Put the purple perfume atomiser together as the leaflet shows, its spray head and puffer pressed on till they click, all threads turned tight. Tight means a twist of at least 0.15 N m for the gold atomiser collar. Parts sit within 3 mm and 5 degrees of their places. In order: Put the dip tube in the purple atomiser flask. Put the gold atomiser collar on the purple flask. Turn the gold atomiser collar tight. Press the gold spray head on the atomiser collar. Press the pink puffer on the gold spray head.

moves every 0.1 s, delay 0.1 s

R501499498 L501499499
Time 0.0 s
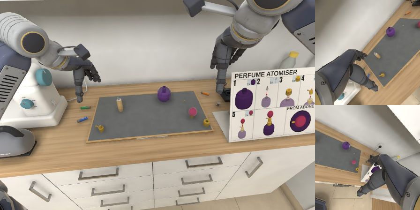C542 R539551340500600500518500598097t515488623i521606624m504606625r487607622l472604602e599537290 L441576359500600500482500402096t515512623i521394624m504394625r487393622l472396602e390573294 E511542

hold
R501500499 Li501500500r500511501l500502501
Li502500500m501500500r500542494l502524507
Lm502500500r502564467l506554496
Li502500500r503553448l507562468
Lr502525453l504539454
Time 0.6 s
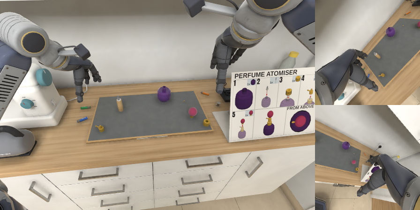C542 R539551340500600500518500598097t515488623i521606624m504606625r487607622l472604602e599537290 L442576359500600500482500402096t515512623i523395624m505394625r488435615l474421609e390573294 E511542

Ll502513465
Ll501500485
Lr500499497l501500497
Re497506505 Lr500500498l501500498
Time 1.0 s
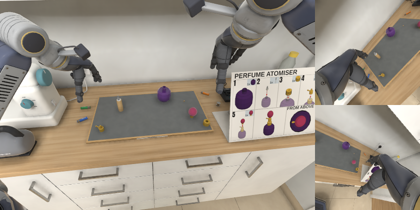C542 R539551340500600500518500598097t515488623i521606624m504606625r487607622l472604602e599537290 L442576359500600500482500402096t515512623i524395624m506394625r490460568l479461564e390573294 E511542

Re493516511 Ll500500498
Re490521514
Re490520513 Ll500500498
hold
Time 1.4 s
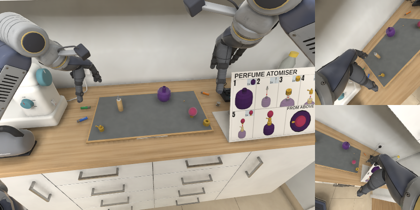C542 R539551340500600500518500598097t515488623i521606624m504606625r487607622l472604602e597543294 L442575359500600500482500402096t515512623i524395624m506394625r490460566l479461562e390572294 E511542

hold
hold
B501499500
B504494500
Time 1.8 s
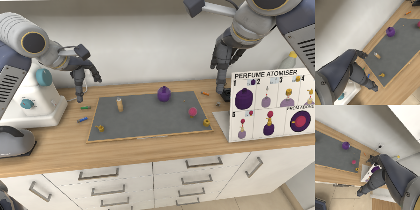C542 R539551340500600500518500598097t515488623i521606624m504606625r487607622l472604602e595545295 L442576359500600500482500402096t515512623i524395624m506394625r490460566l479461560e390573294 E511542

B510486500
B517476500
B523467500
B528459501
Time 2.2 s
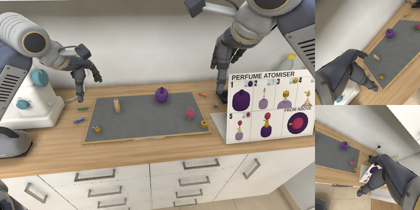C542 R540551340501600500518500598097t515488623i521606624m504606625r487607622l472604602e598545296 L442576360501600500482500402096t515512623i524395624m506394625r490460566l479461560e393573295 E511542

L503499499 B532453501
B535450500
B536449500
B536448501
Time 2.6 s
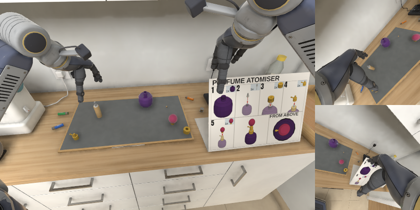C542 R540551340500600500518500598097t515488623i521606624m504606625r487607622l472604602e596545295 L442576360500600500482500402096t515512623i524395624m506394625r490460566l479461560e390572294 E511542

R499499498 B535450501
B533454500
B529459500
B523466500
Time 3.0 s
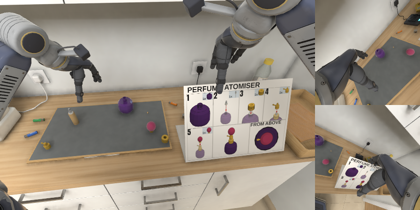C542 R539551340500600500518500598097t515488623i521606624m504606625r487607622l472604602e597545296 L441576359500600500482500402096t515512623i524395624m506394625r490460566l479461560e392573295 E511542

B517474500
B512483500
hold
hold
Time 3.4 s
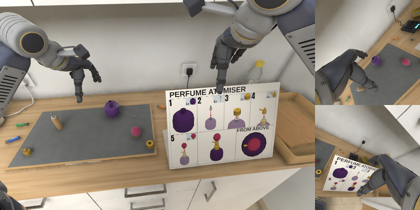C542 R539551340500600500518500598097t515488623i521606624m504606625r487607622l472604602e594545295 L441575359500600500482500402096t515512623i524395624m506394625r490460566l479461560e389573293 E511542

hold
hold
hold
hold
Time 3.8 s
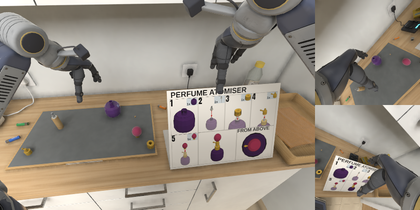C542 R539551340500600500518500598097t515488623i521606624m504606625r487607622l472604602e596545295 L442576359500600500482500402096t515512623i524395624m506394625r490460566l479461560e391573294 E511542

hold
hold
hold
hold
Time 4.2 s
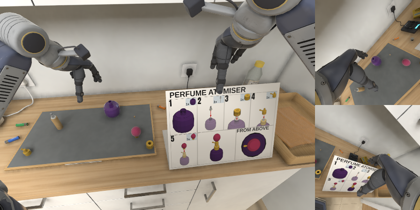C542 R539551340500600500518500598097t515488623i521606624m504606625r487607622l472604602e595545295 L441576359500600500482500402096t515512623i524395624m506394625r490460566l479461560e390573293 E511542

E501500
E517499
E545498
E576497
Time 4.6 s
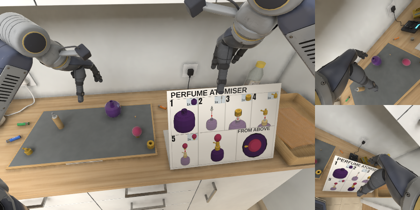C542 R541551339500600500519500598097t515488623i521606624m504606625r487607622l472604602e596545294 L444576360500600500481500402096t515512623i524395624m506394625r490460566l479461560e391573295 E512542

E593497
E589497
E563498
hold
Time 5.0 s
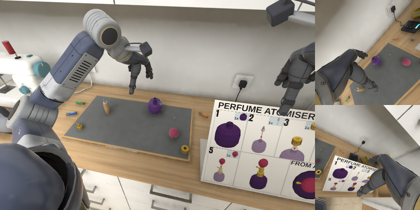C541 R576551319500600500552500585097t515488623i521606624m504606625r487607622l472604602e612545257 L492576372500600500448500415096t515512623i524395624m506394625r490460566l479461560e420573329 E532541

hold
hold
hold
hold
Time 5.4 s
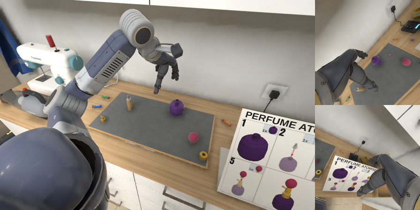C541 R585551310500600500561500579097t515488623i521606624m504606625r487607622l472604602e614545244 L508576372500600500439500421096t515512623i524395624m506394625r490460566l479461560e432573338 E538541

hold
L495503502500498500500t500498501i500503501m500502500
L489506507500495500500t500490501i500513501m500510500
L483511512500493500500t500489501i500515501m500512500
L477515516500490500500t500486501i500512500m500512500
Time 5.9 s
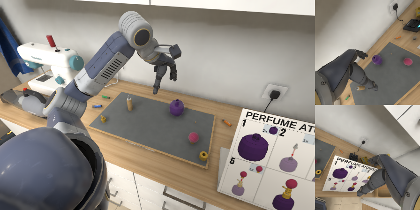C541 R585551309500600500562500579097t515488623i521606624m504606625r487607622l472604602e614545244 L507577373500600500440500420096t515511623i524396625m506395625r490460566l479461560e431574337 E538541

L472518520500488500500t500488500i500510500m500512500
L468520523501487500500t500488500i500511500m500512500e486512487
L467521524501486500500t500488500i500511500m500512500e485511486
L467522523501486500500t500488500i500511500m500512500
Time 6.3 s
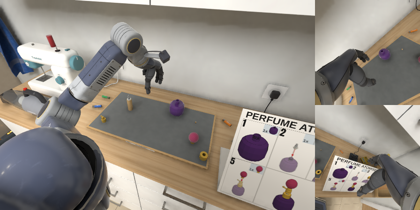C541 R585551309500600500562500579097t515488623i521606624m504606625r487607622l472604602e614545243 L496584382500600499454499411068t515495625i524413626m506411625r490460566l479461560e425580332 E538541

L468522523500486500500t500489500i500511500m500512500
L468522523500486500500t500491500i500506500m500507500
L469523523501486501500t500498500i500504500m500505500
L469523522501486501500t500497500m500503500e495508492
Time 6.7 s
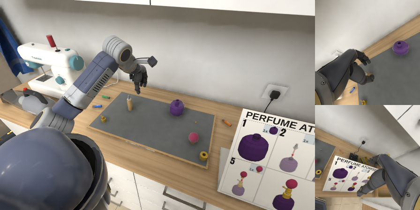C541 R586551309500600500562500579097t515488623i521606624m504606625r487607622l472604602e614546243 L479596394501600499477499403037t515480625i524429626m506427625r490460566l479461560e421586326 E538541

L472521520501487500500t500498499i500503499l500500499e496505494
L476518517501489500500t500489498i499506499m500505499r500499498l501500498
L482515512500492500500t500499500i500500499m501500500r500499500l500500499
L488512508500494500500i500498500
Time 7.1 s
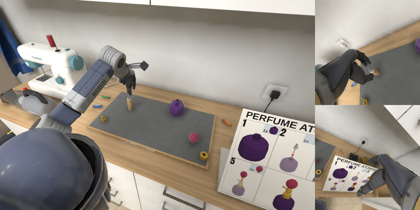C541 R586551309500600500562500579097t515488623i521606624m504606625r487607622l472604602e614545243 L467606404500600500496500400030t515476624i524432625m506430625r490460566l479461560e420589323 E538541

L493509504501496501500r500500501
L497505501501497501500
L499502499
hold
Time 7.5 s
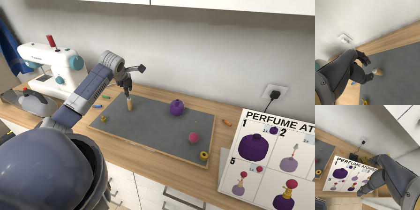C541 R586551309500600500562500579097t515488623i521606624m504606625r487607622l472604602e614545243 L463610406500600500502500400031t515476624i524430625m507430625r490460566l478461559e420591322 E538541

hold
hold
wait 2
L501497498
L501497497
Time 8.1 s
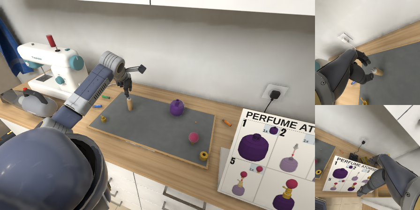C541 R586551309500600500562500579097t515488623i521606624m504606625r487607622l472604602e614545243 L463611406500600500503500400032t515477624i524430625m507430625r490460566l478461559e420591322 E538541

hold
hold
hold
L500503499t500494500i500504500m500505500
L500507499500500499500
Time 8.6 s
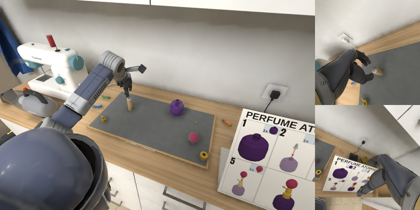C541 R586551309500600500562500579097t515488623i521606624m504606625r487607622l472604602e614545243 L463610406500600500503500400032t515477624i524430625m507430625r490460566l478461559e420591322 E538541

L500510499m500505500
L500511499t500495500i500504500m500505500
L501510499t500496500m500505500
L500508499t500496500i500504500m500505500
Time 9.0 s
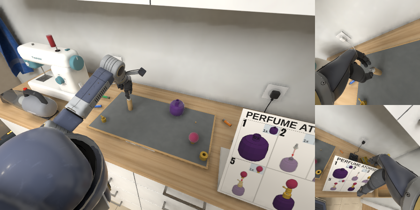C541 R586551309500600500562500579097t515488623i521606624m504606625r487607622l472604602e614545243 L463615406501600500503500400021t515471624i524434625m507435625r490460566l478461559e421594321 E538541

L500505498t500496500i500504500m500505500
L500502498t500496500i500504500m500505500
Lt500496500i500504500m500505500
L500500499t500495500i500504500m500506500
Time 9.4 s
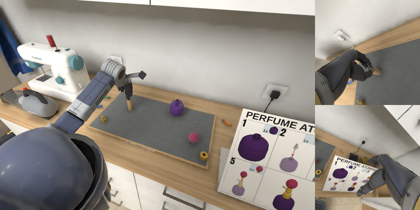C541 R586551309500600500562500579097t515488623i521606624m504606625r487607622l472604602e614545243 L463618406501600500503500400010t515466624i524439625m507442626r490460566l478461559e421596320 E538541

Lt499500500i500504501m499501500
Li500504500
Li500505500
Lt500496499i500503499m500502499
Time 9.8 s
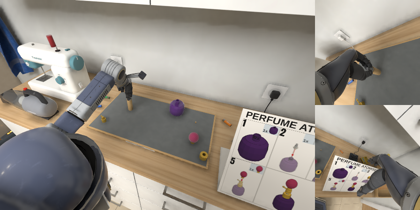C541 R586551309500600500562500579097t515488623i521606624m504606625r487607622l472604602e614545244 L463618407501600500503500400007t515465625i524444626m506444626r490460566l478461559e421596320 E538541

L500498498t501492498m500504498r500500499l501499499
L500493498r500500497l501499498
L500487499l501499497e498490505
L501480498i499502499r500500497
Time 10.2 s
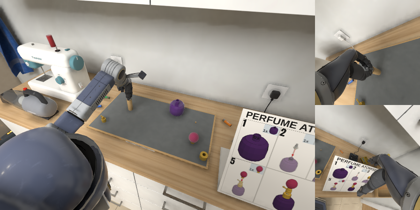C541 R586551309500600500562500579097t515488623i521606624m504606625r487607622l472604602e614545243 L463618406501600500503500400004t515464625i524445625m506444626r490460565l479461559e421595320 E538541

L500474498i499503499r500500497l500500498
L501468499l500499498
L504466498
L522472496r500499498
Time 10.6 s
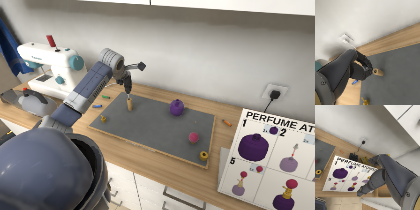C541 R586551309500600500562500579097t515488623i521606624m504606625r487607622l472604602e614545243 L463606407501600500503500400004t515464625i524445625m506444625r490460561l479460555e420589324 E538541

L542481494e518484521
L552487494e523485523
L553490494500501500500e528487523
L552492493
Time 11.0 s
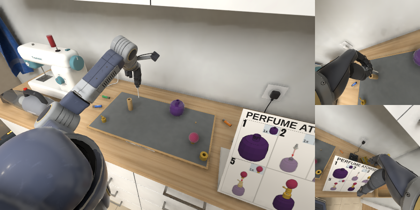C541 R586551309500600500562500579097t515488623i521606624m504606625r487607622l472604602e614546243 L479597405500600500503500400004t515464625i524445625m506444625r490459560l479459554e427582332 E538541

L552493493
L553494493500501500500
L552495493m500503499e536488516
L548497493
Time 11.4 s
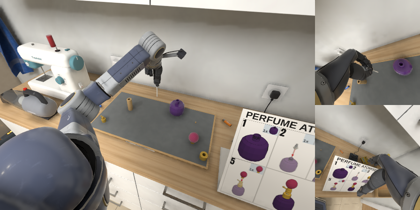C541 R585551309500600500562500579097t515488623i521606624m504606625r487607622l472604602e614545243 L502594403500600500502500400004t515464625i524445625m506444625r490459560l479459554e441578341 E538541

L541498494
L532500495
L523501496
L514503497
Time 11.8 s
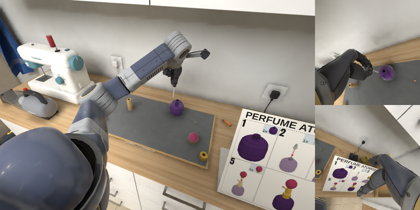C541 R585552309500600500562500579097t515488623i521606624m504606625r487607622l472604602e614545243 L519594401500600500502500400004t515464625i524445625m506444626r490459560l479459554e454575345 E538541

L507503498
L503502499
hold
hold
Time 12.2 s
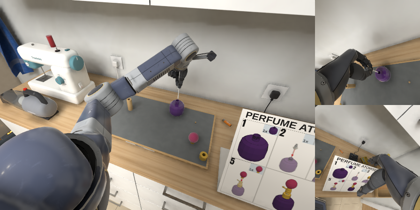C541 R585552309500600500562500579097t515488623i521606624m504606625r487607622l472604602e614545243 L525595401500600500502500400004t515464625i524445625m506444626r490459560l479459554e458575346 E538541

hold
hold
L499499498
hold
hold
L499499499
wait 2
L500501498501500501500
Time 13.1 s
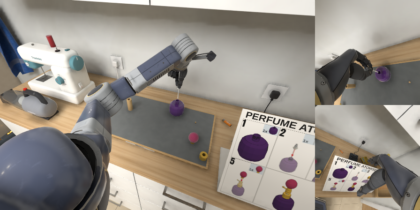C541 R585552309500600500562500579097t515488623i521606624m504606625r487607622l472604602e614546243 L524596401501600500502500400004t515464625i524445625m506444626r490459560l479459554e458575346 E538541

L501504498
L501510498501501501500
L501515498e497507498
L500520499e498508498
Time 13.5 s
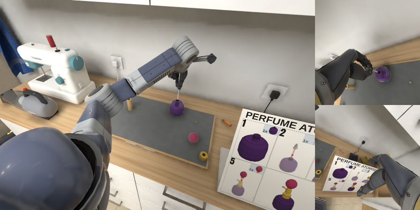C541 R585552309500600500562500579097t515488623i521606624m504606625r487607622l472604602e614545243 L525598401499600501501501400004t515464625i524445625m506444626r490459560l479459554e457577345 E538541

L499523499
L499524499
L500522498
L500517498
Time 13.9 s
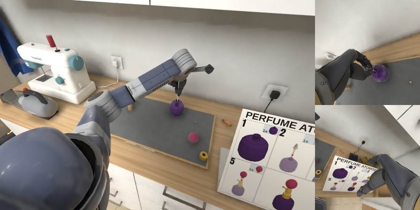C541 R585551309500600500562500579097t515488623i521606624m504606625r487607622l472604602e614545243 L525608401499600501501501400004t515464625i524445625m506444626r490459560l479459554e456582344 E538541

L500513498
L500508499
L500505499
hold
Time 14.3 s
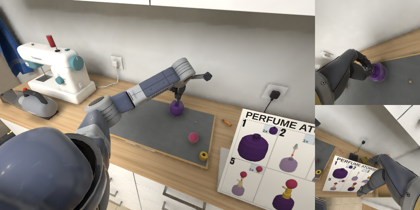C541 R585552309500600500562500579097t515488623i521606624m504606625r487607622l472604602e614545243 L525614401499600501501501400004t515464625i524445625m506444626r490459560l479459554e456585342 E538541

hold
Lt500496499m500502499
L500499499t500499500i500501500m500501500
L500498499t500501500i500499500m500499500
L500497498t500502500i500498500m500498500
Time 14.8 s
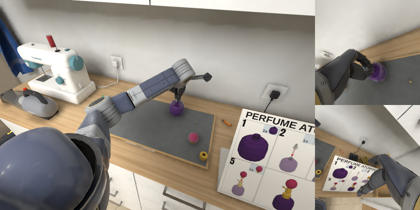C541 R585552309500600500562500579097t515488623i521606624m504606625r487607622l472604602e614546243 L525615401499600501501501400005t515464625i524445626m506444626r490459560l479459554e456586342 E538541

L500494498t500503500i500496500m500496500
L500489498500501500500t500504500i500495500m500495500
L502478494500502500500t500511500i500487500m500488500r500500502l500500502e501488504
L504469487500503500500t500518500i500481500m500482500r500500503e500484505
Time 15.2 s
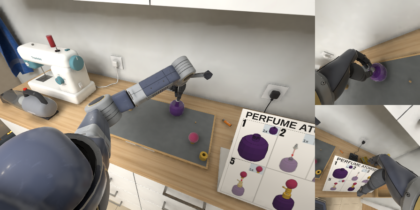C541 R585552309500600500562500579097t515488623i521606624m504606625r487607622l472604602e614545243 L525613400499600501500501400011t515467625i524441626m506440626r490459560l479459554e456585343 E538541

L507468474500504500500t500516500i500482500m500483500r500500504e501487504
L511472462500505500500r500500502l500500502e504491503
L514481454500505500500r500500502e507495502
L515490450499504500500r500500502
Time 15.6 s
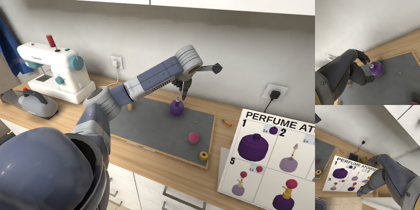C541 R585551309500600500562500579097t515488623i521606624m504606625r487607622l472604602e614545243 L529599388500600502493502400049t515485625i524421626m506421626r490459563l478459557e456579344 E538541

L515497450499504500500l500501501
L515503450499505500500
L515508450499505500500r500501501e512500501
L515512451500505500500l501500501e508486504
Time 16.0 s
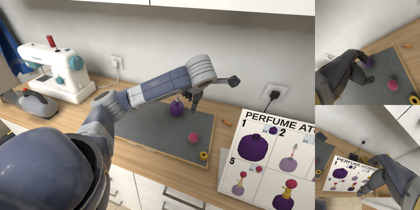C541 R585552309500600500562500579097t515488623i521606624m504606625r487607622l472604602e614546243 L535598369500600501487501401050t515486625i524420626m506421626r490459565l478460558e461581345 E538541

L514518453500505500500l501500501e507479505
L513523454499505500500e509477505
L512529459499505500500l500501501e514488502
L510533464499505500500e514507499
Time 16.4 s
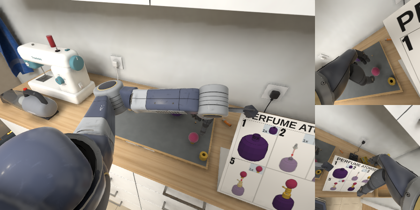C541 R585552309500600500562500579097t515488623i521606624m504606625r487607622l472604602e614545244 L542608346500600501479501402050t515486625i524420626m506421626r490460566l479460559e464573347 E538541

L507535472499504500500e511516497
L505534481499504500500e506517496
L503528489499503500500e502514497
L501522494500502500500
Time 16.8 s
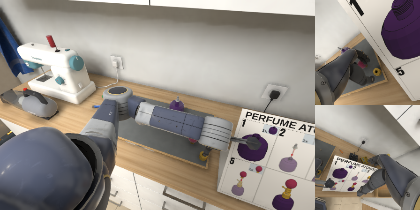C541 R585552309500600500562500579097t515488623i521606624m504606625r487607622l472604602e614546244 L545623335500600500473500404050t515486625i524420626m506421626r490460566l478461560e469578346 E538541

L500515497500502500500
L500508498
L499503499
hold
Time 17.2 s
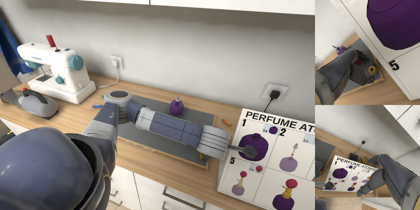C541 R585551309500600500562500579097t515488623i521606624m504606625r487607622l472604602e614545244 L546628335500600500471500404050t515486625i524420626m506421626r490460566l478461560e468581345 E538541

hold
hold
L500503499t500495500i500505500m500506500
L500507500
L500509499t500495500i500505500m500506500
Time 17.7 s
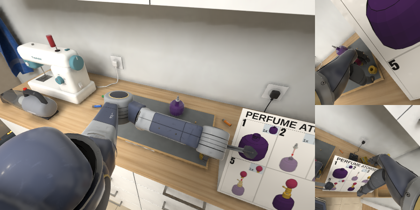C541 R585551309500600500562500579097t515488623i521606624m504606625r487607622l472604602e614545244 L546629335500600500471500404049t515485625i524421626m506422626r490460566l478461560e468581345 E538541

L500510499t500495500i500506500m500506500
L500509499t500495500i500506500m500506500
L500507499t500495500i500506500m500506500
L500504500t500494500i500506500m500506500
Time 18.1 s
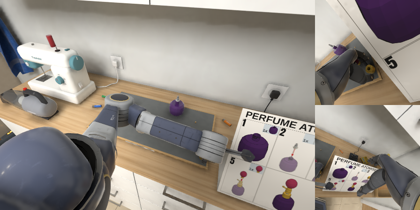C541 R585551309500600500562500579097t515488623i521606624m504606625r487607622l472604602e614545244 L546633335500600500471500404036t515479625i524428626m506429626r490460566l478461560e468584344 E538541

L500502500t500494500i500506500m500506500
L499501499t500494500i500506500m500506500
Lt500499499i500506499m500501499
Lt500494498i499503499m500504498
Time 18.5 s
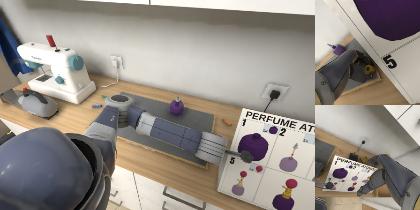C541 R585551309500600500562500579097t515488623i521606624m504606625r487607622l472604602e614545244 L546635335500600500471500404024t515474625i524435626m506435626r490460566l478461560e468584344 E538541

Lt501486496i498506498m500507497r500500498l501499498
Lt502477493i498508497m500510496r500500497
Lt501481495i499507498m500509497l501500497
L500498499t501483496r500500497l501500497
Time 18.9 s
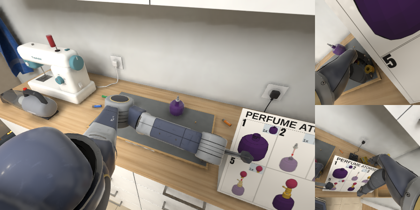C541 R585551309500600500562500579097t515488623i521606624m504606625r487607622l472604602e614545244 L546635335500600500471500404023t515474624i524437625m506436625r490460565l479461559e468584344 E538541

L500493500500498499500r500500497e503495501
L499485500500494499500r500500497l500500498e506492502
L499473501500489500500r500500497l500500498e513491502
L498463503500484500500e518481504
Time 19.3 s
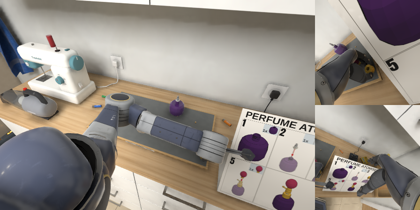C541 R585551309500600500562500579097t515488623i521606624m504606625r487607622l472604602e614545243 L546632335501600500475500403022t515473625i524436625m507436626r490460561l479460555e469583344 E538541

L496456509500480500500t501482495i498508497r500499497l500499498e518461507
L495452516500477501500t502480494i498509497m499511496l500499498e516447507
Re500500500 L493453523500476501500t502478493i498510497m499512495l500499498e509444504
L490457528500475500500t502477493i498511497r499499499l500499498e501445500
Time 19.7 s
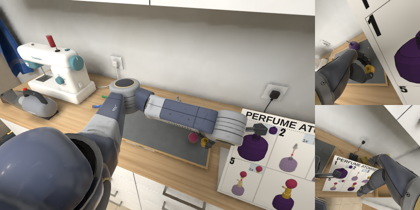C541 R585552309500600500562500579097t515488623i521606624m504606625r487607622l472604602e614546244 L545617338500600500499500400022t515473625i524437625m507436626r490460558l479460553e476568347 E538541

L487463535500475500500t501480494i499509497m500510496r499499499e494447497
L486470541500476500500t501484496i499508498m500509497l500499499e494451493
L486476545500476500500r500499499e496458491
L485482547500476500500r500498499e500471492
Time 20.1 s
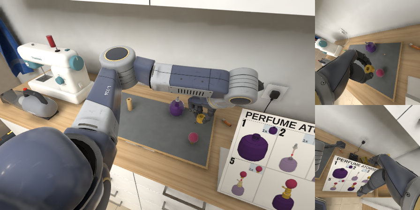C541 R585552309500600500562500579097t515488623i521606624m504606625r487607622l472604602e614545243 L540598355500600500541500409021t515473625i524437625m506436626r490459557l478459551e474544346 E538541

L484488548500476500500t501482495m500509496e504489496
L484494549501476500500t501483495e508503500
L484500549501476500500t501481495m500510496e513509501
L484505548501477501500t501479494i498509497m499511496
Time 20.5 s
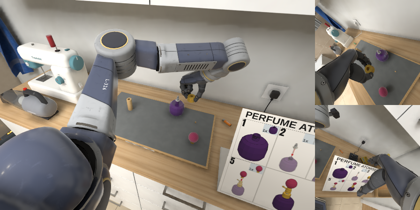C541 R585551309500600500562500579097t515488623i521606624m504606625r487607622l472604602e614545244 L534592374500600499568499427022t515473625i524437626m506436626r490457556l478458551e475537344 E538541

L486509543501479501500t502477492i498510496m499512495
L488513535501481500500t502477493
L491515525501485500500
L494514516501489500500i498511497
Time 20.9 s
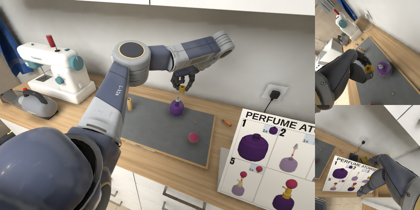C541 R585551309500600500562500579097t515488623i521606624m504606625r487607622l472604602e614545243 L527596396500600499591500458021t515472624i524437625m506436626r490457556l478458551e484544343 E538541

L496511507501493500500
L498508502501496500500t501484495i499507498m500509496
Li499508498
hold
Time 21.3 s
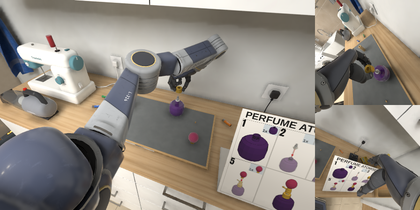C541 R585551309500600500562500579097t515488623i521606624m504606625r487607622l472604602e614545243 L525601401500600500595500469021t515473625i524436625m506436626r490457556l478458551e490549343 E538541

L499499498m500508497
hold
L499500498
L498503499
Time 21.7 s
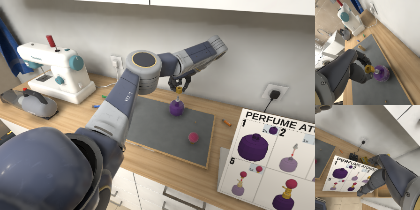C541 R585551309500600500562500579097t515488623i521606624m504606625r487607622l472604602e614545243 L525602401500600500595500469022t515473624i524437625m506436626r490457556l478458551e490549343 E538541

L498507499
L498514499
L498519498
L499519498
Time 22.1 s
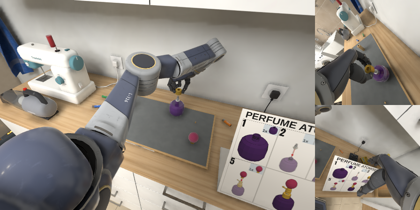C541 R585551309500600500562500579097t515488623i521606624m504606625r487607622l472604602e614545243 L524605401500600500595500470022t515473624i524437625m506436626r490457556l478458551e489551344 E538541

L499516499e506507500
L499511499
L500506498500500500500
L499502498
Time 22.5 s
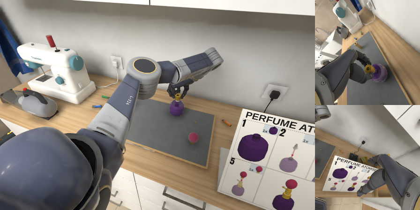C541 R585552309500600500562500579097t515488623i521606624m504606625r487607622l472604602e614545243 L524613401500600500595500469022t515473624i524437625m506436626r490457556l478458551e489554344 E538541

hold
hold
hold
L500500498499500500500
L500501498
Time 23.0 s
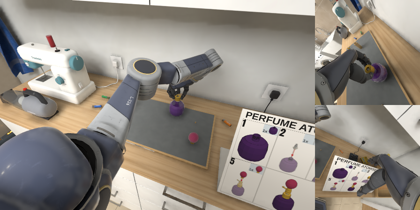C541 R585552309500600500562500579097t515488623i521606624m504606625r487607622l472604602e614545243 L524614401500600500595500469022t515473624i524437625m506436626r490457556l478458551e489554344 E538541

L500503498
L499505499500500501500
L499506499
L499505498
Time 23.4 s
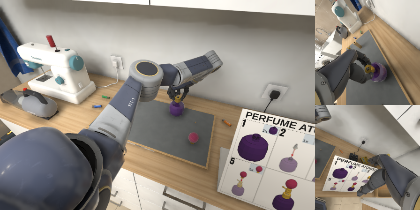C541 R585552309500600500562500579097t515488623i521606624m504606625r487607622l472604602e614545243 L524615401499600499595500469022t515473624i524437625m506436626r490457556l478458551e490556344 E538541

hold
L499502498t500482495m500509496
Lt500480495i498509497m500510496
Lt501478494i498510497m499511496
L499501498500502499500t501475492i498512496m499512495
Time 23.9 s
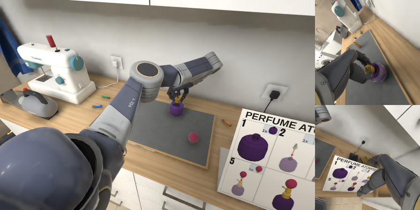C541 R585552309500600500562500579097t515488623i521606624m504606625r487607622l472604602e614545243 L524616401499600499595501470022t515473624i524437625m507436625r490457556l478458551e491556344 E538541

L499501498500510499500t502473491m499513495
L499502499500520500500
L499502499500532500500i498513496e467490507
L500502500499542500500
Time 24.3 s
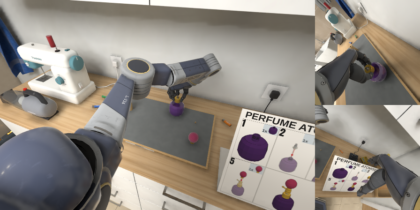C541 R585552309500600500562500579097t515488623i521606624m504606625r487607622l472604602e614545243 L524616401499600500586501450021t515473624i524437625m506436625r490457556l478458551e485555345 E538541

L500502500499548500500e454489504
L500502500500552500500
L501502500500554499500e450494498
L501503500500553499500
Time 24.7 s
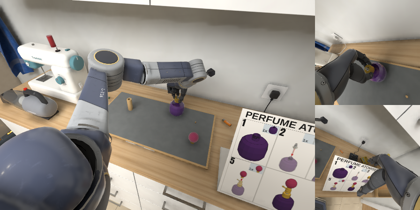C541 R585551309500600500562500579097t515488623i521606624m504606625r487607622l472604602e614545244 L525616402498600500530500405021t515473625i524438625m506437625r490457556l478458551e464549347 E538541

L501503499500550499500e457504493
L502503498500547500500e467505493
L502503499500543500500
L502502499500539499500e481518496
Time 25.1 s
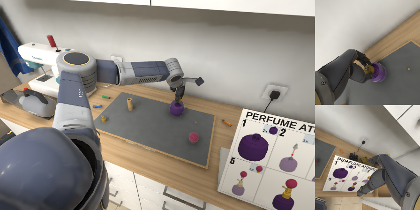C541 R586552310500600500562500579097t515488623i521606624m504606625r487607622l472604602e615546244 L526617402498600500458500409021t515473625i524438625m506437625r490457556l478458551e447549344 E538541

L501502498500536499500
L501503498500536499500
L502503498500537499500
L502502498500537499500
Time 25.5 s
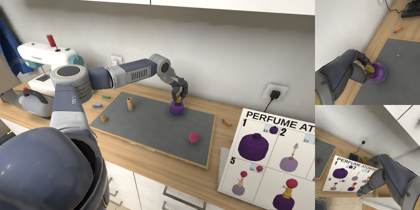C541 R586551310500600500562500579097t515488623i521606624m504606625r487607622l472604602e614545244 L526616402499600501417500445021t515473625i524438625m506437625r490457556l478458551e440558343 E538541

L502502497500539500500e523531505
L502503497500542500500
L502503496499538499500
L502503496499530499500
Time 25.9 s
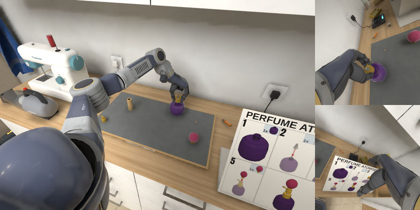C541 R586551309500600500562500579097t515488623i521606624m504606625r487607622l472604602e614545243 L526616402500600501400500501021t515473625i524438625m506437625r490457556l478458551e449570345 E538541

L502503496500521500500
L502503496500513500500
L502503496500507500500
hold
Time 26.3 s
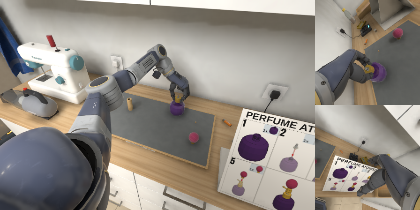C541 R586551309500600500562500579097t515488623i521606624m504606625r487607622l472604602e614545243 L526616401501600501403501526021t515473625i524438625m506437625r490457556l478458551e460569347 E538541

hold
hold
L499501498499499501500t502481495i498507498m500508497
L498499500498497501500t500496499i500502499m500502499
L498499500499492501500t500501500i500499500m500499500
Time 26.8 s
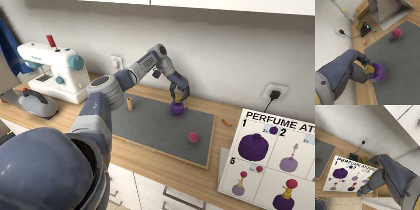C541 R585551309500600500562500579097t515488623i521606624m504606625r487607622l472604602e614545243 L526616401501600501404500527021t514473625i524438625m506437626r490457556l478458551e461569347 E538541

L498499499500485500500t500503500i500498500m500498500
L498499499500473500500t500504500i500497500m500497500e466504493
L498499499500462500500t500505500i500494500m500495500r500501501l500500501
L499499499500459500500i499493499m500494499r500502503l500502504e465493491
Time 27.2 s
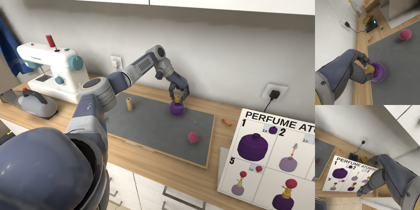C541 R585551309500600500562500579097t515488623i521606624m504606625r487607622l472604602e614545243 L525616402500600500401500510026t514476625i525435626m506434626r490457556l478458551e451570345 E538541

L500499498501460500500t501501500i499493500m501495499r500503504l500501503
L501499498501461500500i499497500m501497500r500501506l501502505
L501499498500462499500m501500500r500501504l500500503
L501499498500462499500t500499500i500502500m500501500l500500503
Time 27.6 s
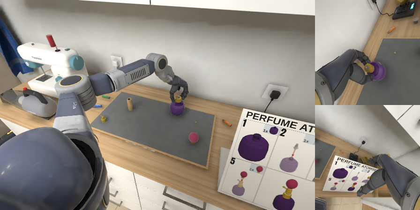C541 R585551309500600500562500579097t515488623i521606624m504606625r487607622l472604602e614545243 L525616402499600500417499445037t515479625i524427625m506427625r490460560l478460555e440565342 E538541

L500499498500462500500i500501500r500500502l500500502
L500498498500460500500r500500502
L501498499500458500500r500500502
L501499499500454500500r500500502l501500501
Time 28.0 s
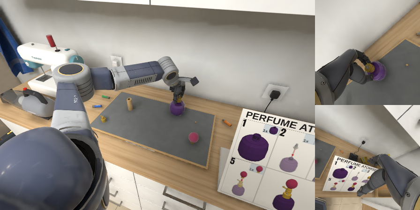C541 R585551309500600500562500579097t515488623i521606624m504606625r487607622l472604602e614545243 L524616401500600499454499411035t515478625i524428625m506428625r490460563l478460558e443556343 E538541

L500499499500449500500r500500502e545496509
L500499499500447500500
L501499498500446501500l500501501e559504504
L500500497499449501500
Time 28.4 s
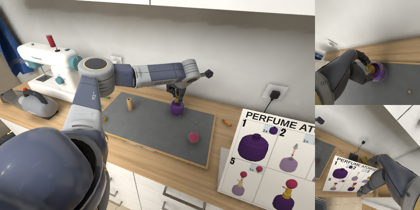C541 R585551309500600500562500579097t515488623i521606624m504606625r487607622l472604602e614545243 L525616402501600500524500403035t515478625i524428625m506428625r490460566l479460559e460555347 E538541

L500500497499455501500e555508496
L500501497499463500500
L500500497500471500500
L499500497500481500500
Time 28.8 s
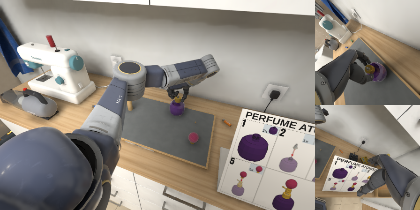C541 R585552309500600500562500579097t515488623i521606624m504606625r487607622l472604602e614545243 L525616402500600500582500443035t515478625i524428625m506428625r490460566l478461560e481558346 E538541

L499499498500489500500
L499499499500494500500
hold
L499500498
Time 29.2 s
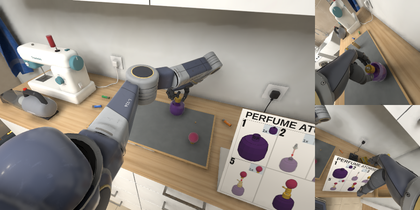C541 R585551309500600500562500579097t515488623i521606624m504606625r487607622l472604602e614545243 L525616402500600500595500468035t515478625i524428625m506428625r490460566l478461560e489559344 E538541

hold
Lt500497500i500503500m500502500
L499499499500501500500t500494500i500505500m500505500
L500499499500502501500i500505500
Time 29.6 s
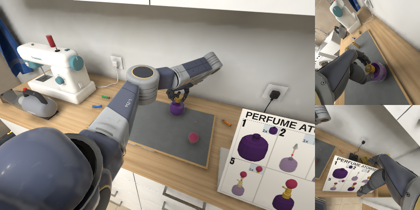C541 R585551309500600500562500579097t515488623i521606624m504606625r487607622l472604602e614545243 L525616401500600500595500468034t515478625i524429625m506428625r490460566l478461560e489560344 E538541

L500499499500502501500t500494500i500505500m500505500
L500499499500502500500t500500499i500505500m500505500
L500499499500502500500i500501500m500505500
L501500499500503500500t501494498i500502499m500501499
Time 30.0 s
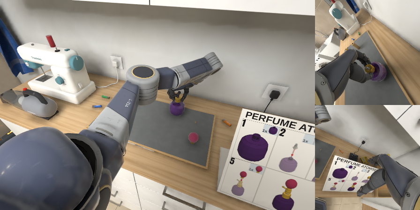C541 R585551309500600500562500579097t515488623i521606624m504606625r487607622l472604602e614545243 L525616402499600500594500465025t515474625i524434626m506434626r490460566l478461560e489559344 E538541

L501500499500507500500t502483496i499506498m500504498r500500498l501499498
L501500499500512500500t502474493i498511497m500509496r500500497
L500500499500522499500t502477494l501500497e475494506
L499501499500532499500t502478493i498513496m499512495r500500497l501500497
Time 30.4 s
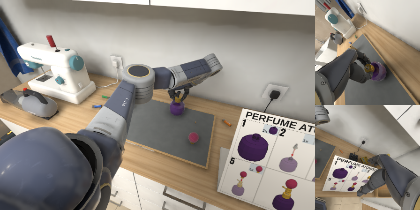C541 R585551309500600500562500579097t515488623i521606624m504606625r487607622l472604602e614545243 L525617402499600500589501455022t515471624i524434625m506434625r490460565l479460558e486559345 E538541

L499501499500542500500r500500497e457492506
L500502499500550500500t503476492i498514496m499513495r500500497l500500498
L500502499499553499500t503476491m500512495r500500497l500500498e447496499
L500502499499553499500l500500498
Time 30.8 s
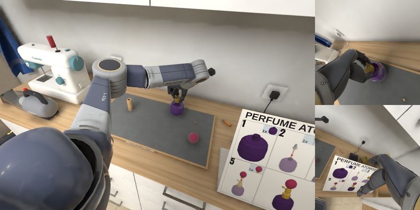C541 R585552309500600500562500579097t515488623i521606624m504606625r487607622l472604602e614546243 L525617402499600500547501412021t515471624i524434625m505435625r490460561l479460555e466556348 E538541

L501503499500551500500r500499497l500499498e456503493
L501503498500548500500e464503492
L501502498499544499500e473506493
L501502498499540499500r500499498l500499498
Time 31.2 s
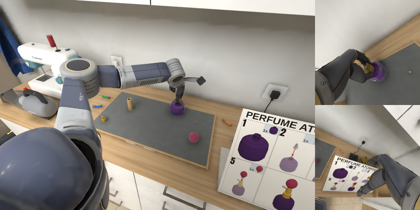C541 R586551309500600500562500579097t515488623i521606624m504606625r487607622l472604602e614545244 L526617402499600500463500407021t515471624i524435625m505435625r490459558l479460553e446555345 E538541

L501503498499538499500
L501503498499537499500
L501502498499537500500r499498499
L501503498499537500500e515521504
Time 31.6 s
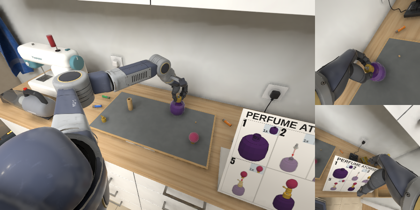C541 R586551309500600500562500579097t515488623i521606624m504606625r487607622l472604602e614545243 L525617402499600500418500442021t514471624i524435625m506435625r490459556l478459551e440563343 E538541

L501503497499539500500
L501503497499542500500
L501503497499538500500
L501503497499531500500
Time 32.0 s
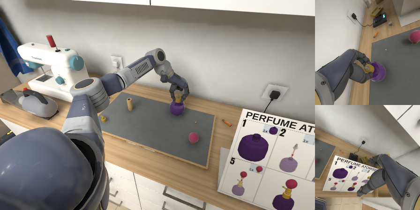C541 R586552309500600500562500579097t515488623i521606624m504606625r487607622l472604602e614546243 L525617402499600500400499498021t514471624i524435625m506435624r490457556l478459551e449570345 E538541

L501503497499522500500
L501503496499514500500
L501503496499507500500
L501503496499503501500
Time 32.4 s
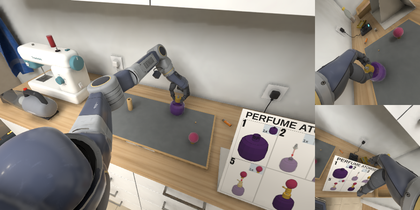C541 R585552309500600500562500579097t515488623i521606624m504606625r487607622l472604602e614545243 L525617402500600501404500527021t515472624i524436625m506435624r490457556l478459551e461569347 E538541

hold
hold
L499500498499499500500t502482495i499509498m500507498
L498498499499497500500t500495499i500503499m500502499
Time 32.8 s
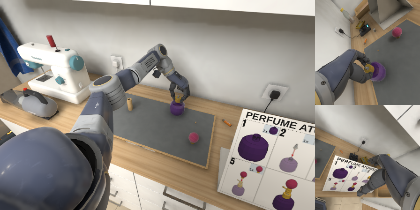C541 R585552309500600500562500579097t515488623i521606624m504606625r487607622l472604602e614545243 L525617402500600501404499528021t515472624i524436625m506435624r490457556l478459551e462569347 E538541

L498499499499492500500t500501500i500499500m500499500e491497500
L499499498500485500500t500503500i499498500m500498500
L498499498500473500500t500503500i499497500m500497500
L499499499500462500500t501505500i500496500m500496500
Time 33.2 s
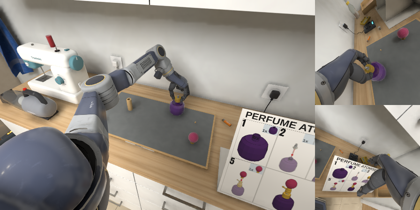C541 R585551309500600500562500579097t515488623i521606624m504606625r487607622l472604602e614545243 L525617402499600500401499510026t514474624i524433626m506433625r490457556l478459551e456568346 E538541

L499499499500459500500i500495500m500495500r500501502l501502503
L500499498500460500500r500502506l501502505e476487494
L501499498500461500500i500499499m501499500r500502505l500501504
L501499498500462499500r500503504l500501502e494475499
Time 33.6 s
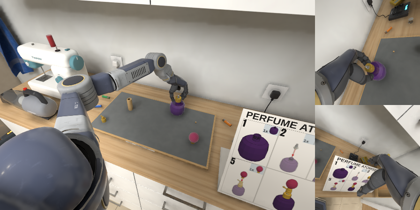C541 R585551309500600500562500579097t515488623i521606624m504606625r487607622l472604602e614545243 L525617402499600499413499452035t515478624i524428626m506428625r490459560l479461554e442566343 E538541

L501498498501463499500i500501500r500502503l500500502
L500499498500462500500r500501503e510481503
L501499498500460500500
L501499499500458500500r500500502l501500502
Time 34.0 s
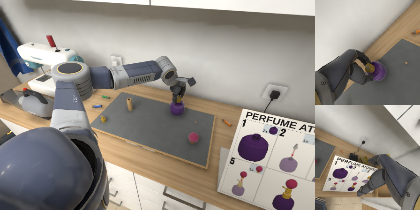C541 R585552309500600500562500579097t515488623i521606624m504606625r487607622l472604602e614545243 L525617402499600499453499412035t515478624i524428625m507428625r490461564l478461557e441556343 E538541

L501499499500454500500r500499502e536489508
L500499499500449500500
L500498499500447501500l500500502
L500499498500446501500l500500501e559505504
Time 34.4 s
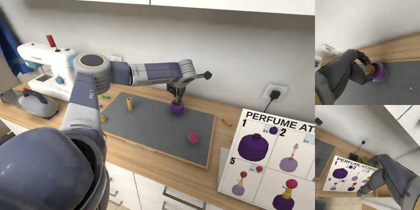C541 R585551309500600500562500579097t515488623i521606624m504606625r487607622l472604602e614545243 L525617402500600500523500403035t515478624i524429626m507428625r490460566l479461559e455552346 E538541

L500500498500449501500
L500499497500455501500
L500500497499463500500
L500500497499471500500
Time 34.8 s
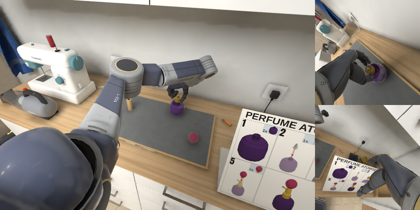C541 R585551309500600500562500579097t515488623i521606624m504606625r487607622l472604602e614545243 L524616403500600500578501437035t515478624i524429626m507428625r490460566l479461559e477555347 E538541

L499500497500481501500
L499500497500489501500
L499499498500494500500
hold
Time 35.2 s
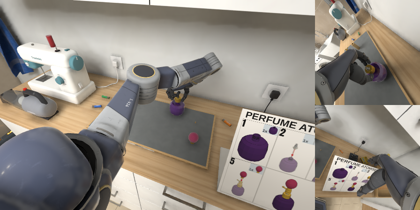C541 R585551309500600500562500579097t515488623i521606624m504606625r487607622l472604602e614545243 L525617402499600500594501466035t515478624i524429626m507428625r490460566l479461559e489559344 E538541

hold
L500500499500502500500t500498500i500503500m500502500
Lt500495500i500506500m500504500
L501499499501502500500m500504500
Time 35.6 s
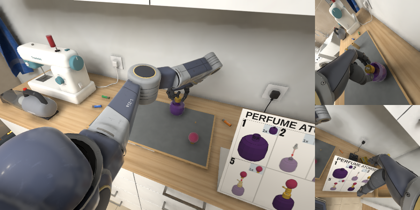C541 R585551309500600500562500579097t515488623i521606624m504606625r487607622l472604602e614545243 L525617402500600499594500466033t515478624i524430626m507429625r490460566l479461559e489559344 E538541

L501499499501503500500t500496500i500506500m500504500e501496499
L500499499500503499500t500496500i500506500m500504500
L500499499500503499500t500501500i500501499m500504500
L501500498500507500500t500496499i499504498m500501499
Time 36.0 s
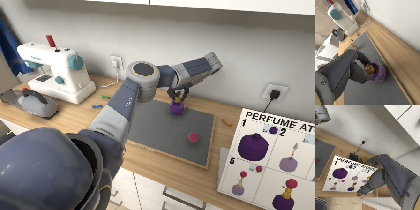C541 R585551309500600500562500579097t515488623i521606624m504606625r487607622l472604602e614545243 L525617402500600500593500462025t515474624i524435626m507433625r490460566l479461559e488557344 E538541

L501500498500513500500t501486496i498508497m499505497r500500498l500500498
L501500498500524500500t502477493i498513497m499509496r500500497
L500500499500534500500t502475492i498514496m499511496l501500497
L499500499500543500500r500500497e456490505
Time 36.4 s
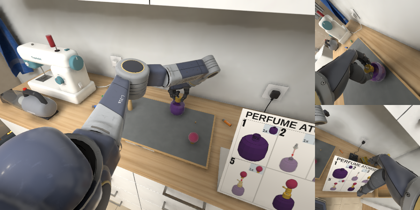C541 R585551309500600500562500579097t515488623i521606624m504606625r487607622l472604602e614545243 L526617402500600500578500437022t515472624i524435625m506434624r490460564l478461558e481556346 E538541

L499501499500550500500r500500497l501499498
L499502498500553500500i498513496l501499498e446495498
L499502498499553499500r500500497l500500498
L499502499499549500500l500500498e456506493
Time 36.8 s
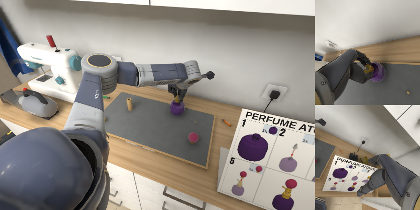C541 R585552309500600500562500579097t515488623i521606624m504606625r487607622l472604602e614545244 L526617402499600500513500401021t516472624i524436625m505435624r490460561l479460555e459552347 E538541

L499502499500546500500e467505493
L499502499500542499500t501477492r500499497l500499498e473507493
L499502499500538499500
L499502499500536500500
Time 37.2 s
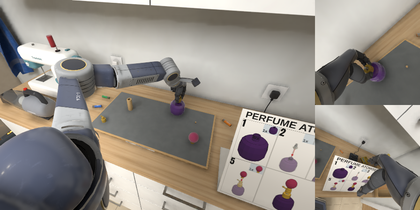C541 R585551309500600500562500579097t515488623i521606624m504606625r487607622l472604602e614546244 L526617402500600500448500415021t515472624i524437625m505435624r490460558l478460553e444554344 E538541

L499502499500536500500r500499499l500499499
L499502500499536500500
L499502500499537500500e513523503
L499502500499539500500r500499499
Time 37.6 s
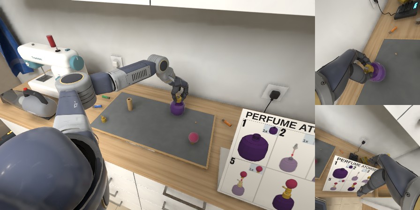C541 R586551309500600500562500579097t515488623i521606624m504606625r487607622l472604602e614545244 L526617402500600501411500455021t515472624i524437625m505435624r490459557l478458551e441564343 E538541

L499502499499541500500
L500502499499537500500
L500502499499529500500
L500502498499520500500e532495505
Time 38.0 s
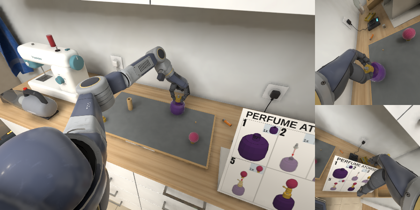C541 R586551309500600500562500579097t515488623i521606624m504606625r487607622l472604602e614545243 L526617402500600501401500510021t515472624i524437625m505435624r490458556l478458551e453569346 E538541

L500502498499513500500
L501502498500507500500
hold
L501502498499500501500t500476492r499499500
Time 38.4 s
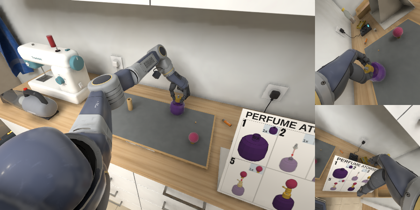C541 R585552309500600500562500579097t515488623i521606624m504606625r487607622l472604602e614545244 L525617402501600501404500527021t515472624i524437625m505435624r490458556l478458551e461568347 E538541

hold
hold
L500500499t500479493i498511496m500509497
L499498501499498500500t500490498i499505499m500504499
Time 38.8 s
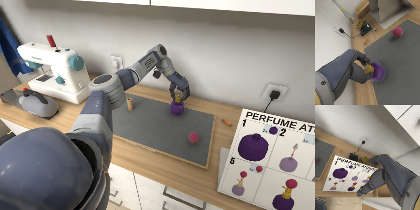C541 R586551309500600500562500579097t515488623i521606624m504606625r487607622l472604602e614545244 L526617402500600501404500527021t515472624i524437625m505435624r490457556l478458551e462568347 E538541

L499498501500492500500t500501500i500499500m500500499
L499499499500484500500t501502500i500498500m500499500
L498499498500472500500t501503500i500497500m500497500e466503496
L498498498500463500500t501504500i500497500m500497500
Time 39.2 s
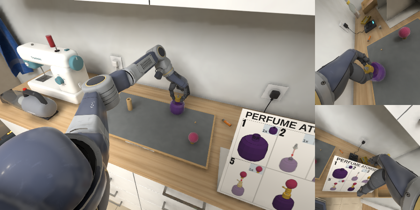C541 R585552309500600500562500579097t515488623i521606624m504606625r487607622l472604602e614545243 L525617403500600500401500515025t515474624i525435626m505433625r490457556l478458551e457568346 E538541

L499499498500460499500t500504500i500494500m500495500r500501502l501501502e466493492
L500499498500460499500i499494500m501496500r500500504l500501503
L500499498500462500500i499495499r500501504
L501499498500463500500i499499499m501499500r501503504l500502505e496473499
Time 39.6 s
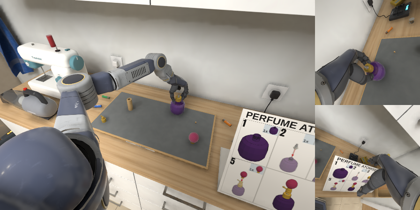C541 R585551309500600500562500579097t515488623i521606624m504606625r487607622l472604602e614545243 L525617403500600500412500452035t515478624i524428626m506427625r490458559l478459554e442565343 E538541

L501499498500464499500i500501500m500502500r501502504l501501504
L500499498500464499500r500502504l501501504
L500499498500462500500r500500502
L501499499500460500500r500500502
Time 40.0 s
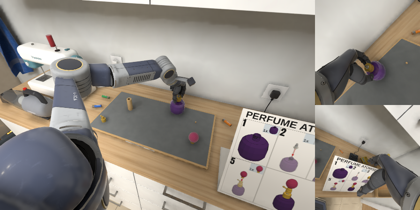C541 R585551309500600500562500579097t515488623i521606624m504606625r487607622l472604602e614545243 L525617403500600500451500413035t515478624i524428625m506428625r490460564l479461558e441553343 E538541

L501499499500456500500l500500501
L500499499500451500500r500500502
L500499499500447500500e552500507
L500500498500446500500
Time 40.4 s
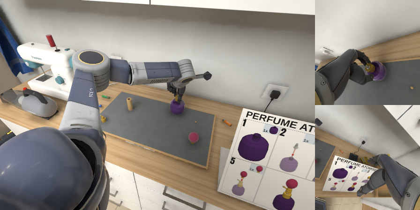C541 R585551309500600500562500579097t515488623i521606624m504606625r487607622l472604602e614545243 L525617403500600500518500402035t515478624i524428626m506428625r490460566l478461559e455549346 E538541

L501500498500449500500
L500500497499453500500e555513497
L499500497499460500500
L500500497500469500500
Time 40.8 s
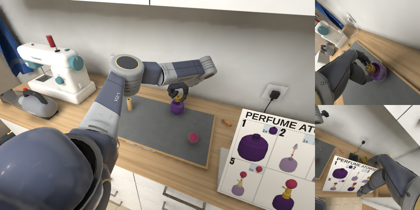C541 R585552309500600500562500579097t515488623i521606624m504606625r487607622l472604602e614545243 L525617403500600500580500441035t515478624i524428626m506429625r490460566l478461560e477553346 E538541

L500500497500478500500
L499500498500486500500
L499500499500493500500
hold
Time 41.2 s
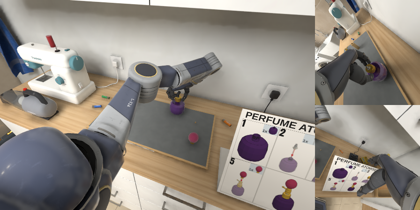C541 R585552309500600500562500579097t515488623i521606624m504606625r487607622l472604602e614545243 L525617403500600501594500466035t515478624i524428626m506429625r490460566l478461560e490557344 E538541

L499499498
L499499498500500500500
hold
hold
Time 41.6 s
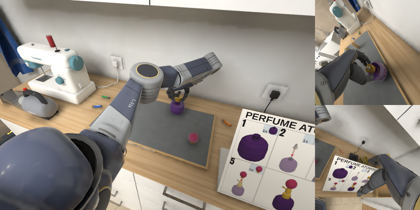C541 R585552309500600500562500579097t515488623i521606624m504606625r487607622l472604602e614545243 L525617403500600500595500468035t515478624i524428626m506429625r490460566l478461560e491557344 E538541

L500499499500501500500t500496500i500505500m500504500
L500499500500502500500
L500499500500502500500t500496500i500506500m500504500
L501499500500502500500t500497500i500506500m500504500
L501499500500502500500t500497500i500501499m500504500
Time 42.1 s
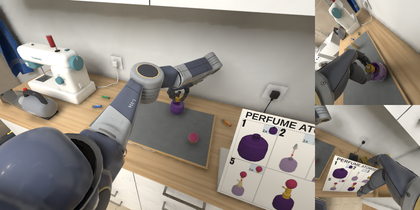C541 R585552309500600500562500579097t515488623i521606624m504606625r487607622l472604602e614545243 L525617403500600500594500466028t515475624i524432626m506432625r490460566l478461560e491557343 E538541

L501499499500503500500t500496500i500500499m500504500
L501500499500508500500t500496499i499505499m500502499
L500500499500514500500t501488497i499510498m500506497r500499498l500500498
L500501499500523499500t502483495i498513497m500509496r500500497l501500497e474491507
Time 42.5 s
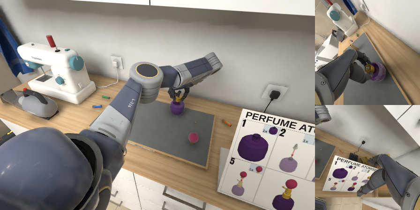C541 R585552309500600500562500579097t515488623i521606624m504606625r487607622l472604602e614545243 L526617404500600500591500460024t515473624i524433625m506434626r490460566l478461560e490557344 E538541

L500501499500533499500t501484495i498511497m500508497
L500501498500543500500t501484495i498511497r500500497l501499497e455488506
L500501498500550500500t502481494i498512497m500509497r500500497
L500502498499552500500t502479493i498513496m500510496l500500498e449495500
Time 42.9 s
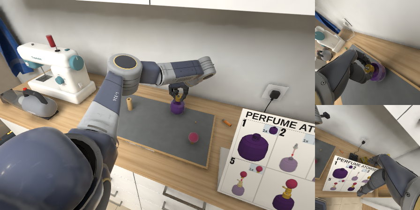C541 R585551309500600500562500579097t515488623i521606624m504606625r487607622l472604602e614545243 L526617404500600500562500421022t515472624i524435625m506435625r491460563l479461556e473552347 E538541

L500502498499552500500t502477493i498515496m500511496r500500497l500500498e451497496
L501502498499550499500t502477492l500500498
L501502497499547499500r500500497l500499498e465506494
L501502497500543499500r499499498l500499498
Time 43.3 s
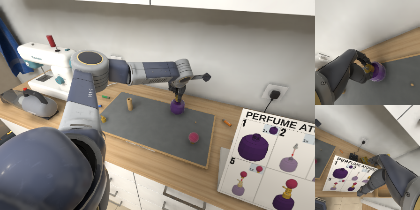C541 R585551309500600500562500579097t515488623i521606624m504606625r487607622l472604602e614545243 L526617404499600500488499401021t515472624i525436626m506435625r491460560l479460554e452550345 E538541

L500502497500539499500e481517497
L500503497500536499500
L500503498500535500500i497514495r500499499l500499499
L500503498499536500500
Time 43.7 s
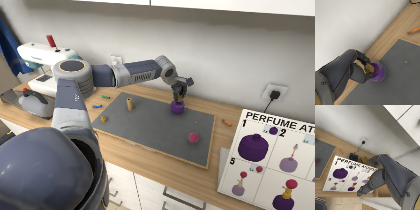C541 R585552309500600500562500579097t515488623i521606624m504606625r487607622l472604602e614545243 L526617404500600500438500421021t514471624i525436626m506435625r490459558l478459552e442556343 E538541

L500503497499537500500
L500503497499539500500t504476492r500499499
L500503497499540501500
L500503496499536500500
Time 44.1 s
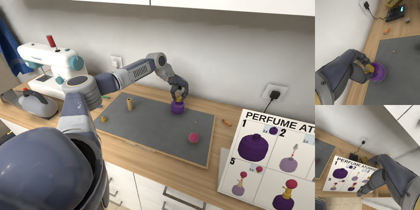C541 R585552309500600500562500579097t515488623i521606624m504606625r487607622l472604602e614546243 L526618404500600501404500473021t514472624i524437626m506435625r490459557l478458551e446568344 E538541

L500503497499529500500
L500503497499520501500
L500503496499512501500
hold
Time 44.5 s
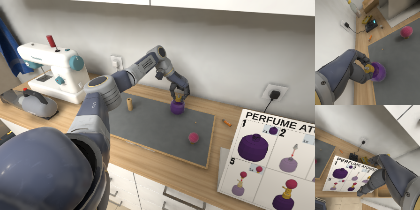C541 R585552309500600500562500579097t515488623i521606624m504606625r487607622l472604602e614546243 L526618404500600501401500516021t515472624i524437625m506436625r490458556l478458551e459569347 E538541

L499503496499502500500
hold
hold
L499500498499499501500t503485496i498508498m500506498r500499500
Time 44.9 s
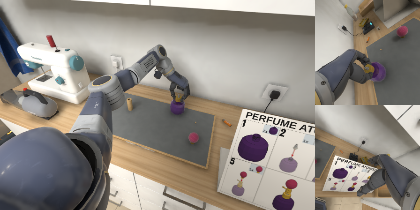C541 R585552309500600500562500579097t515488623i521606624m504606625r487607622l472604602e614545243 L526618404501600501402501522021t515472624i524437625m506436625r490458556l478458551e461569347 E538541

L498498498499497501500t500497500i500501500m500501500r500499500
L498499498499492501500t500501500i500499500m500499500r500501500
L498499498499485500500t500502500i500498500m500498500r500501500e481500498
L498499498500474500500t501503499i500497499m500497499
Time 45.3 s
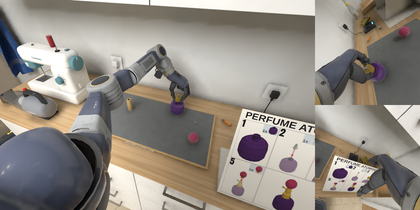C541 R585552309500600500562500579097t515488623i521606624m504606625r487607622l472604602e614545243 L526617404500600500402500518023t514473624i524436626m506435625r490457556l478458551e459569347 E538541

L499499499500464500500t501505500i500493500m500495500r500500501l500501501
L499499499500460500500t500504500i499494499m500495499r500502503l500500503
L500499498500461500500m500496500r500501506l500501504e478484495
L501499498500462499500i499499500m500499500l501503504
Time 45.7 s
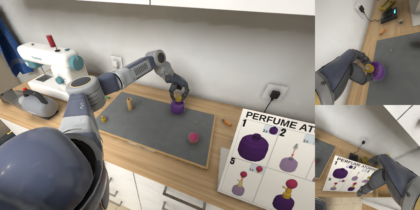C541 R585551309500600500562500579097t515488623i521606624m504606625r487607622l472604602e614545243 L525617404499600500405499467034t515478624i524429626m506429625r490459557l478459552e445568344 E538541

L501499498500463499500r500500503l501502505
L501499498500463500500r500500502
L501499498500461500500i500501500r500500502e512491504
L501498499500459500500r500500502l500500502
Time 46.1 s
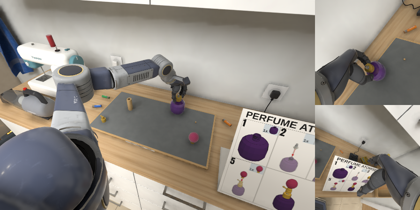C541 R585551309500600500562500579097t515488623i521606624m504606625r487607622l472604602e614545243 L525617404500600499433499426036t515479624i524428625m506428625r490460562l479461557e442557343 E538541

L500499499500456500500t500499500r500500502
L500499499500453500500r500500502e538492508
L500499499500449501500
L500499499500448501500e554499505
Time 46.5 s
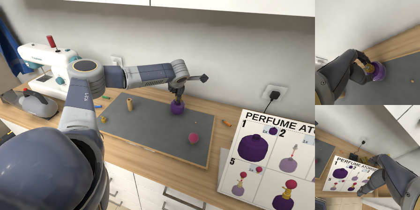C541 R585552309500600500562500579097t515488623i521606624m504606625r487607622l472604602e614546243 L526618404501600500499500400035t515478624i524428625m506428625r490460565l479461560e452555346 E538541

L501499498500449501500
L500499498499452501500
L499500497499458500500
L499500497500467500500
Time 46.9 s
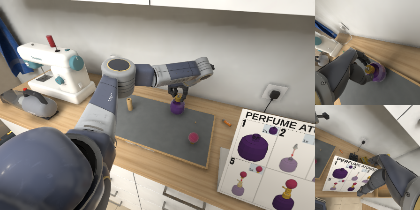C541 R585552309500600500562500579097t515488623i521606624m504606625r487607622l472604602e614545243 L525617404500600500568500427035t515478624i524428625m506428625r490460566l479461560e475556347 E538541

L499500496499475501500
L499500497499483500500
L500500498500491500500
L499500498500496500500
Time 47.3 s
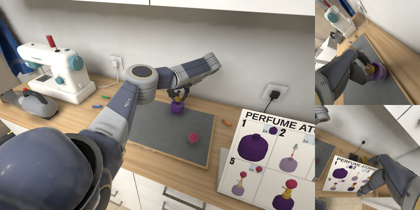C541 R585552309500600500562500579097t515488623i521606624m504606625r487607622l472604602e614545243 L525617404500600500592499460035t515478624i524428625m506428625r490460566l479461560e488559344 E538541

hold
L499499499
hold
hold
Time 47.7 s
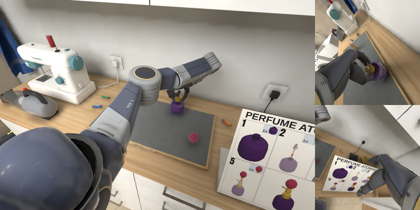C541 R585552309500600500562500579097t515488623i521606624m504606625r487607622l472604602e614545243 L525617404500600499593499463035t515478624i524428625m506428625r490460566l479461560e490560344 E538541

L500499498500501500500t500496500i500505500m500504500
L500499498501502500500
L500499499501503501500i500505500m500504500
L501499499t500497500i500505500m500504500
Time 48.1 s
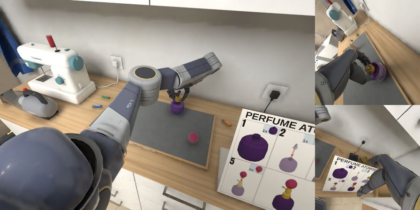C541 R585552309500600500562500579097t515488623i521606624m504606625r487607622l472604602e614545243 L526617404500600500592500462029t515475624i524432625m506431625r490460566l479461560e490560344 E538541

L501500499500502500500t500501500i500505500m500504500
Re500501500 L501500499500503500500i500501499m500501500e500497500
L501500498500508500500t501492498i499505498m500503498r500500499l500500499
L501500498500514500500t502481495i499509497m500507497r500500497l501500497
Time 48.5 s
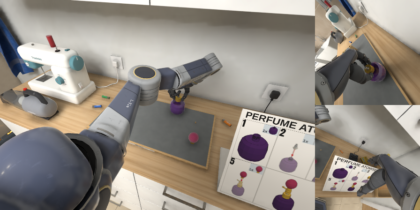C541 R585552309500600500562500579097t515488623i521606624m504606625r487607622l472604602e614545243 L526617404499600500591501459026t515475624i524435626m506433625r490460566l479461560e490559344 E538541

L500500499500523499500t503475492i498513496m499511496
L500500499500533499500t502477493i498513496r500500497
L499500498500542500500i498513496m499511496r500500497l501500497e456491506
L499501498500548500500m500511496
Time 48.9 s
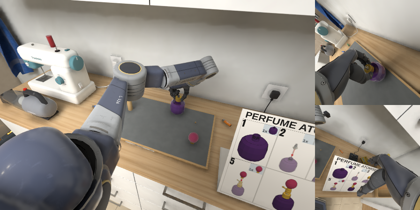C541 R585552309500600500562500579097t515488623i521606624m504606625r487607622l472604602e614545243 L526618404500600500576500435022t515472624i524435625m506434624r490460563l479461557e477557347 E538541

L500502498499551500500r500500497e450495499
L500502498499552500500r500500497l500500498
L500502498500549500500
L500502498500546499500e468505494
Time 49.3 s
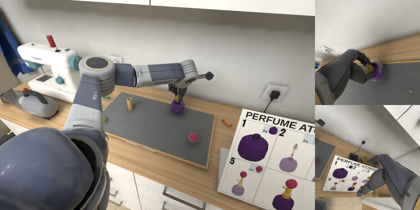C541 R585551309500600500562500579097t515488623i521606624m504606625r487607622l472604602e614545243 L527618404499600500502500400022t515472624i524435625m506434624r491460560l479461554e455554347 E538541

L500502498499542499500r499499498l500499498
L500502498499538500500
L500502498500536500500e491521498
L500502498500537500500
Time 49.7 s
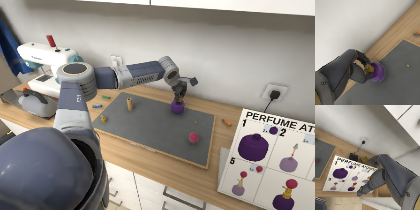C541 R586551309500600500562500579097t515488623i521606624m504606625r487607622l472604602e614545243 L527618404499600500441500419022t515472624i524436625m506434624r490460557l479460552e443558344 E538541

L500502498499537500500t502477492r500498499l500499499
L500502499499537500500
L500502498499539500500e526515506
L500502498499540500500
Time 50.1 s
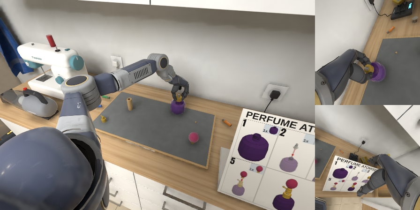C541 R585551309500600500562500579097t515488623i521606624m504606625r487607622l472604602e614545243 L527618404499600501407500463022t515472624i524436625m506435624r490458556l478459551e445568344 E538541

L500503498499534500500
L500503498499526500500
L500502498499518501500
L500502498499511501500
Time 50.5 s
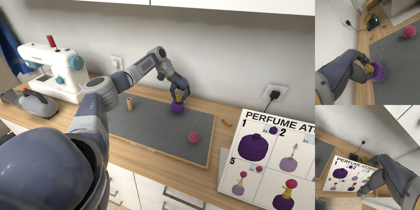C541 R585551309500600500562500579097t515488623i521606624m504606625r487607622l472604602e614545243 L526618404500600501400500509022t515472624i524436625m506435624r490458556l478459551e458569347 E538541

hold
hold
L500502497499500500500
hold
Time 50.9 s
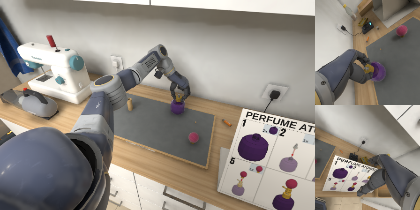C541 R585551309500600500562500579097t515488623i521606624m504606625r487607622l472604602e614545243 L526618404500600501403500523022t515472624i524436625m506435624r490458556l478459551e463568347 E538541

L500502498t501482495i499509498m500507498
L499500498499499501500t500494498i500503499m500502499
L499498499499497501500t500501500i500499500m500499500
L499498499499492500500t500502500i500498500m500498500
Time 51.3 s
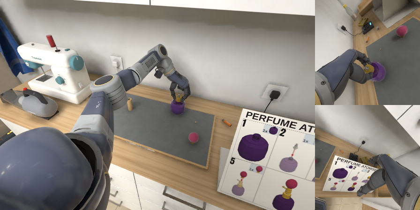C541 R585551309500600500562500579097t515488623i521606624m504606625r487607622l472604602e614545243 L526618404500600501402500522023t515473624i524435625m506434625r490458556l478459551e463568347 E538541

L498498499500486500500t500503500i499497500m500497500e480500498
L498499498500474500500t500503500i500496500m500496500
L499499498500464500500t500503500
L500499498500461499500m500499500e469494494
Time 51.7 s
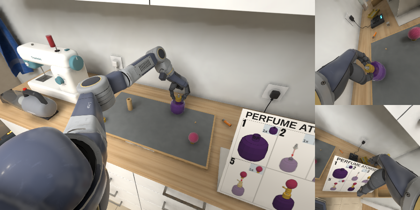C541 R585551309500600500562500579097t515488623i521606624m504606625r487607622l472604602e614545243 L526617404499600500400499499030t515476624i524431625m506431625r490458556l478459551e453569346 E538541

L501499498500461499500
L501499497500461500500t500501500r500501502l500501501
L501499498500462500500i499499500r500500503l500500503
L501499498500463499500m500499500r500501504l500501503
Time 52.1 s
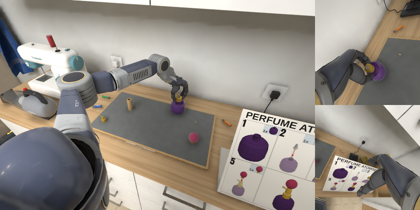C541 R585552309500600500562500579097t515488623i521606624m504606625r487607622l472604602e614545243 L526618404499600500418499443033t515478624i524430625m506430625r490458556l478459551e442564343 E538541

L501499498500462499500l501501506e509493503
L500498498500459500500r500501505
L500499499500456500500r500501505l500500503
L501499499501453500500r500501505l500500502
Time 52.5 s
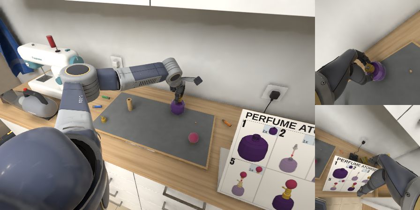C541 R585552309500600500562500579097t515488623i521606624m504606625r487607622l472604602e614546243 L526618404500600500471500404034t515478624i523429625m506429625r490459562l479461557e445558344 E538541

L501499499500450500500r500500502e548496508
L500499499500448501500r500500502
L500499498500449501500r500500501l500500501e558504502
L500499497500453500500
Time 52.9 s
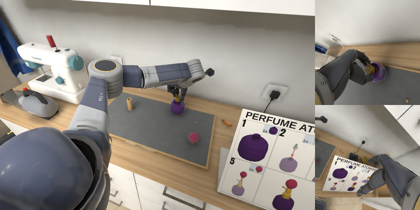C541 R585552309500600500562500579097t515488623i521606624m504606625r487607622l472604602e614545243 L526617405500600501545501411034t515478624i523429625m506429625r490460566l478461559e463556347 E538541

L499499497499459500500
L499500497499468501500
L499500497500476501500
L500500497500484500500
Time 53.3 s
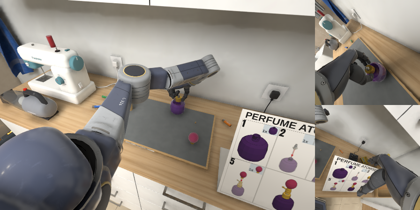C541 R585552309500600500562500579097t515488623i521606624m504606625r487607622l472604602e614545243 L526617404500600501586501448034t515478624i523429625m506429625r490460566l478460559e483559346 E538541

L500500498500492500500
L499500498500497500500
hold
L499499499
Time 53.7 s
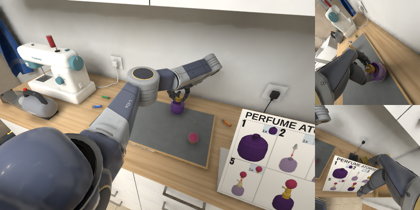C541 R585552309500600500562500579097t515488623i521606624m504606625r487607622l472604602e614545243 L526618404500600500591501459034t515478624i523429625m506429625r490460566l478460559e489561344 E538541

hold
L499499499500500500500
hold
L500499498t500496500i500505500m500504500
L500499498500501500500
L500499499500502500500
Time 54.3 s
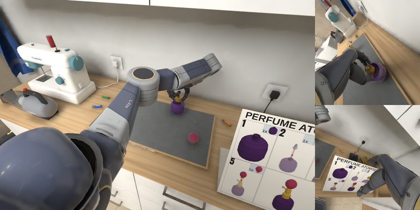C541 R585552309500600500562500579097t515488623i521606624m504606625r487607622l472604602e614546243 L526618404500600500591500459033t515477624i523430625m506430625r490460566l478460559e489561344 E538541

L500498499500502500500t500497500i500505500m500504500
L501498499500502500500i500505500m500504501
L501499499500503500500t500497501i501500500
Re500501500 L501500498500504499500t501495499i500503499m500502499e498497500
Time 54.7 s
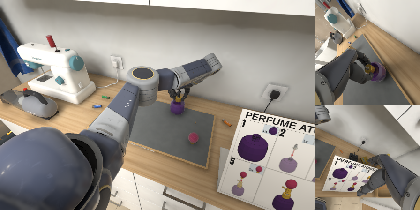C541 R585552309500600500562500579097t515488623i521606624m504606625r487607622l472604602e614546243 L526617404499600500590500456025t515474624i524434626m506434625r490460566l478460559e489561344 E538541

L500500498500508499500t502486496i499508497m500506497r500500497l501500498
L500501499500515500500t502479493i498512496m500510495
L500501499500525500500t501485495i498510497m500508496r500500497l501499497
L500500499500534500500t501485496m500508497r500500497e462495506
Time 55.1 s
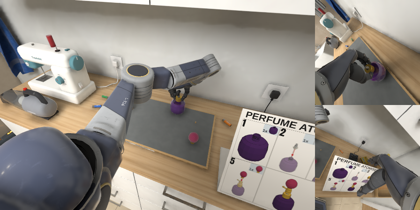C541 R585551309500600500562500579097t515488623i521606624m504606625r487607622l472604602e614545243 L526617404500600500583500444022t516472624i524435625m506435625r490460564l479460558e484559346 E538541

L500501499500542499500t501482495i498511497m500509497r500500497l500500498
L500501499500548499500t501485496i499509498m500507498r500500497l500500498e451496502
R500500499 L501502498500550500500t501483495m500508497r500500497l500500498
L501502498500551500500t502480494i498511497m500509497l500499498e455501495
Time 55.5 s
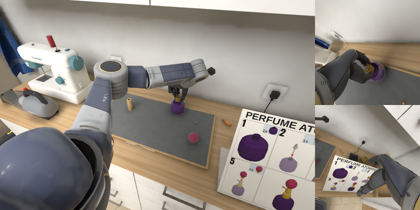C541 R585552309500600500562500579097t515488623i521606624m504606625r487607622l472604602e614545243 L527618405500600500544500410022t515472624i524436625m506435624r490460561l479460556e464557348 E538541

L501502498499550500500t502478493i498512496m500510496r500499497l500499498
Re500500500 L501502498499547500500l500499498e468507493
L500502498500542499500l500499498
L500502498500538499500r499499499e487516497
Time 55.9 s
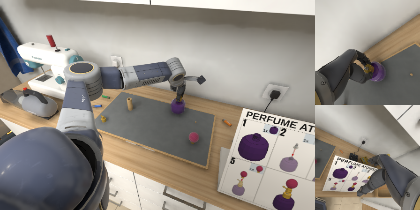C541 R586551309500600500562500579097t515488623i521606624m504606625r487607622l472604602e614545243 L527618404499600500461500408021t515472624i524436625m506435624r490459558l478459553e446557345 E538541

L501502498499537499500
L501502498499537500500
L500502498499537500500t503477492m500510496r500499499
L500502498499538500500
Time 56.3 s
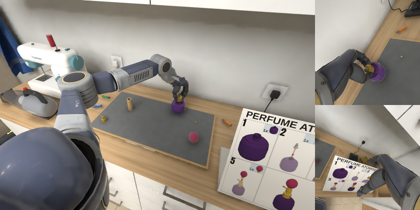C541 R586551309500600500562500579097t515488623i521606624m504606625r487607622l472604602e614545243 L527617404499600501417500444021t515472624i524436625m506435624r490458557l478458551e443565344 E538541

L500502497499540500500e531508507
L500502497499536500500
L500502497499529500500
L500503497499521500500
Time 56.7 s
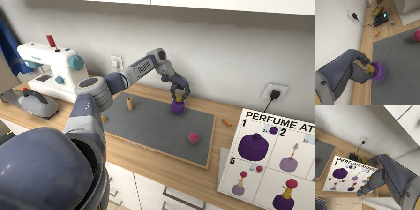C541 R585551309500600500562500579097t515488623i521606624m504606625r487607622l472604602e614545243 L527618405500600501400500491021t515472624i524436625m506435624r490458556l478458551e453570346 E538541

L500503497499513500500
L500502497499506501500
L500502497499502501500
hold
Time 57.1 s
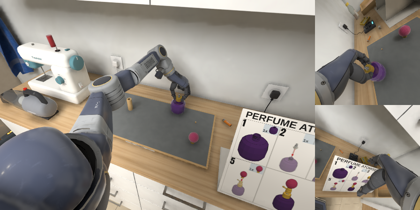C541 R585551309500600500562500579097t515488623i521606624m504606625r487607622l472604602e614545243 L527618405500600501402500519021t515472624i524436625m506435624r490458556l478458551e462569347 E538541

hold
L499500498499499500500t501484496i498508498m500507498
L499498499499497500500t500495499i500502499m500502499
L499498499499492501500t500501500i500499500m500499500
L499499499500485501500t500502500i500498500m500498500
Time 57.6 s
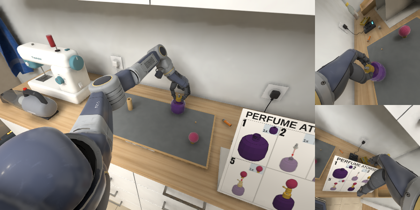C541 R585551309500600500562500579097t515488623i521606624m504606625r487607622l472604602e614545243 L526617405500600500402500518022t515472624i524435625m506435625r490458556l478458551e462569347 E538541

L498499498500473500500t500503500i500497500m500497500e467503495
L498499498500463500500t500504500i500496500m500496500
L499499498500461499500e468492493
L500499498500461499500m500498499
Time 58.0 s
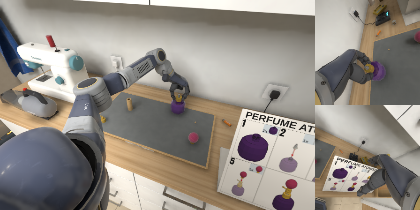C541 R585551309500600500562500579097t515488623i521606624m504606625r487607622l472604602e614545243 L526618405499600500402499480029t515475624i525431625m506430625r490458556l478458551e449570345 E538541

L501498498500461500500m500500499
L501499498500462500500m500501500
L501499498500463499500r500501501l500501501e504489502
Re500500500 L501499498500461499500i499499500m500500501r500503503l500500503e512508504
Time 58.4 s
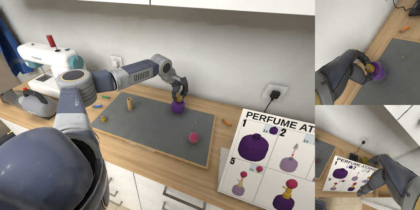C541 R585551309500600500562500579097t515488623i521606624m504606625r487607622l472604602e614545243 L526618404499600500430499429033t515477624i525430625m506429624r490458556l478458551e442561343 E538541

L500499499500456500500r500501506l500501504e522515506
L500499500500452500500m500499500r500501505l501503504
L501499499500449500500m500499500l501502504
L500499499500448501500r500500502e550497507
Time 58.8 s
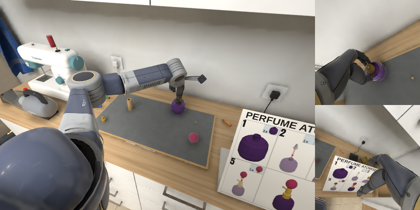C541 R585552309500600500562500579097t515488623i521606624m504606625r487607622l472604602e614545243 L526618405501600500487500401033t515478624i524429625m506430625r490460561l478460555e450564345 E538541

L500499498500448501500r500500502l500500503
L500499498499449501500r500500502e558495499
L500500497499453501500r500500502
L500499497500459501500r500500502
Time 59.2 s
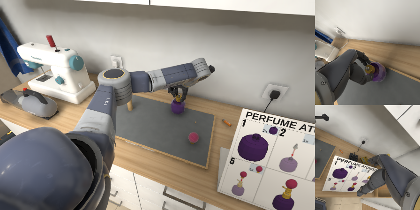C541 R585552309500600500562500579097t515488623i521606624m504606625r487607622l472604602e614545243 L526617405501600500553500415034t515478624i524429625m506429625r490460564l478461558e471563347 E538541

L499500497499468500500
L499500498499477500500
L499500498500485500500
L499499497500492500500
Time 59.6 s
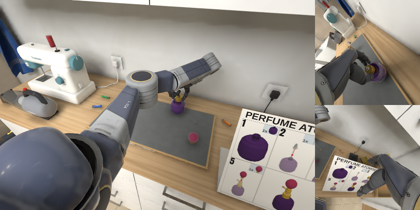C541 R585552309500600500562500579097t515488623i521606624m504606625r487607622l472604602e614545243 L526617405500600500592500460034t515478624i524429625m506429625r490460566l478461559e490563344 E538541

L499499497500497501500
hold
hold
L500499499500501499500t500498500i500502500m500502500
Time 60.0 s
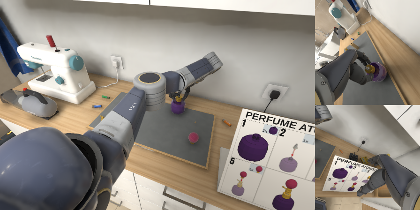C541 R585551309500600500562500579097t515488623i521606624m504606625r487607622l472604602e614545243 L526617405500600500595500467034t515478624i524429625m506429625r490460566l478461559e494563342 E538541

L500500499500502499500t500496500i500505500m500504500
L500499499501502500500
L500499499501502500500t500496500i500505500m500504500
L500499499500503500500t500497500i500505500m500504500
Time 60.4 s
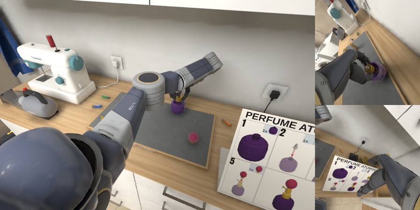C541 R585552309500600500562500579097t515488623i521606624m504606625r487607622l472604602e614545243 L527618405500600500594500465027t515475624i524433625m506432625r490460566l478461559e493563343 E538541

L500500498500504500500t500501500i500505500m500499500
L500500498500507500500t501494499i500503499m500503499e491497502
L500500498500513500500t502481495i499509497m500508497r500499498l501500498
L500501499500524500500t503471490i498514495m499513495r500500497
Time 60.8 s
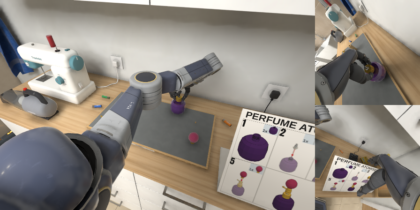C541 R585551309500600500562500579097t515488623i521606624m504606625r487607622l472604602e614545243 L527617405500600500591500459025t515474624i524435626m506433625r490460566l478461559e491563344 E538541

L500501499500534499500t501478493i498511496m499510496l501499497
L499501499500542499500t501477492i498513496m500513495r500500497e452499508
L499502499500549500500t502474491i497514496m500514495r500500497l501500498
L499503499500552500500t502471488i497515495m500516494l500500498e447501500
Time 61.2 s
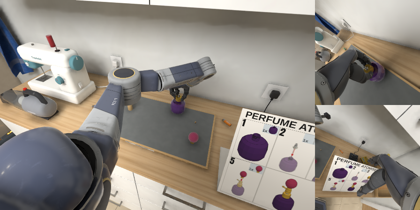C541 R585551309500600500562500579097t515488623i521606624m504606625r487607622l472604602e614545243 L527618405500600500568500427021t516471624i524436625m505434625r490460563l479460557e473562347 E538541

L500504499500552500500t503469487i497515495r500500497l500500498
L500505499500551500500l500500498e456508493
L499506499500550500500r500499497l500499498e463505492
L499507499500546500500e474507493
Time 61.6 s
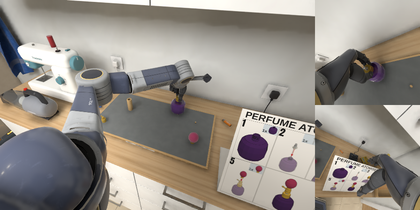C541 R586552309500600500562500579097t515488623i521606624m504606625r487607622l472604602e614545244 L527619405500600500486500401020t516471624i524437625m506435625r490460559l479460554e451563346 E538541

L500507500500541500500e485513495
L500507500499537500500t501470488r500499498l500499498e494517497
L500507500499533500500e500519498
L500508500499529500500e505517499
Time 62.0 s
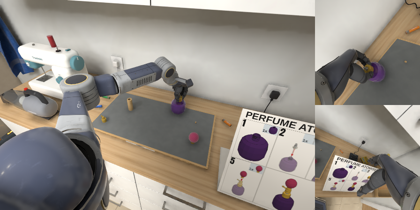C541 R586552310500600500562500579097t515488623i521606624m504606625r487607622l472604602e615545244 L528618405500600501430501429020t518471624i523437625m505435624r490459557l479459552e443567344 E538541

L500508499499524500500t498469487r499498499
L500507498499518500500
L500507498499512500500t494469487m501512495
L500507498499507501500
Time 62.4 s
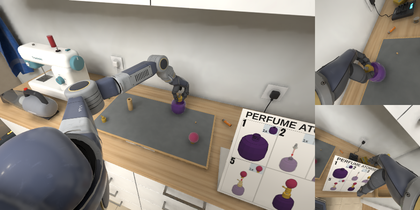C541 R586552310500600500562500579097t515488623i521606624m504606625r487607622l472604602e614545244 L527619405501600501410501456019t521471624i523437625m505437624r490458556l478458551e445572344 E538541

hold
Lt492469487
hold
L500507498499501500500
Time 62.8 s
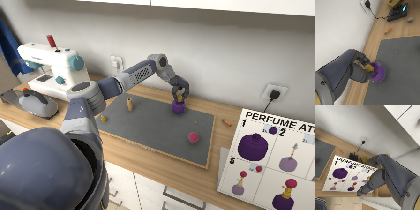C541 R586552310500600500562500579097t515488623i521606624m504606625r487607622l472604602e614545244 L527619405501600501407501464019t521471624i523437625m506436624r490457556l478458551e446572344 E538541

L499508498499507501500
L499508498499514501500t492469487
L499507498499513501500
hold
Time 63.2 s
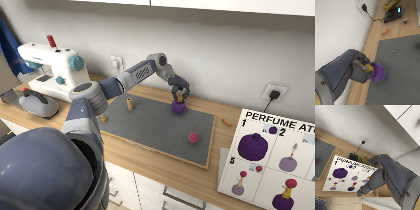C541 R586552310500600500562500579097t515488623i521606624m504606625r487607622l472604602e614545244 L528619405501600502404502473020t519471624i523437625m506435624r490457556l478458551e448573345 E538541

Lt492470487
L499507499
hold
Lm500516494
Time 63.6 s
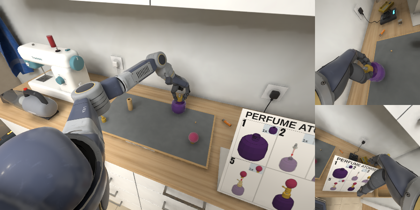C541 R586552310500600500562500579097t515488623i521606624m504606625r487607622l472604602e614545244 L528619405501600501403502478020t515470623i523437625m506434625r490457556l478458551e449573345 E538541

L499507499
Lt498471488i498513495
hold
L499507499499504501500
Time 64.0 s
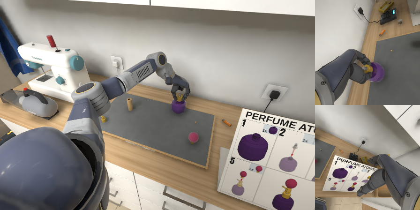C541 R586552310500600500562500579097t515488623i521606624m504606625r487607622l472604602e614545244 L528619405501600501403502478020t512470623i523438625m507433625r490457556l478458551e449573345 E538541

L498507499499511501500t500470488m499517493
L498507499499516501500
L499507499499517501500
L499506498499514501500
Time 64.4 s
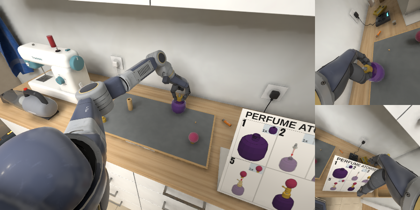C541 R586552310500600500562500579097t515488623i521606624m504606625r487607622l472604602e614545244 L527619405501600502400502491020t513470623i523439625m507433625r490457556l478458551e452574346 E538541

L499506498499508501500
hold
hold
L499502498t500474491i499510497m499515495
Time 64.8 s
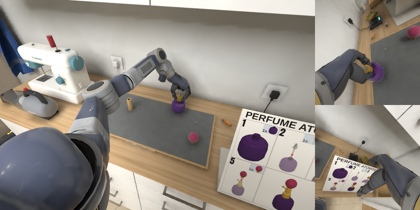C541 R586552310500600500562500579097t515488623i521606624m504606625r487607622l472604602e614545244 L527619405501600501400501504020t513471623i523439624m507433625r490457556l478458551e456573346 E538541

L499499499500500500500t500489497i500504499m500507498e499496500
L499498499t500501500i500499500m500500499
L499497499t500502500i499498500m500498500
L500495498t500503500i499497500m500497500
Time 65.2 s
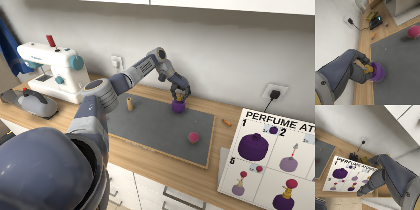C541 R586551309500600500562500579097t515488623i521606624m504606625r487607622l472604602e614545243 L527618405501600502400501504022t513472624i524438625m507432625r490457556l478458551e455571346 E538541

L499489498t500503500i499497500m500497500
L496478497500498500500t501508500i500490500m500493500r500502504l500501503
L491469496500496500500t502507500m500496500r500501504
L479467494500495500500r500502507l501502506
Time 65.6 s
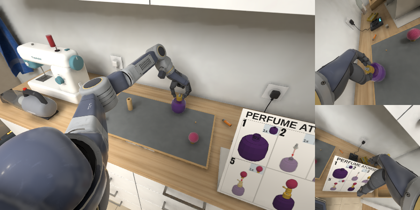C541 R585551309500600500562500579097t515488623i521606624m504606625r487607622l472604602e614545243 L526613404501600502400501503031t513476624i523433625m507428625r490457556l478459551e454569346 E538541

L466472491500494500500r500500504l500501504
L458481490500493500500t501501501r500500504l500500503e461495488
L453491489499493500500r500500502l500500502e460497485
L452499488499494500500r500500502
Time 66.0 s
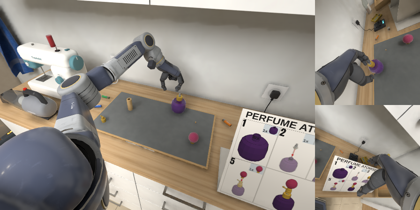C541 R585551309500600500562500579097t515488623i521606624m504606625r487607622l472604602e614545243 L513602402501600502400501493041t514481624i523426625m507426625r490459563l478460557e440566342 E538541

L452503489499494500500
L453507489499493500500r500500501l501500501
L453509488500493500500r500501501e469509477
L453511488500494500500e471508475
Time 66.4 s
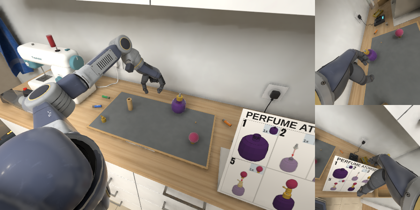C541 R586551309500600500562500579097t515488623i521606624m504606625r487607622l472604602e614545243 L494602398501600501401501484041t515482625i523426625m507426625r490459564l478460558e423569333 E538541

L453513489499494500500r500501501l500501501e475509475
L455514489499494500500e478509475
L455515489499494501500
L455517489500494501500
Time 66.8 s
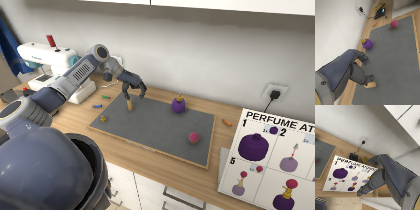C541 R586551309500600500562500579097t515488623i521606624m504606625r487607622l472604602e614545243 L471609392502600501404502473041t515481625i523426625m507426625r490460566l479461560e411573321 E538541

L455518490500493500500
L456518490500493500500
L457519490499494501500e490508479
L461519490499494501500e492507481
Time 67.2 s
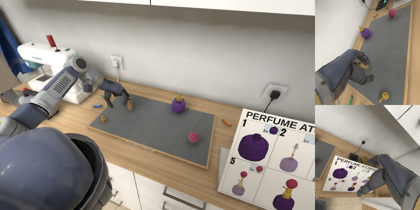C541 R586551309500600500562500579097t515488623i521606624m504606625r487607622l472604602e614545243 L451617388501600501407502464041t515481625i523426625m507426625r490460566l478461560e404579309 E538541

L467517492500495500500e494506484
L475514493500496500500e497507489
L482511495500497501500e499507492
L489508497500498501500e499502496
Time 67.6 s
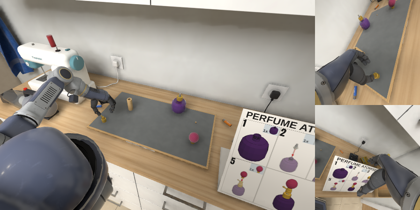C541 R586551309500600500562500579097t515488623i521606624m504606625r487607622l472604602e615545243 L436625385501600500410501457041t515481625i523426625m507426625r490460566l478461560e401583301 E538541

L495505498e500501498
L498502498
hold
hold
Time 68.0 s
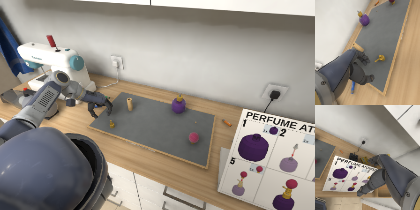C541 R586552310500600500562500579097t515488623i521606624m504606625r487607622l472604602e615545243 L433628384500600500411500455041t515481625i523426625m507426625r490460566l478461560e401584299 E538541

L503497496500502500500
L508495493500504500500
L513494489500507500500
L517494486500509500500
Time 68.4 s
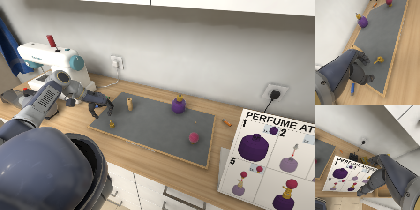C541 R586552309500600500562500579097t515488623i521606624m504606625r487607622l472604602e615545243 L434627383500600500409500458041t515481625i523426625m507426625r490460566l478461560e401584299 E538541

L519494485500510500500
L518496485500510500500e499498500
L514500487500509500500
L510503491500506500500
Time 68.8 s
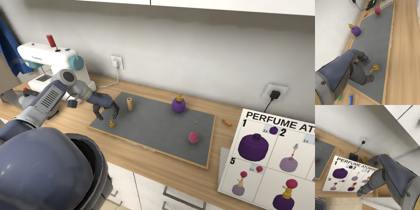C541 R586552310500600500562500579097t515488623i521606624m504606625r487607622l472604602e615545243 L442625377500600500404500471041t515481625i523426625m507426625r490460566l478461560e401584299 E538541

L506504495500504500500
L503503497500503500500
L501501498
hold
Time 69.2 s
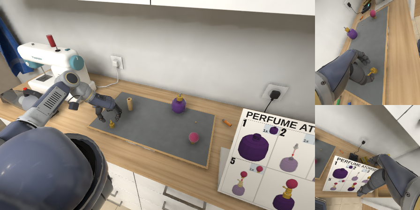C541 R586551310500600500562500579097t515488623i521606624m504606625r487607622l472604602e614545243 L445627375500600500402500479041t515481625i523426625m507426625r490460566l478461560e401585299 E538541

hold
L500504499t500494500i500504500m500505500
L500509499
L500512499m500505500
L500513499t500495500i500504500m500505500
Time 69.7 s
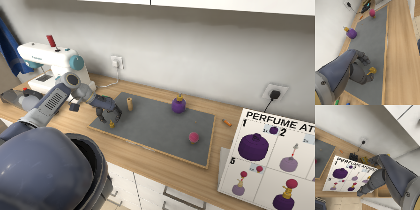C541 R586551310500600500562500579097t515488623i521606624m504606625r487607622l472604602e614545243 L445629375500600500402500479034t515478625i523429625m506429625r490460566l478461560e402586299 E538541

L500511498t500495500m500505500
L500509498t500495500i500504500m500505500
L500506498t500495500i500504500m500505500
L500503499t500495500m500505500
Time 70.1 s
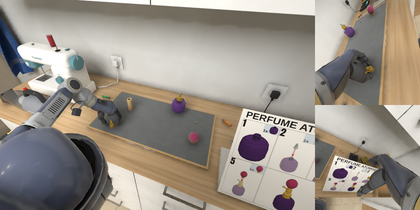C541 R586551310500600500562500579097t515488623i521606624m504606625r487607622l472604602e614545243 L445634375500600500402500479023t515472625i523433625m506435625r490460566l478461560e403589298 E538541

L500501499t500495500i500504500m500505500
Lt500500499i500504501m500500499
Lt500500499i500504500m500499499
Li500505500
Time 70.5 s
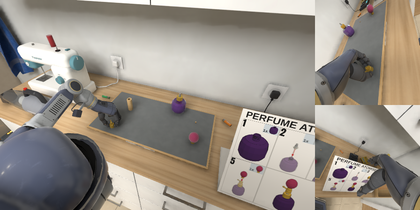C541 R586551310500600500562500579097t515488623i521606624m504606625r487607622l472604602e614545243 L445635375500600500402500479017t515469625i523437625m507438626r490460566l478461560e403589299 E538541

Lt500491498i500502499m500505499l501499499
Lt501485496i499504498m499507498r500500497l501500497
L501498499t501489498i499502499m500505499
L504494500t501489497i499504498m500505498r500500497l501500497
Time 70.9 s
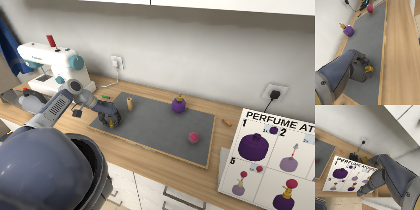C541 R586551310500600500562500579097t515488623i521606624m504606625r487607622l472604602e614545243 L445636375500600500402500479015t515469624i524438625m506438625r490460565l479461559e403589298 E538541

L509489502t501488497i499506498m500507498r500500497l501500497e500493506
L519485505t501487496e501490512
L529482509m499507497r500500497l500500498e505491519
L537480512r500499497l500500498e509491525
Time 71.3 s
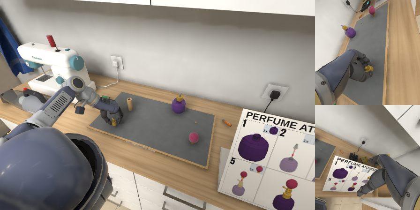C541 R586551310500600500562500579097t515488623i521606624m504606625r487607622l472604602e615545243 L449632377500600500402500479015t515468624i523438625m507438625r490460561l479461555e403587301 E538541

L543480514l500500498e512489529
L545480515500501499500e515488531
L545479515r500499498l500499499
L545479515
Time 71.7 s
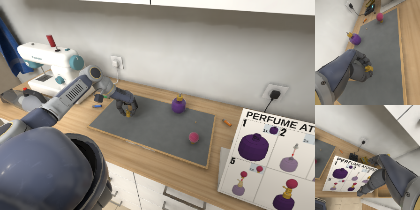C541 R586551310500600500562500579097t515488623i521606624m504606625r487607622l472604602e614545243 L465624383500600500402500479014t516468624i523438625m506438625r490460559l479461553e408582313 E538541

L545481515
L545481515501501500500t500487496m500507497r500499499l500499499e526484531
L545481515e528483529
L546482514e532486528
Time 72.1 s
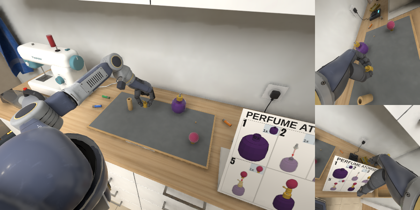C541 R586551309500600500562500579097t515488623i521606624m504606625r487607622l472604602e614545243 L487615391500600500402500481014t516468624i523438625m506438625r490459557l479460552e418576327 E538541

L546482515r499499499l500499499e534485526
L545482515
L545483515m500508497
L541486513501501500500t500485495i499507498m500509496
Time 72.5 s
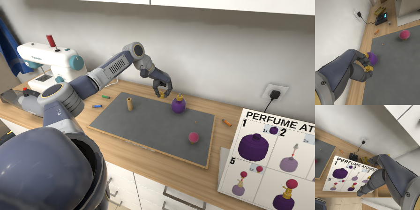C541 R586551309500600500562500579097t515488623i521606624m504606625r487607622l472604602e614545243 L505608398500600500402500481014t516468624i523438625m506438625r490458556l478459551e432569339 E538541

L536488511t500487496i499506498m500508497
L528491508t500485495i499507498m500509496
L521495506t500488497i499506499m500507497
L513498504e516494504
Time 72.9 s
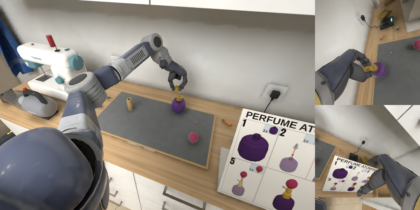C541 R585551309500600500562500579097t515488623i521606624m504606625r487607622l472604602e614545243 L522603404500600500402500482014t516468624i523438625m506438625r490457556l478458551e448565345 E538541

L507500501
L503500499i499505498
Lt500487496
hold
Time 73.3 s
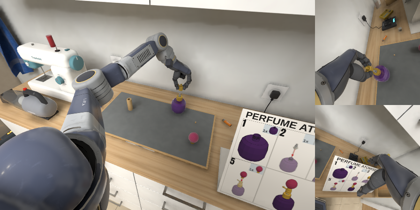C541 R585551309500600500562500579097t515488623i521606624m504606625r487607622l472604602e614545243 L528603406500600500402500482015t515468625i523439626m507438625r490457556l478458551e452564346 E538541

hold
L499501498
L499503498501500501500
L499507498501500502500
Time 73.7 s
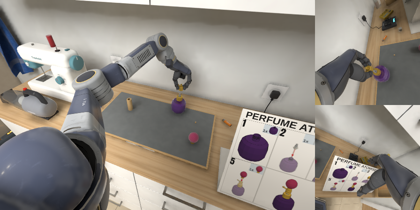C541 R585551309500600500562500579097t515488623i521606624m504606625r487607622l472604602e614545243 L528603406500600500402500482015t515468624i523438625m507438625r490457556l478458551e452564346 E538541

L499510498
L500510498
L500508499
L500506498
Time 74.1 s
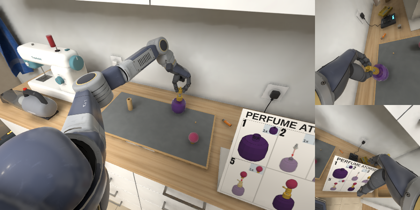C541 R585551309500600500562500579097t515488623i521606624m504606625r487607622l472604602e614545243 L527607406498600501402499482015t515468624i523438625m507438625r490457556l478458551e452566346 E538541

L500504498
hold
Lt500486496m499508497
Lt500484495i499506498m499509496
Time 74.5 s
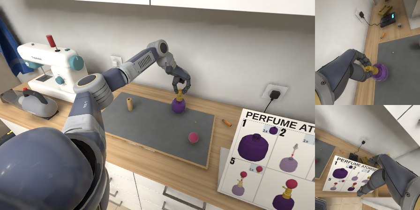C541 R585551309500600500562500579097t515488623i521606624m504606625r487607622l472604602e614545243 L527609406498600501402499482015t515468624i523438625m507438625r490457556l478458551e452567346 E538541

Lt500483495i499507498m499510496
Lt501478492i499509497m500512495
L500503499t502473489i498512496m500514493
L500505499
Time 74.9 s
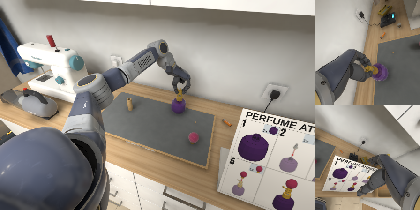C541 R585551309500600500562500579097t515488623i521606624m504606625r487607622l472604602e614545243 L527609406498600501402499482014t515468624i523439625m506439625r490457556l478458551e452567346 E538541

L500508498t502473489i498512496m499515493
L500510498
L500511499
L500512499
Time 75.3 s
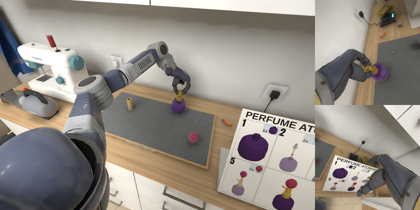C541 R586551309500600500562500579097t515488623i521606624m504606625r487607622l472604602e614545244 L528610406499600502402499482013t515467624i524440625m507439625r490457556l478458551e452568346 E538541

L500510499
hold
hold
L500504499t501486496i499506498m499508497
L500499499t500499500i500501500m500501500
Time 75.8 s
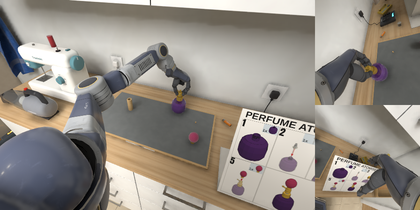C541 R586551310500600500562500579097t515488623i521606624m504606625r487607622l472604602e614545244 L528612407499600502402499482013t515468624i524440625m507439624r490457556l478458551e452569346 E538541

L500498499500500500500t500502500i500498500m500499500
L500498498t500502500i500497500m501497500
L499494498t500503500i500496500m500496500
L500491496t500507499i500492500m500491500r500501502l500501501
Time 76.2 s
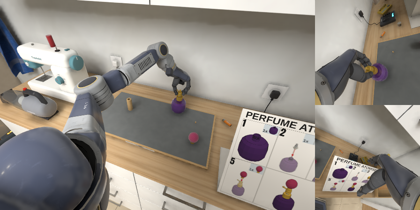C541 R586552309500600500562500579097t515488623i521606624m504606625r487607622l472604602e614545243 L527611406499600502402499482018t515471625i524438625m506438625r490457556l478458551e452569345 E538541

L503491484500500499500t500515499i500484500m500484500r501503503l501502505e492495499
L506495469t500520500i500479501m500479501r500502506l500501504
L507500458500501500500i500484500r500501504l501502504
L509504452499501500500l501501504
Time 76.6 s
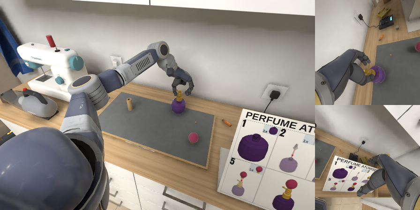C541 R585552309500600500562500579097t515488623i521606624m504606625r487607622l472604602e614545243 L529608399499600502402500482047t515484624i524422625m507422625r490460559l478460554e447568344 E538541

L510507450499501500500r500500502l501501504e484505494
L510509450r500500502l500499503e487503495
L510510450499501499500r500500502l500500502e489504495
L510511451499502499500r500500502
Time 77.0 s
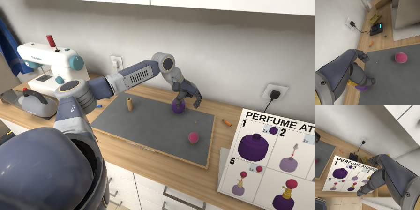C541 R586551309500600500562500579097t515488623i521606624m504606625r487607622l472604602e614545243 L533611381499600501401499483064t515493625i524414625m507414626r490460563l479461558e439570341 E538541

L508511456r500500502
L507511462499501500500r500500502
L506510470
L504509478e500502500
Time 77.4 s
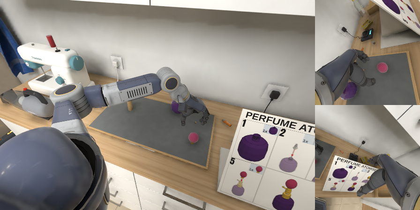C541 R585552309500600500562500579097t515488623i521606624m504606625r487607622l472604602e614545243 L537617359500600500401500485064t515493625i524414625m507414626r490460565l478461560e436572340 E538541

L502507487e500501500
L501505493e500502500
L500503496
hold
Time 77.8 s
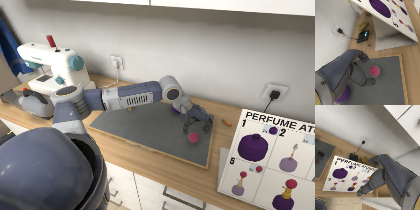C541 R586552309500600500562500579097t515488623i521606624m504606625r487607622l472604602e614545243 L538620353500600500401500485064t515493625i524414625m507414626r490460566l478461560e435573340 E538541

hold
L500499499
L500500499t500497500i500505501m500504500
L500504499t500496500i500506501m500505500
L500509500t500496500i500505500m500505500
L499512500t500496500i500504500m500505500
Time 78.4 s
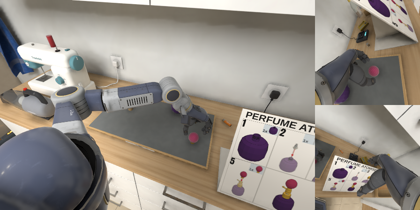C541 R586552309500600500562500579097t515488623i521606624m504606625r487607622l472604602e614545243 L538621353500600500401500485059t515491625i524418626m507416626r490460566l478461560e435574339 E538541

L499513499t500496500i500505500m500506500
L500512499t500496500i500505500m500506500
L500510499t500496500i500506500m500506500
L500506499t500496500i500506500m500506500
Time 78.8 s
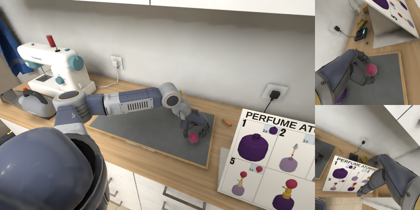C541 R586552309500600500562500579097t515488623i521606624m504606625r487607622l472604602e614545243 L538627353500600500401500485048t515486625i524423626m506423626r490460566l478461560e435577339 E538541

L500503499t499496500i500506500m500506500
Lt499495500i500506500m500506500
Lt500495500i500502500m500501500
Lt500497499i500503499m500502499
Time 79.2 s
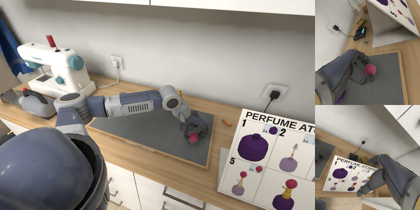C541 R586552309500600500562500579097t515488623i521606624m504606625r487607622l472604602e614545243 L538629353500600500401500485039t515483625i524429626m506429626r490460566l478461560e436579338 E538541

Lt501491498i499506498m500505498r500500498l500499499
L499500499t501485497i499509498m500509497r500500497l501500497
Lt502482497i499510498m499510497
Lr500500497l501499497
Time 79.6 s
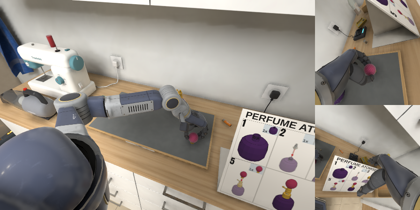C541 R585552309500600500562500579097t515488623i521606624m504606625r487607622l472604602e614545243 L538629353500600500401500485036t515481624i524431625m507430625r490460564l478461558e436579338 E538541

L499495498r500500497l501499497
L499489500m500509497e502491503
L498481509t501483496r500500497l500500498
L496475519
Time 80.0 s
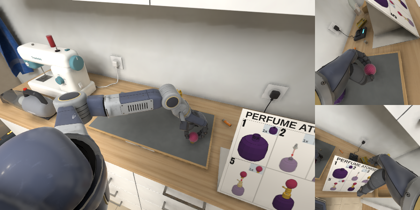C541 R585552309500600500562500579097t515488623i521606624m504606625r487607622l472604602e614545243 L538627353500600500401500485035t515480624i524431626m506431625r490460561l479460555e435577339 E538541

L494472528r500499497l500500498
L493470535500499500500
L492469538
L492470538r500499499l500499499e509485506
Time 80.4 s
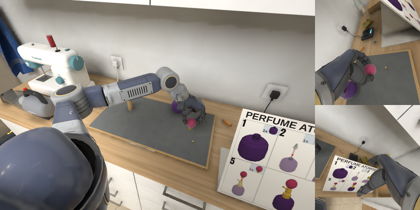C541 R586552309500600500562500579097t515488623i521606624m504606625r487607622l472604602e614545243 L536615366500600500401500484035t515481624i525431626m506431625r490459558l479460553e436572340 E538541

L492471538500499500500e512483507
L492471538e515486507
L492472538501499500500r499499499l500499499e517486507
L492474538e519485507
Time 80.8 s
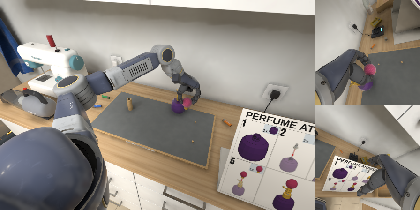C541 R585551309500600500562500579097t515488623i521606624m504606625r487607622l472604602e614545243 L532602383500600499401500483035t515481624i525431626m506431625r490459557l478459552e441565343 E538541

L493476535e521487507
L494480531500499500500e523487506
L495485525
L496490518
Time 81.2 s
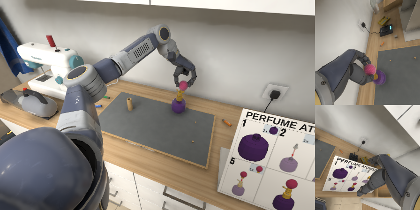C541 R585552309500600500562500579097t515488623i521606624m504606625r487607622l472604602e614545243 L529592400500600499402500482035t515480624i525431626m506431625r490458556l478458551e449559345 E538541

L497495511
L498499506
hold
hold
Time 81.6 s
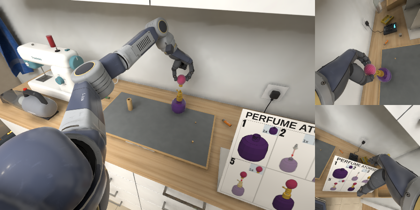C541 R585552309500600500562500579097t515488623i521606624m504606625r487607622l472604602e614545243 L527590406500600499402500482035t515480624i525431626m506431625r490458556l478458551e454557346 E538541

hold
L501501499
L502504499500500501500
L502508499499500501500
L501510498i498510497r500499499
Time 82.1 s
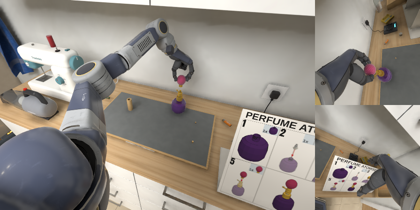C541 R585552309500600500562500579097t515488623i521606624m504606625r487607622l472604602e614545243 L528591406500600499402500482035t515480624i525431626m506431625r490458556l478458551e455558346 E538541

L500510498
L500509499
L500507498
L500504498
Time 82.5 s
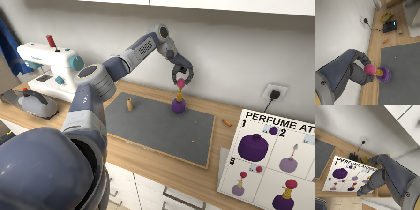C541 R585552309500600500562500579097t515488623i521606624m504606625r487607622l472604602e614545243 L528596406499600499402499482035t515481624i524432625m506431625r490457556l478458551e455560346 E538541

L500502498
L500501498
hold
hold
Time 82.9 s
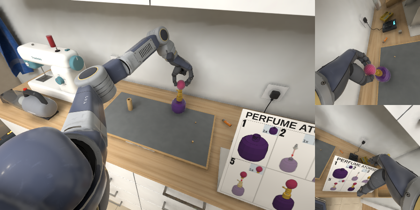C541 R585552309500600500562500579097t515488623i521606624m504606625r487607622l472604602e614545243 L528598406499600499402499482035t515481624i524432625m506431625r490457556l478458551e455561346 E538541

hold
L500503498t503472492i498514496m500513495r500500501
L500506498t504461486i497520494m499518493
L500508499
L500509499t504460485i497521493m499519492
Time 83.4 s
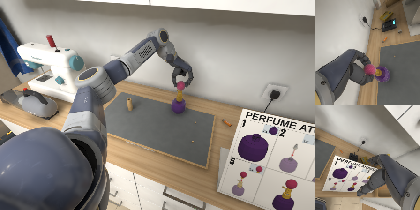C541 R585552309500600500562500579097t515488623i521606624m504606625r487607622l472604602e614545243 L528599406499600499402499482034t515480624i524432625m506431625r490457556l478458551e454562346 E538541

L500512499r500500499
L500515500
hold
L499514500
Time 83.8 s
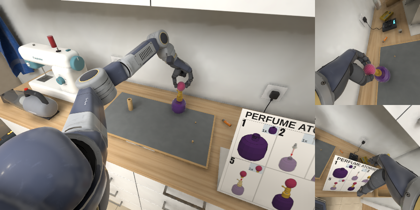C541 R586552310500600500562500579097t515488623i521606624m504606625r487607622l472604602e615546244 L529600407500600500402500482033t515480624i523432625m505432625r490457556l478458551e455564348 E538541

hold
hold
L499508500e499499500
L499503500
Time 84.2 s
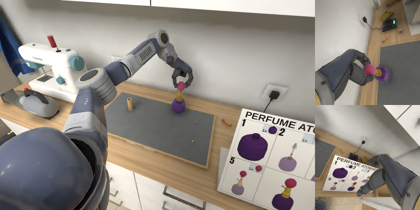C541 R586552310500600500562500579097t515488623i521606624m504606625r487607622l472604602e615546244 L529600407500600500402500482033t515480624i523432625m505432625r490457556l478458551e455563348 E538541

L499500500
L500497499
L499496498
hold
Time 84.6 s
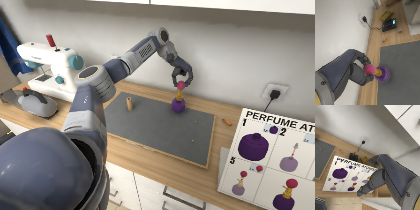C541 R586551309500600500562500579097t515488623i521606624m504606625r487607622l472604602e614545243 L528599407499600498402499482033t515480624i523432625m505432625r490457556l478458551e455561347 E538541

L500497498
hold
Lt503469491i498516496m500515495
L500498498t501489498i499505499m500505498
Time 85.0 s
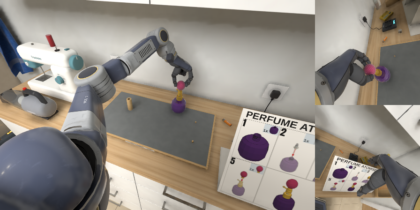C541 R585551309500600500562500579097t515488623i521606624m504606625r487607622l472604602e614545243 L528599406499600498402499482033t515480624i524432625m505431625r490457556l478458551e454561346 E538541

L500499498t500501500i500499500m500499500
Lt500502500i500498500m500498500
Lt500503500i500497500m500497500
L499494498t500503500i500496500m500496500
L498487495t500509500i500488500m500488500r500500503l500502504
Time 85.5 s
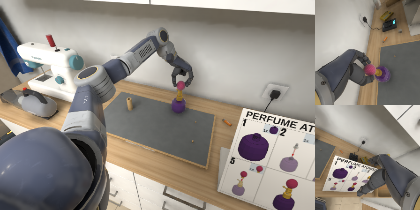C541 R585551309500600500562500579097t515488623i521606624m504606625r487607622l472604602e614545243 L528598406499600499402499482040t515483624i524429626m505429625r490457556l478458551e454561346 E538541

L493483484t500515500i500481500m501481500r500501504l500501503
L488482472501500500500t500517500i500480500m501480500r500502507l501502506
L483484462t500511500r500501504l501500503e462497489
L480487457r500499504l500500503e460497486
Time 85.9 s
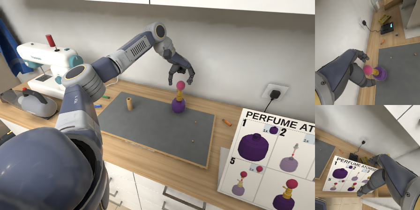C541 R585551309500600500562500579097t515488623i521606624m504606625r487607622l472604602e614545243 L524591398499600500402499482076t515499624i524408626m506408626r490459561l478460556e447559345 E538541

L481492459500500500500r500500502l500500502
L484495464r500500502
L488498471
L491499478r500501501l501500501
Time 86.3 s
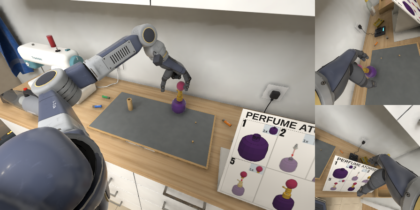C541 R586552309500600500562500579097t515488623i521606624m504606625r487607622l472604602e614545243 L517589383500600501402500482081t515502624i524405626m506405626r490459564l478460558e431560339 E538541

L494499485500500500500r500501501e490500494
L496498490e494498496
Lr500500501l500501501e498500499
Lr500500501
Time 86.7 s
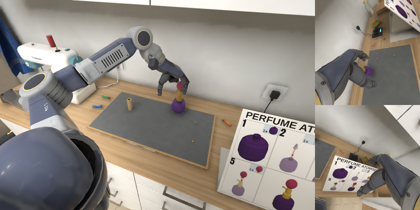C541 R586552309500600500562500579097t515488623i521606624m504606625r487607622l472604602e614545243 L514588376500600501402500482081t515502624i524405626m506405626r490460565l479460559e426560335 E538541

hold
hold
hold
L500499498
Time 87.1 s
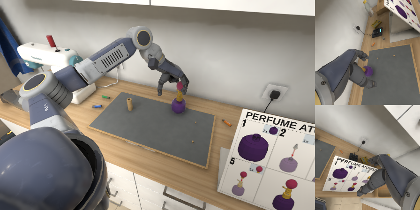C541 R586552309500600500562500579097t515488623i521606624m504606625r487607622l472604602e614545243 L514589376500600501402500482081t515502624i524405626m506405626r490460566l479461560e425560335 E538541

hold
hold
hold
hold
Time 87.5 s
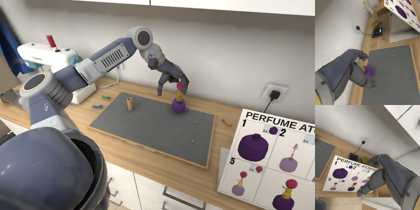C541 R586552309500600500562500579097t515488623i521606624m504606625r487607622l472604602e614545243 L514589376500600501402500482081t515502624i524405626m506405626r490460566l479461560e426560335 E538541

hold
hold
hold
hold
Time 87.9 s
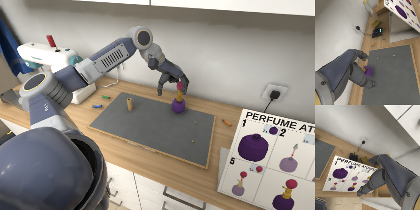C541 R586552309500600500562500579097t515488623i521606624m504606625r487607622l472604602e614545243 L514589376500600501402500482081t515502624i524405626m506405626r490460566l479461560e426560335 E538541

done
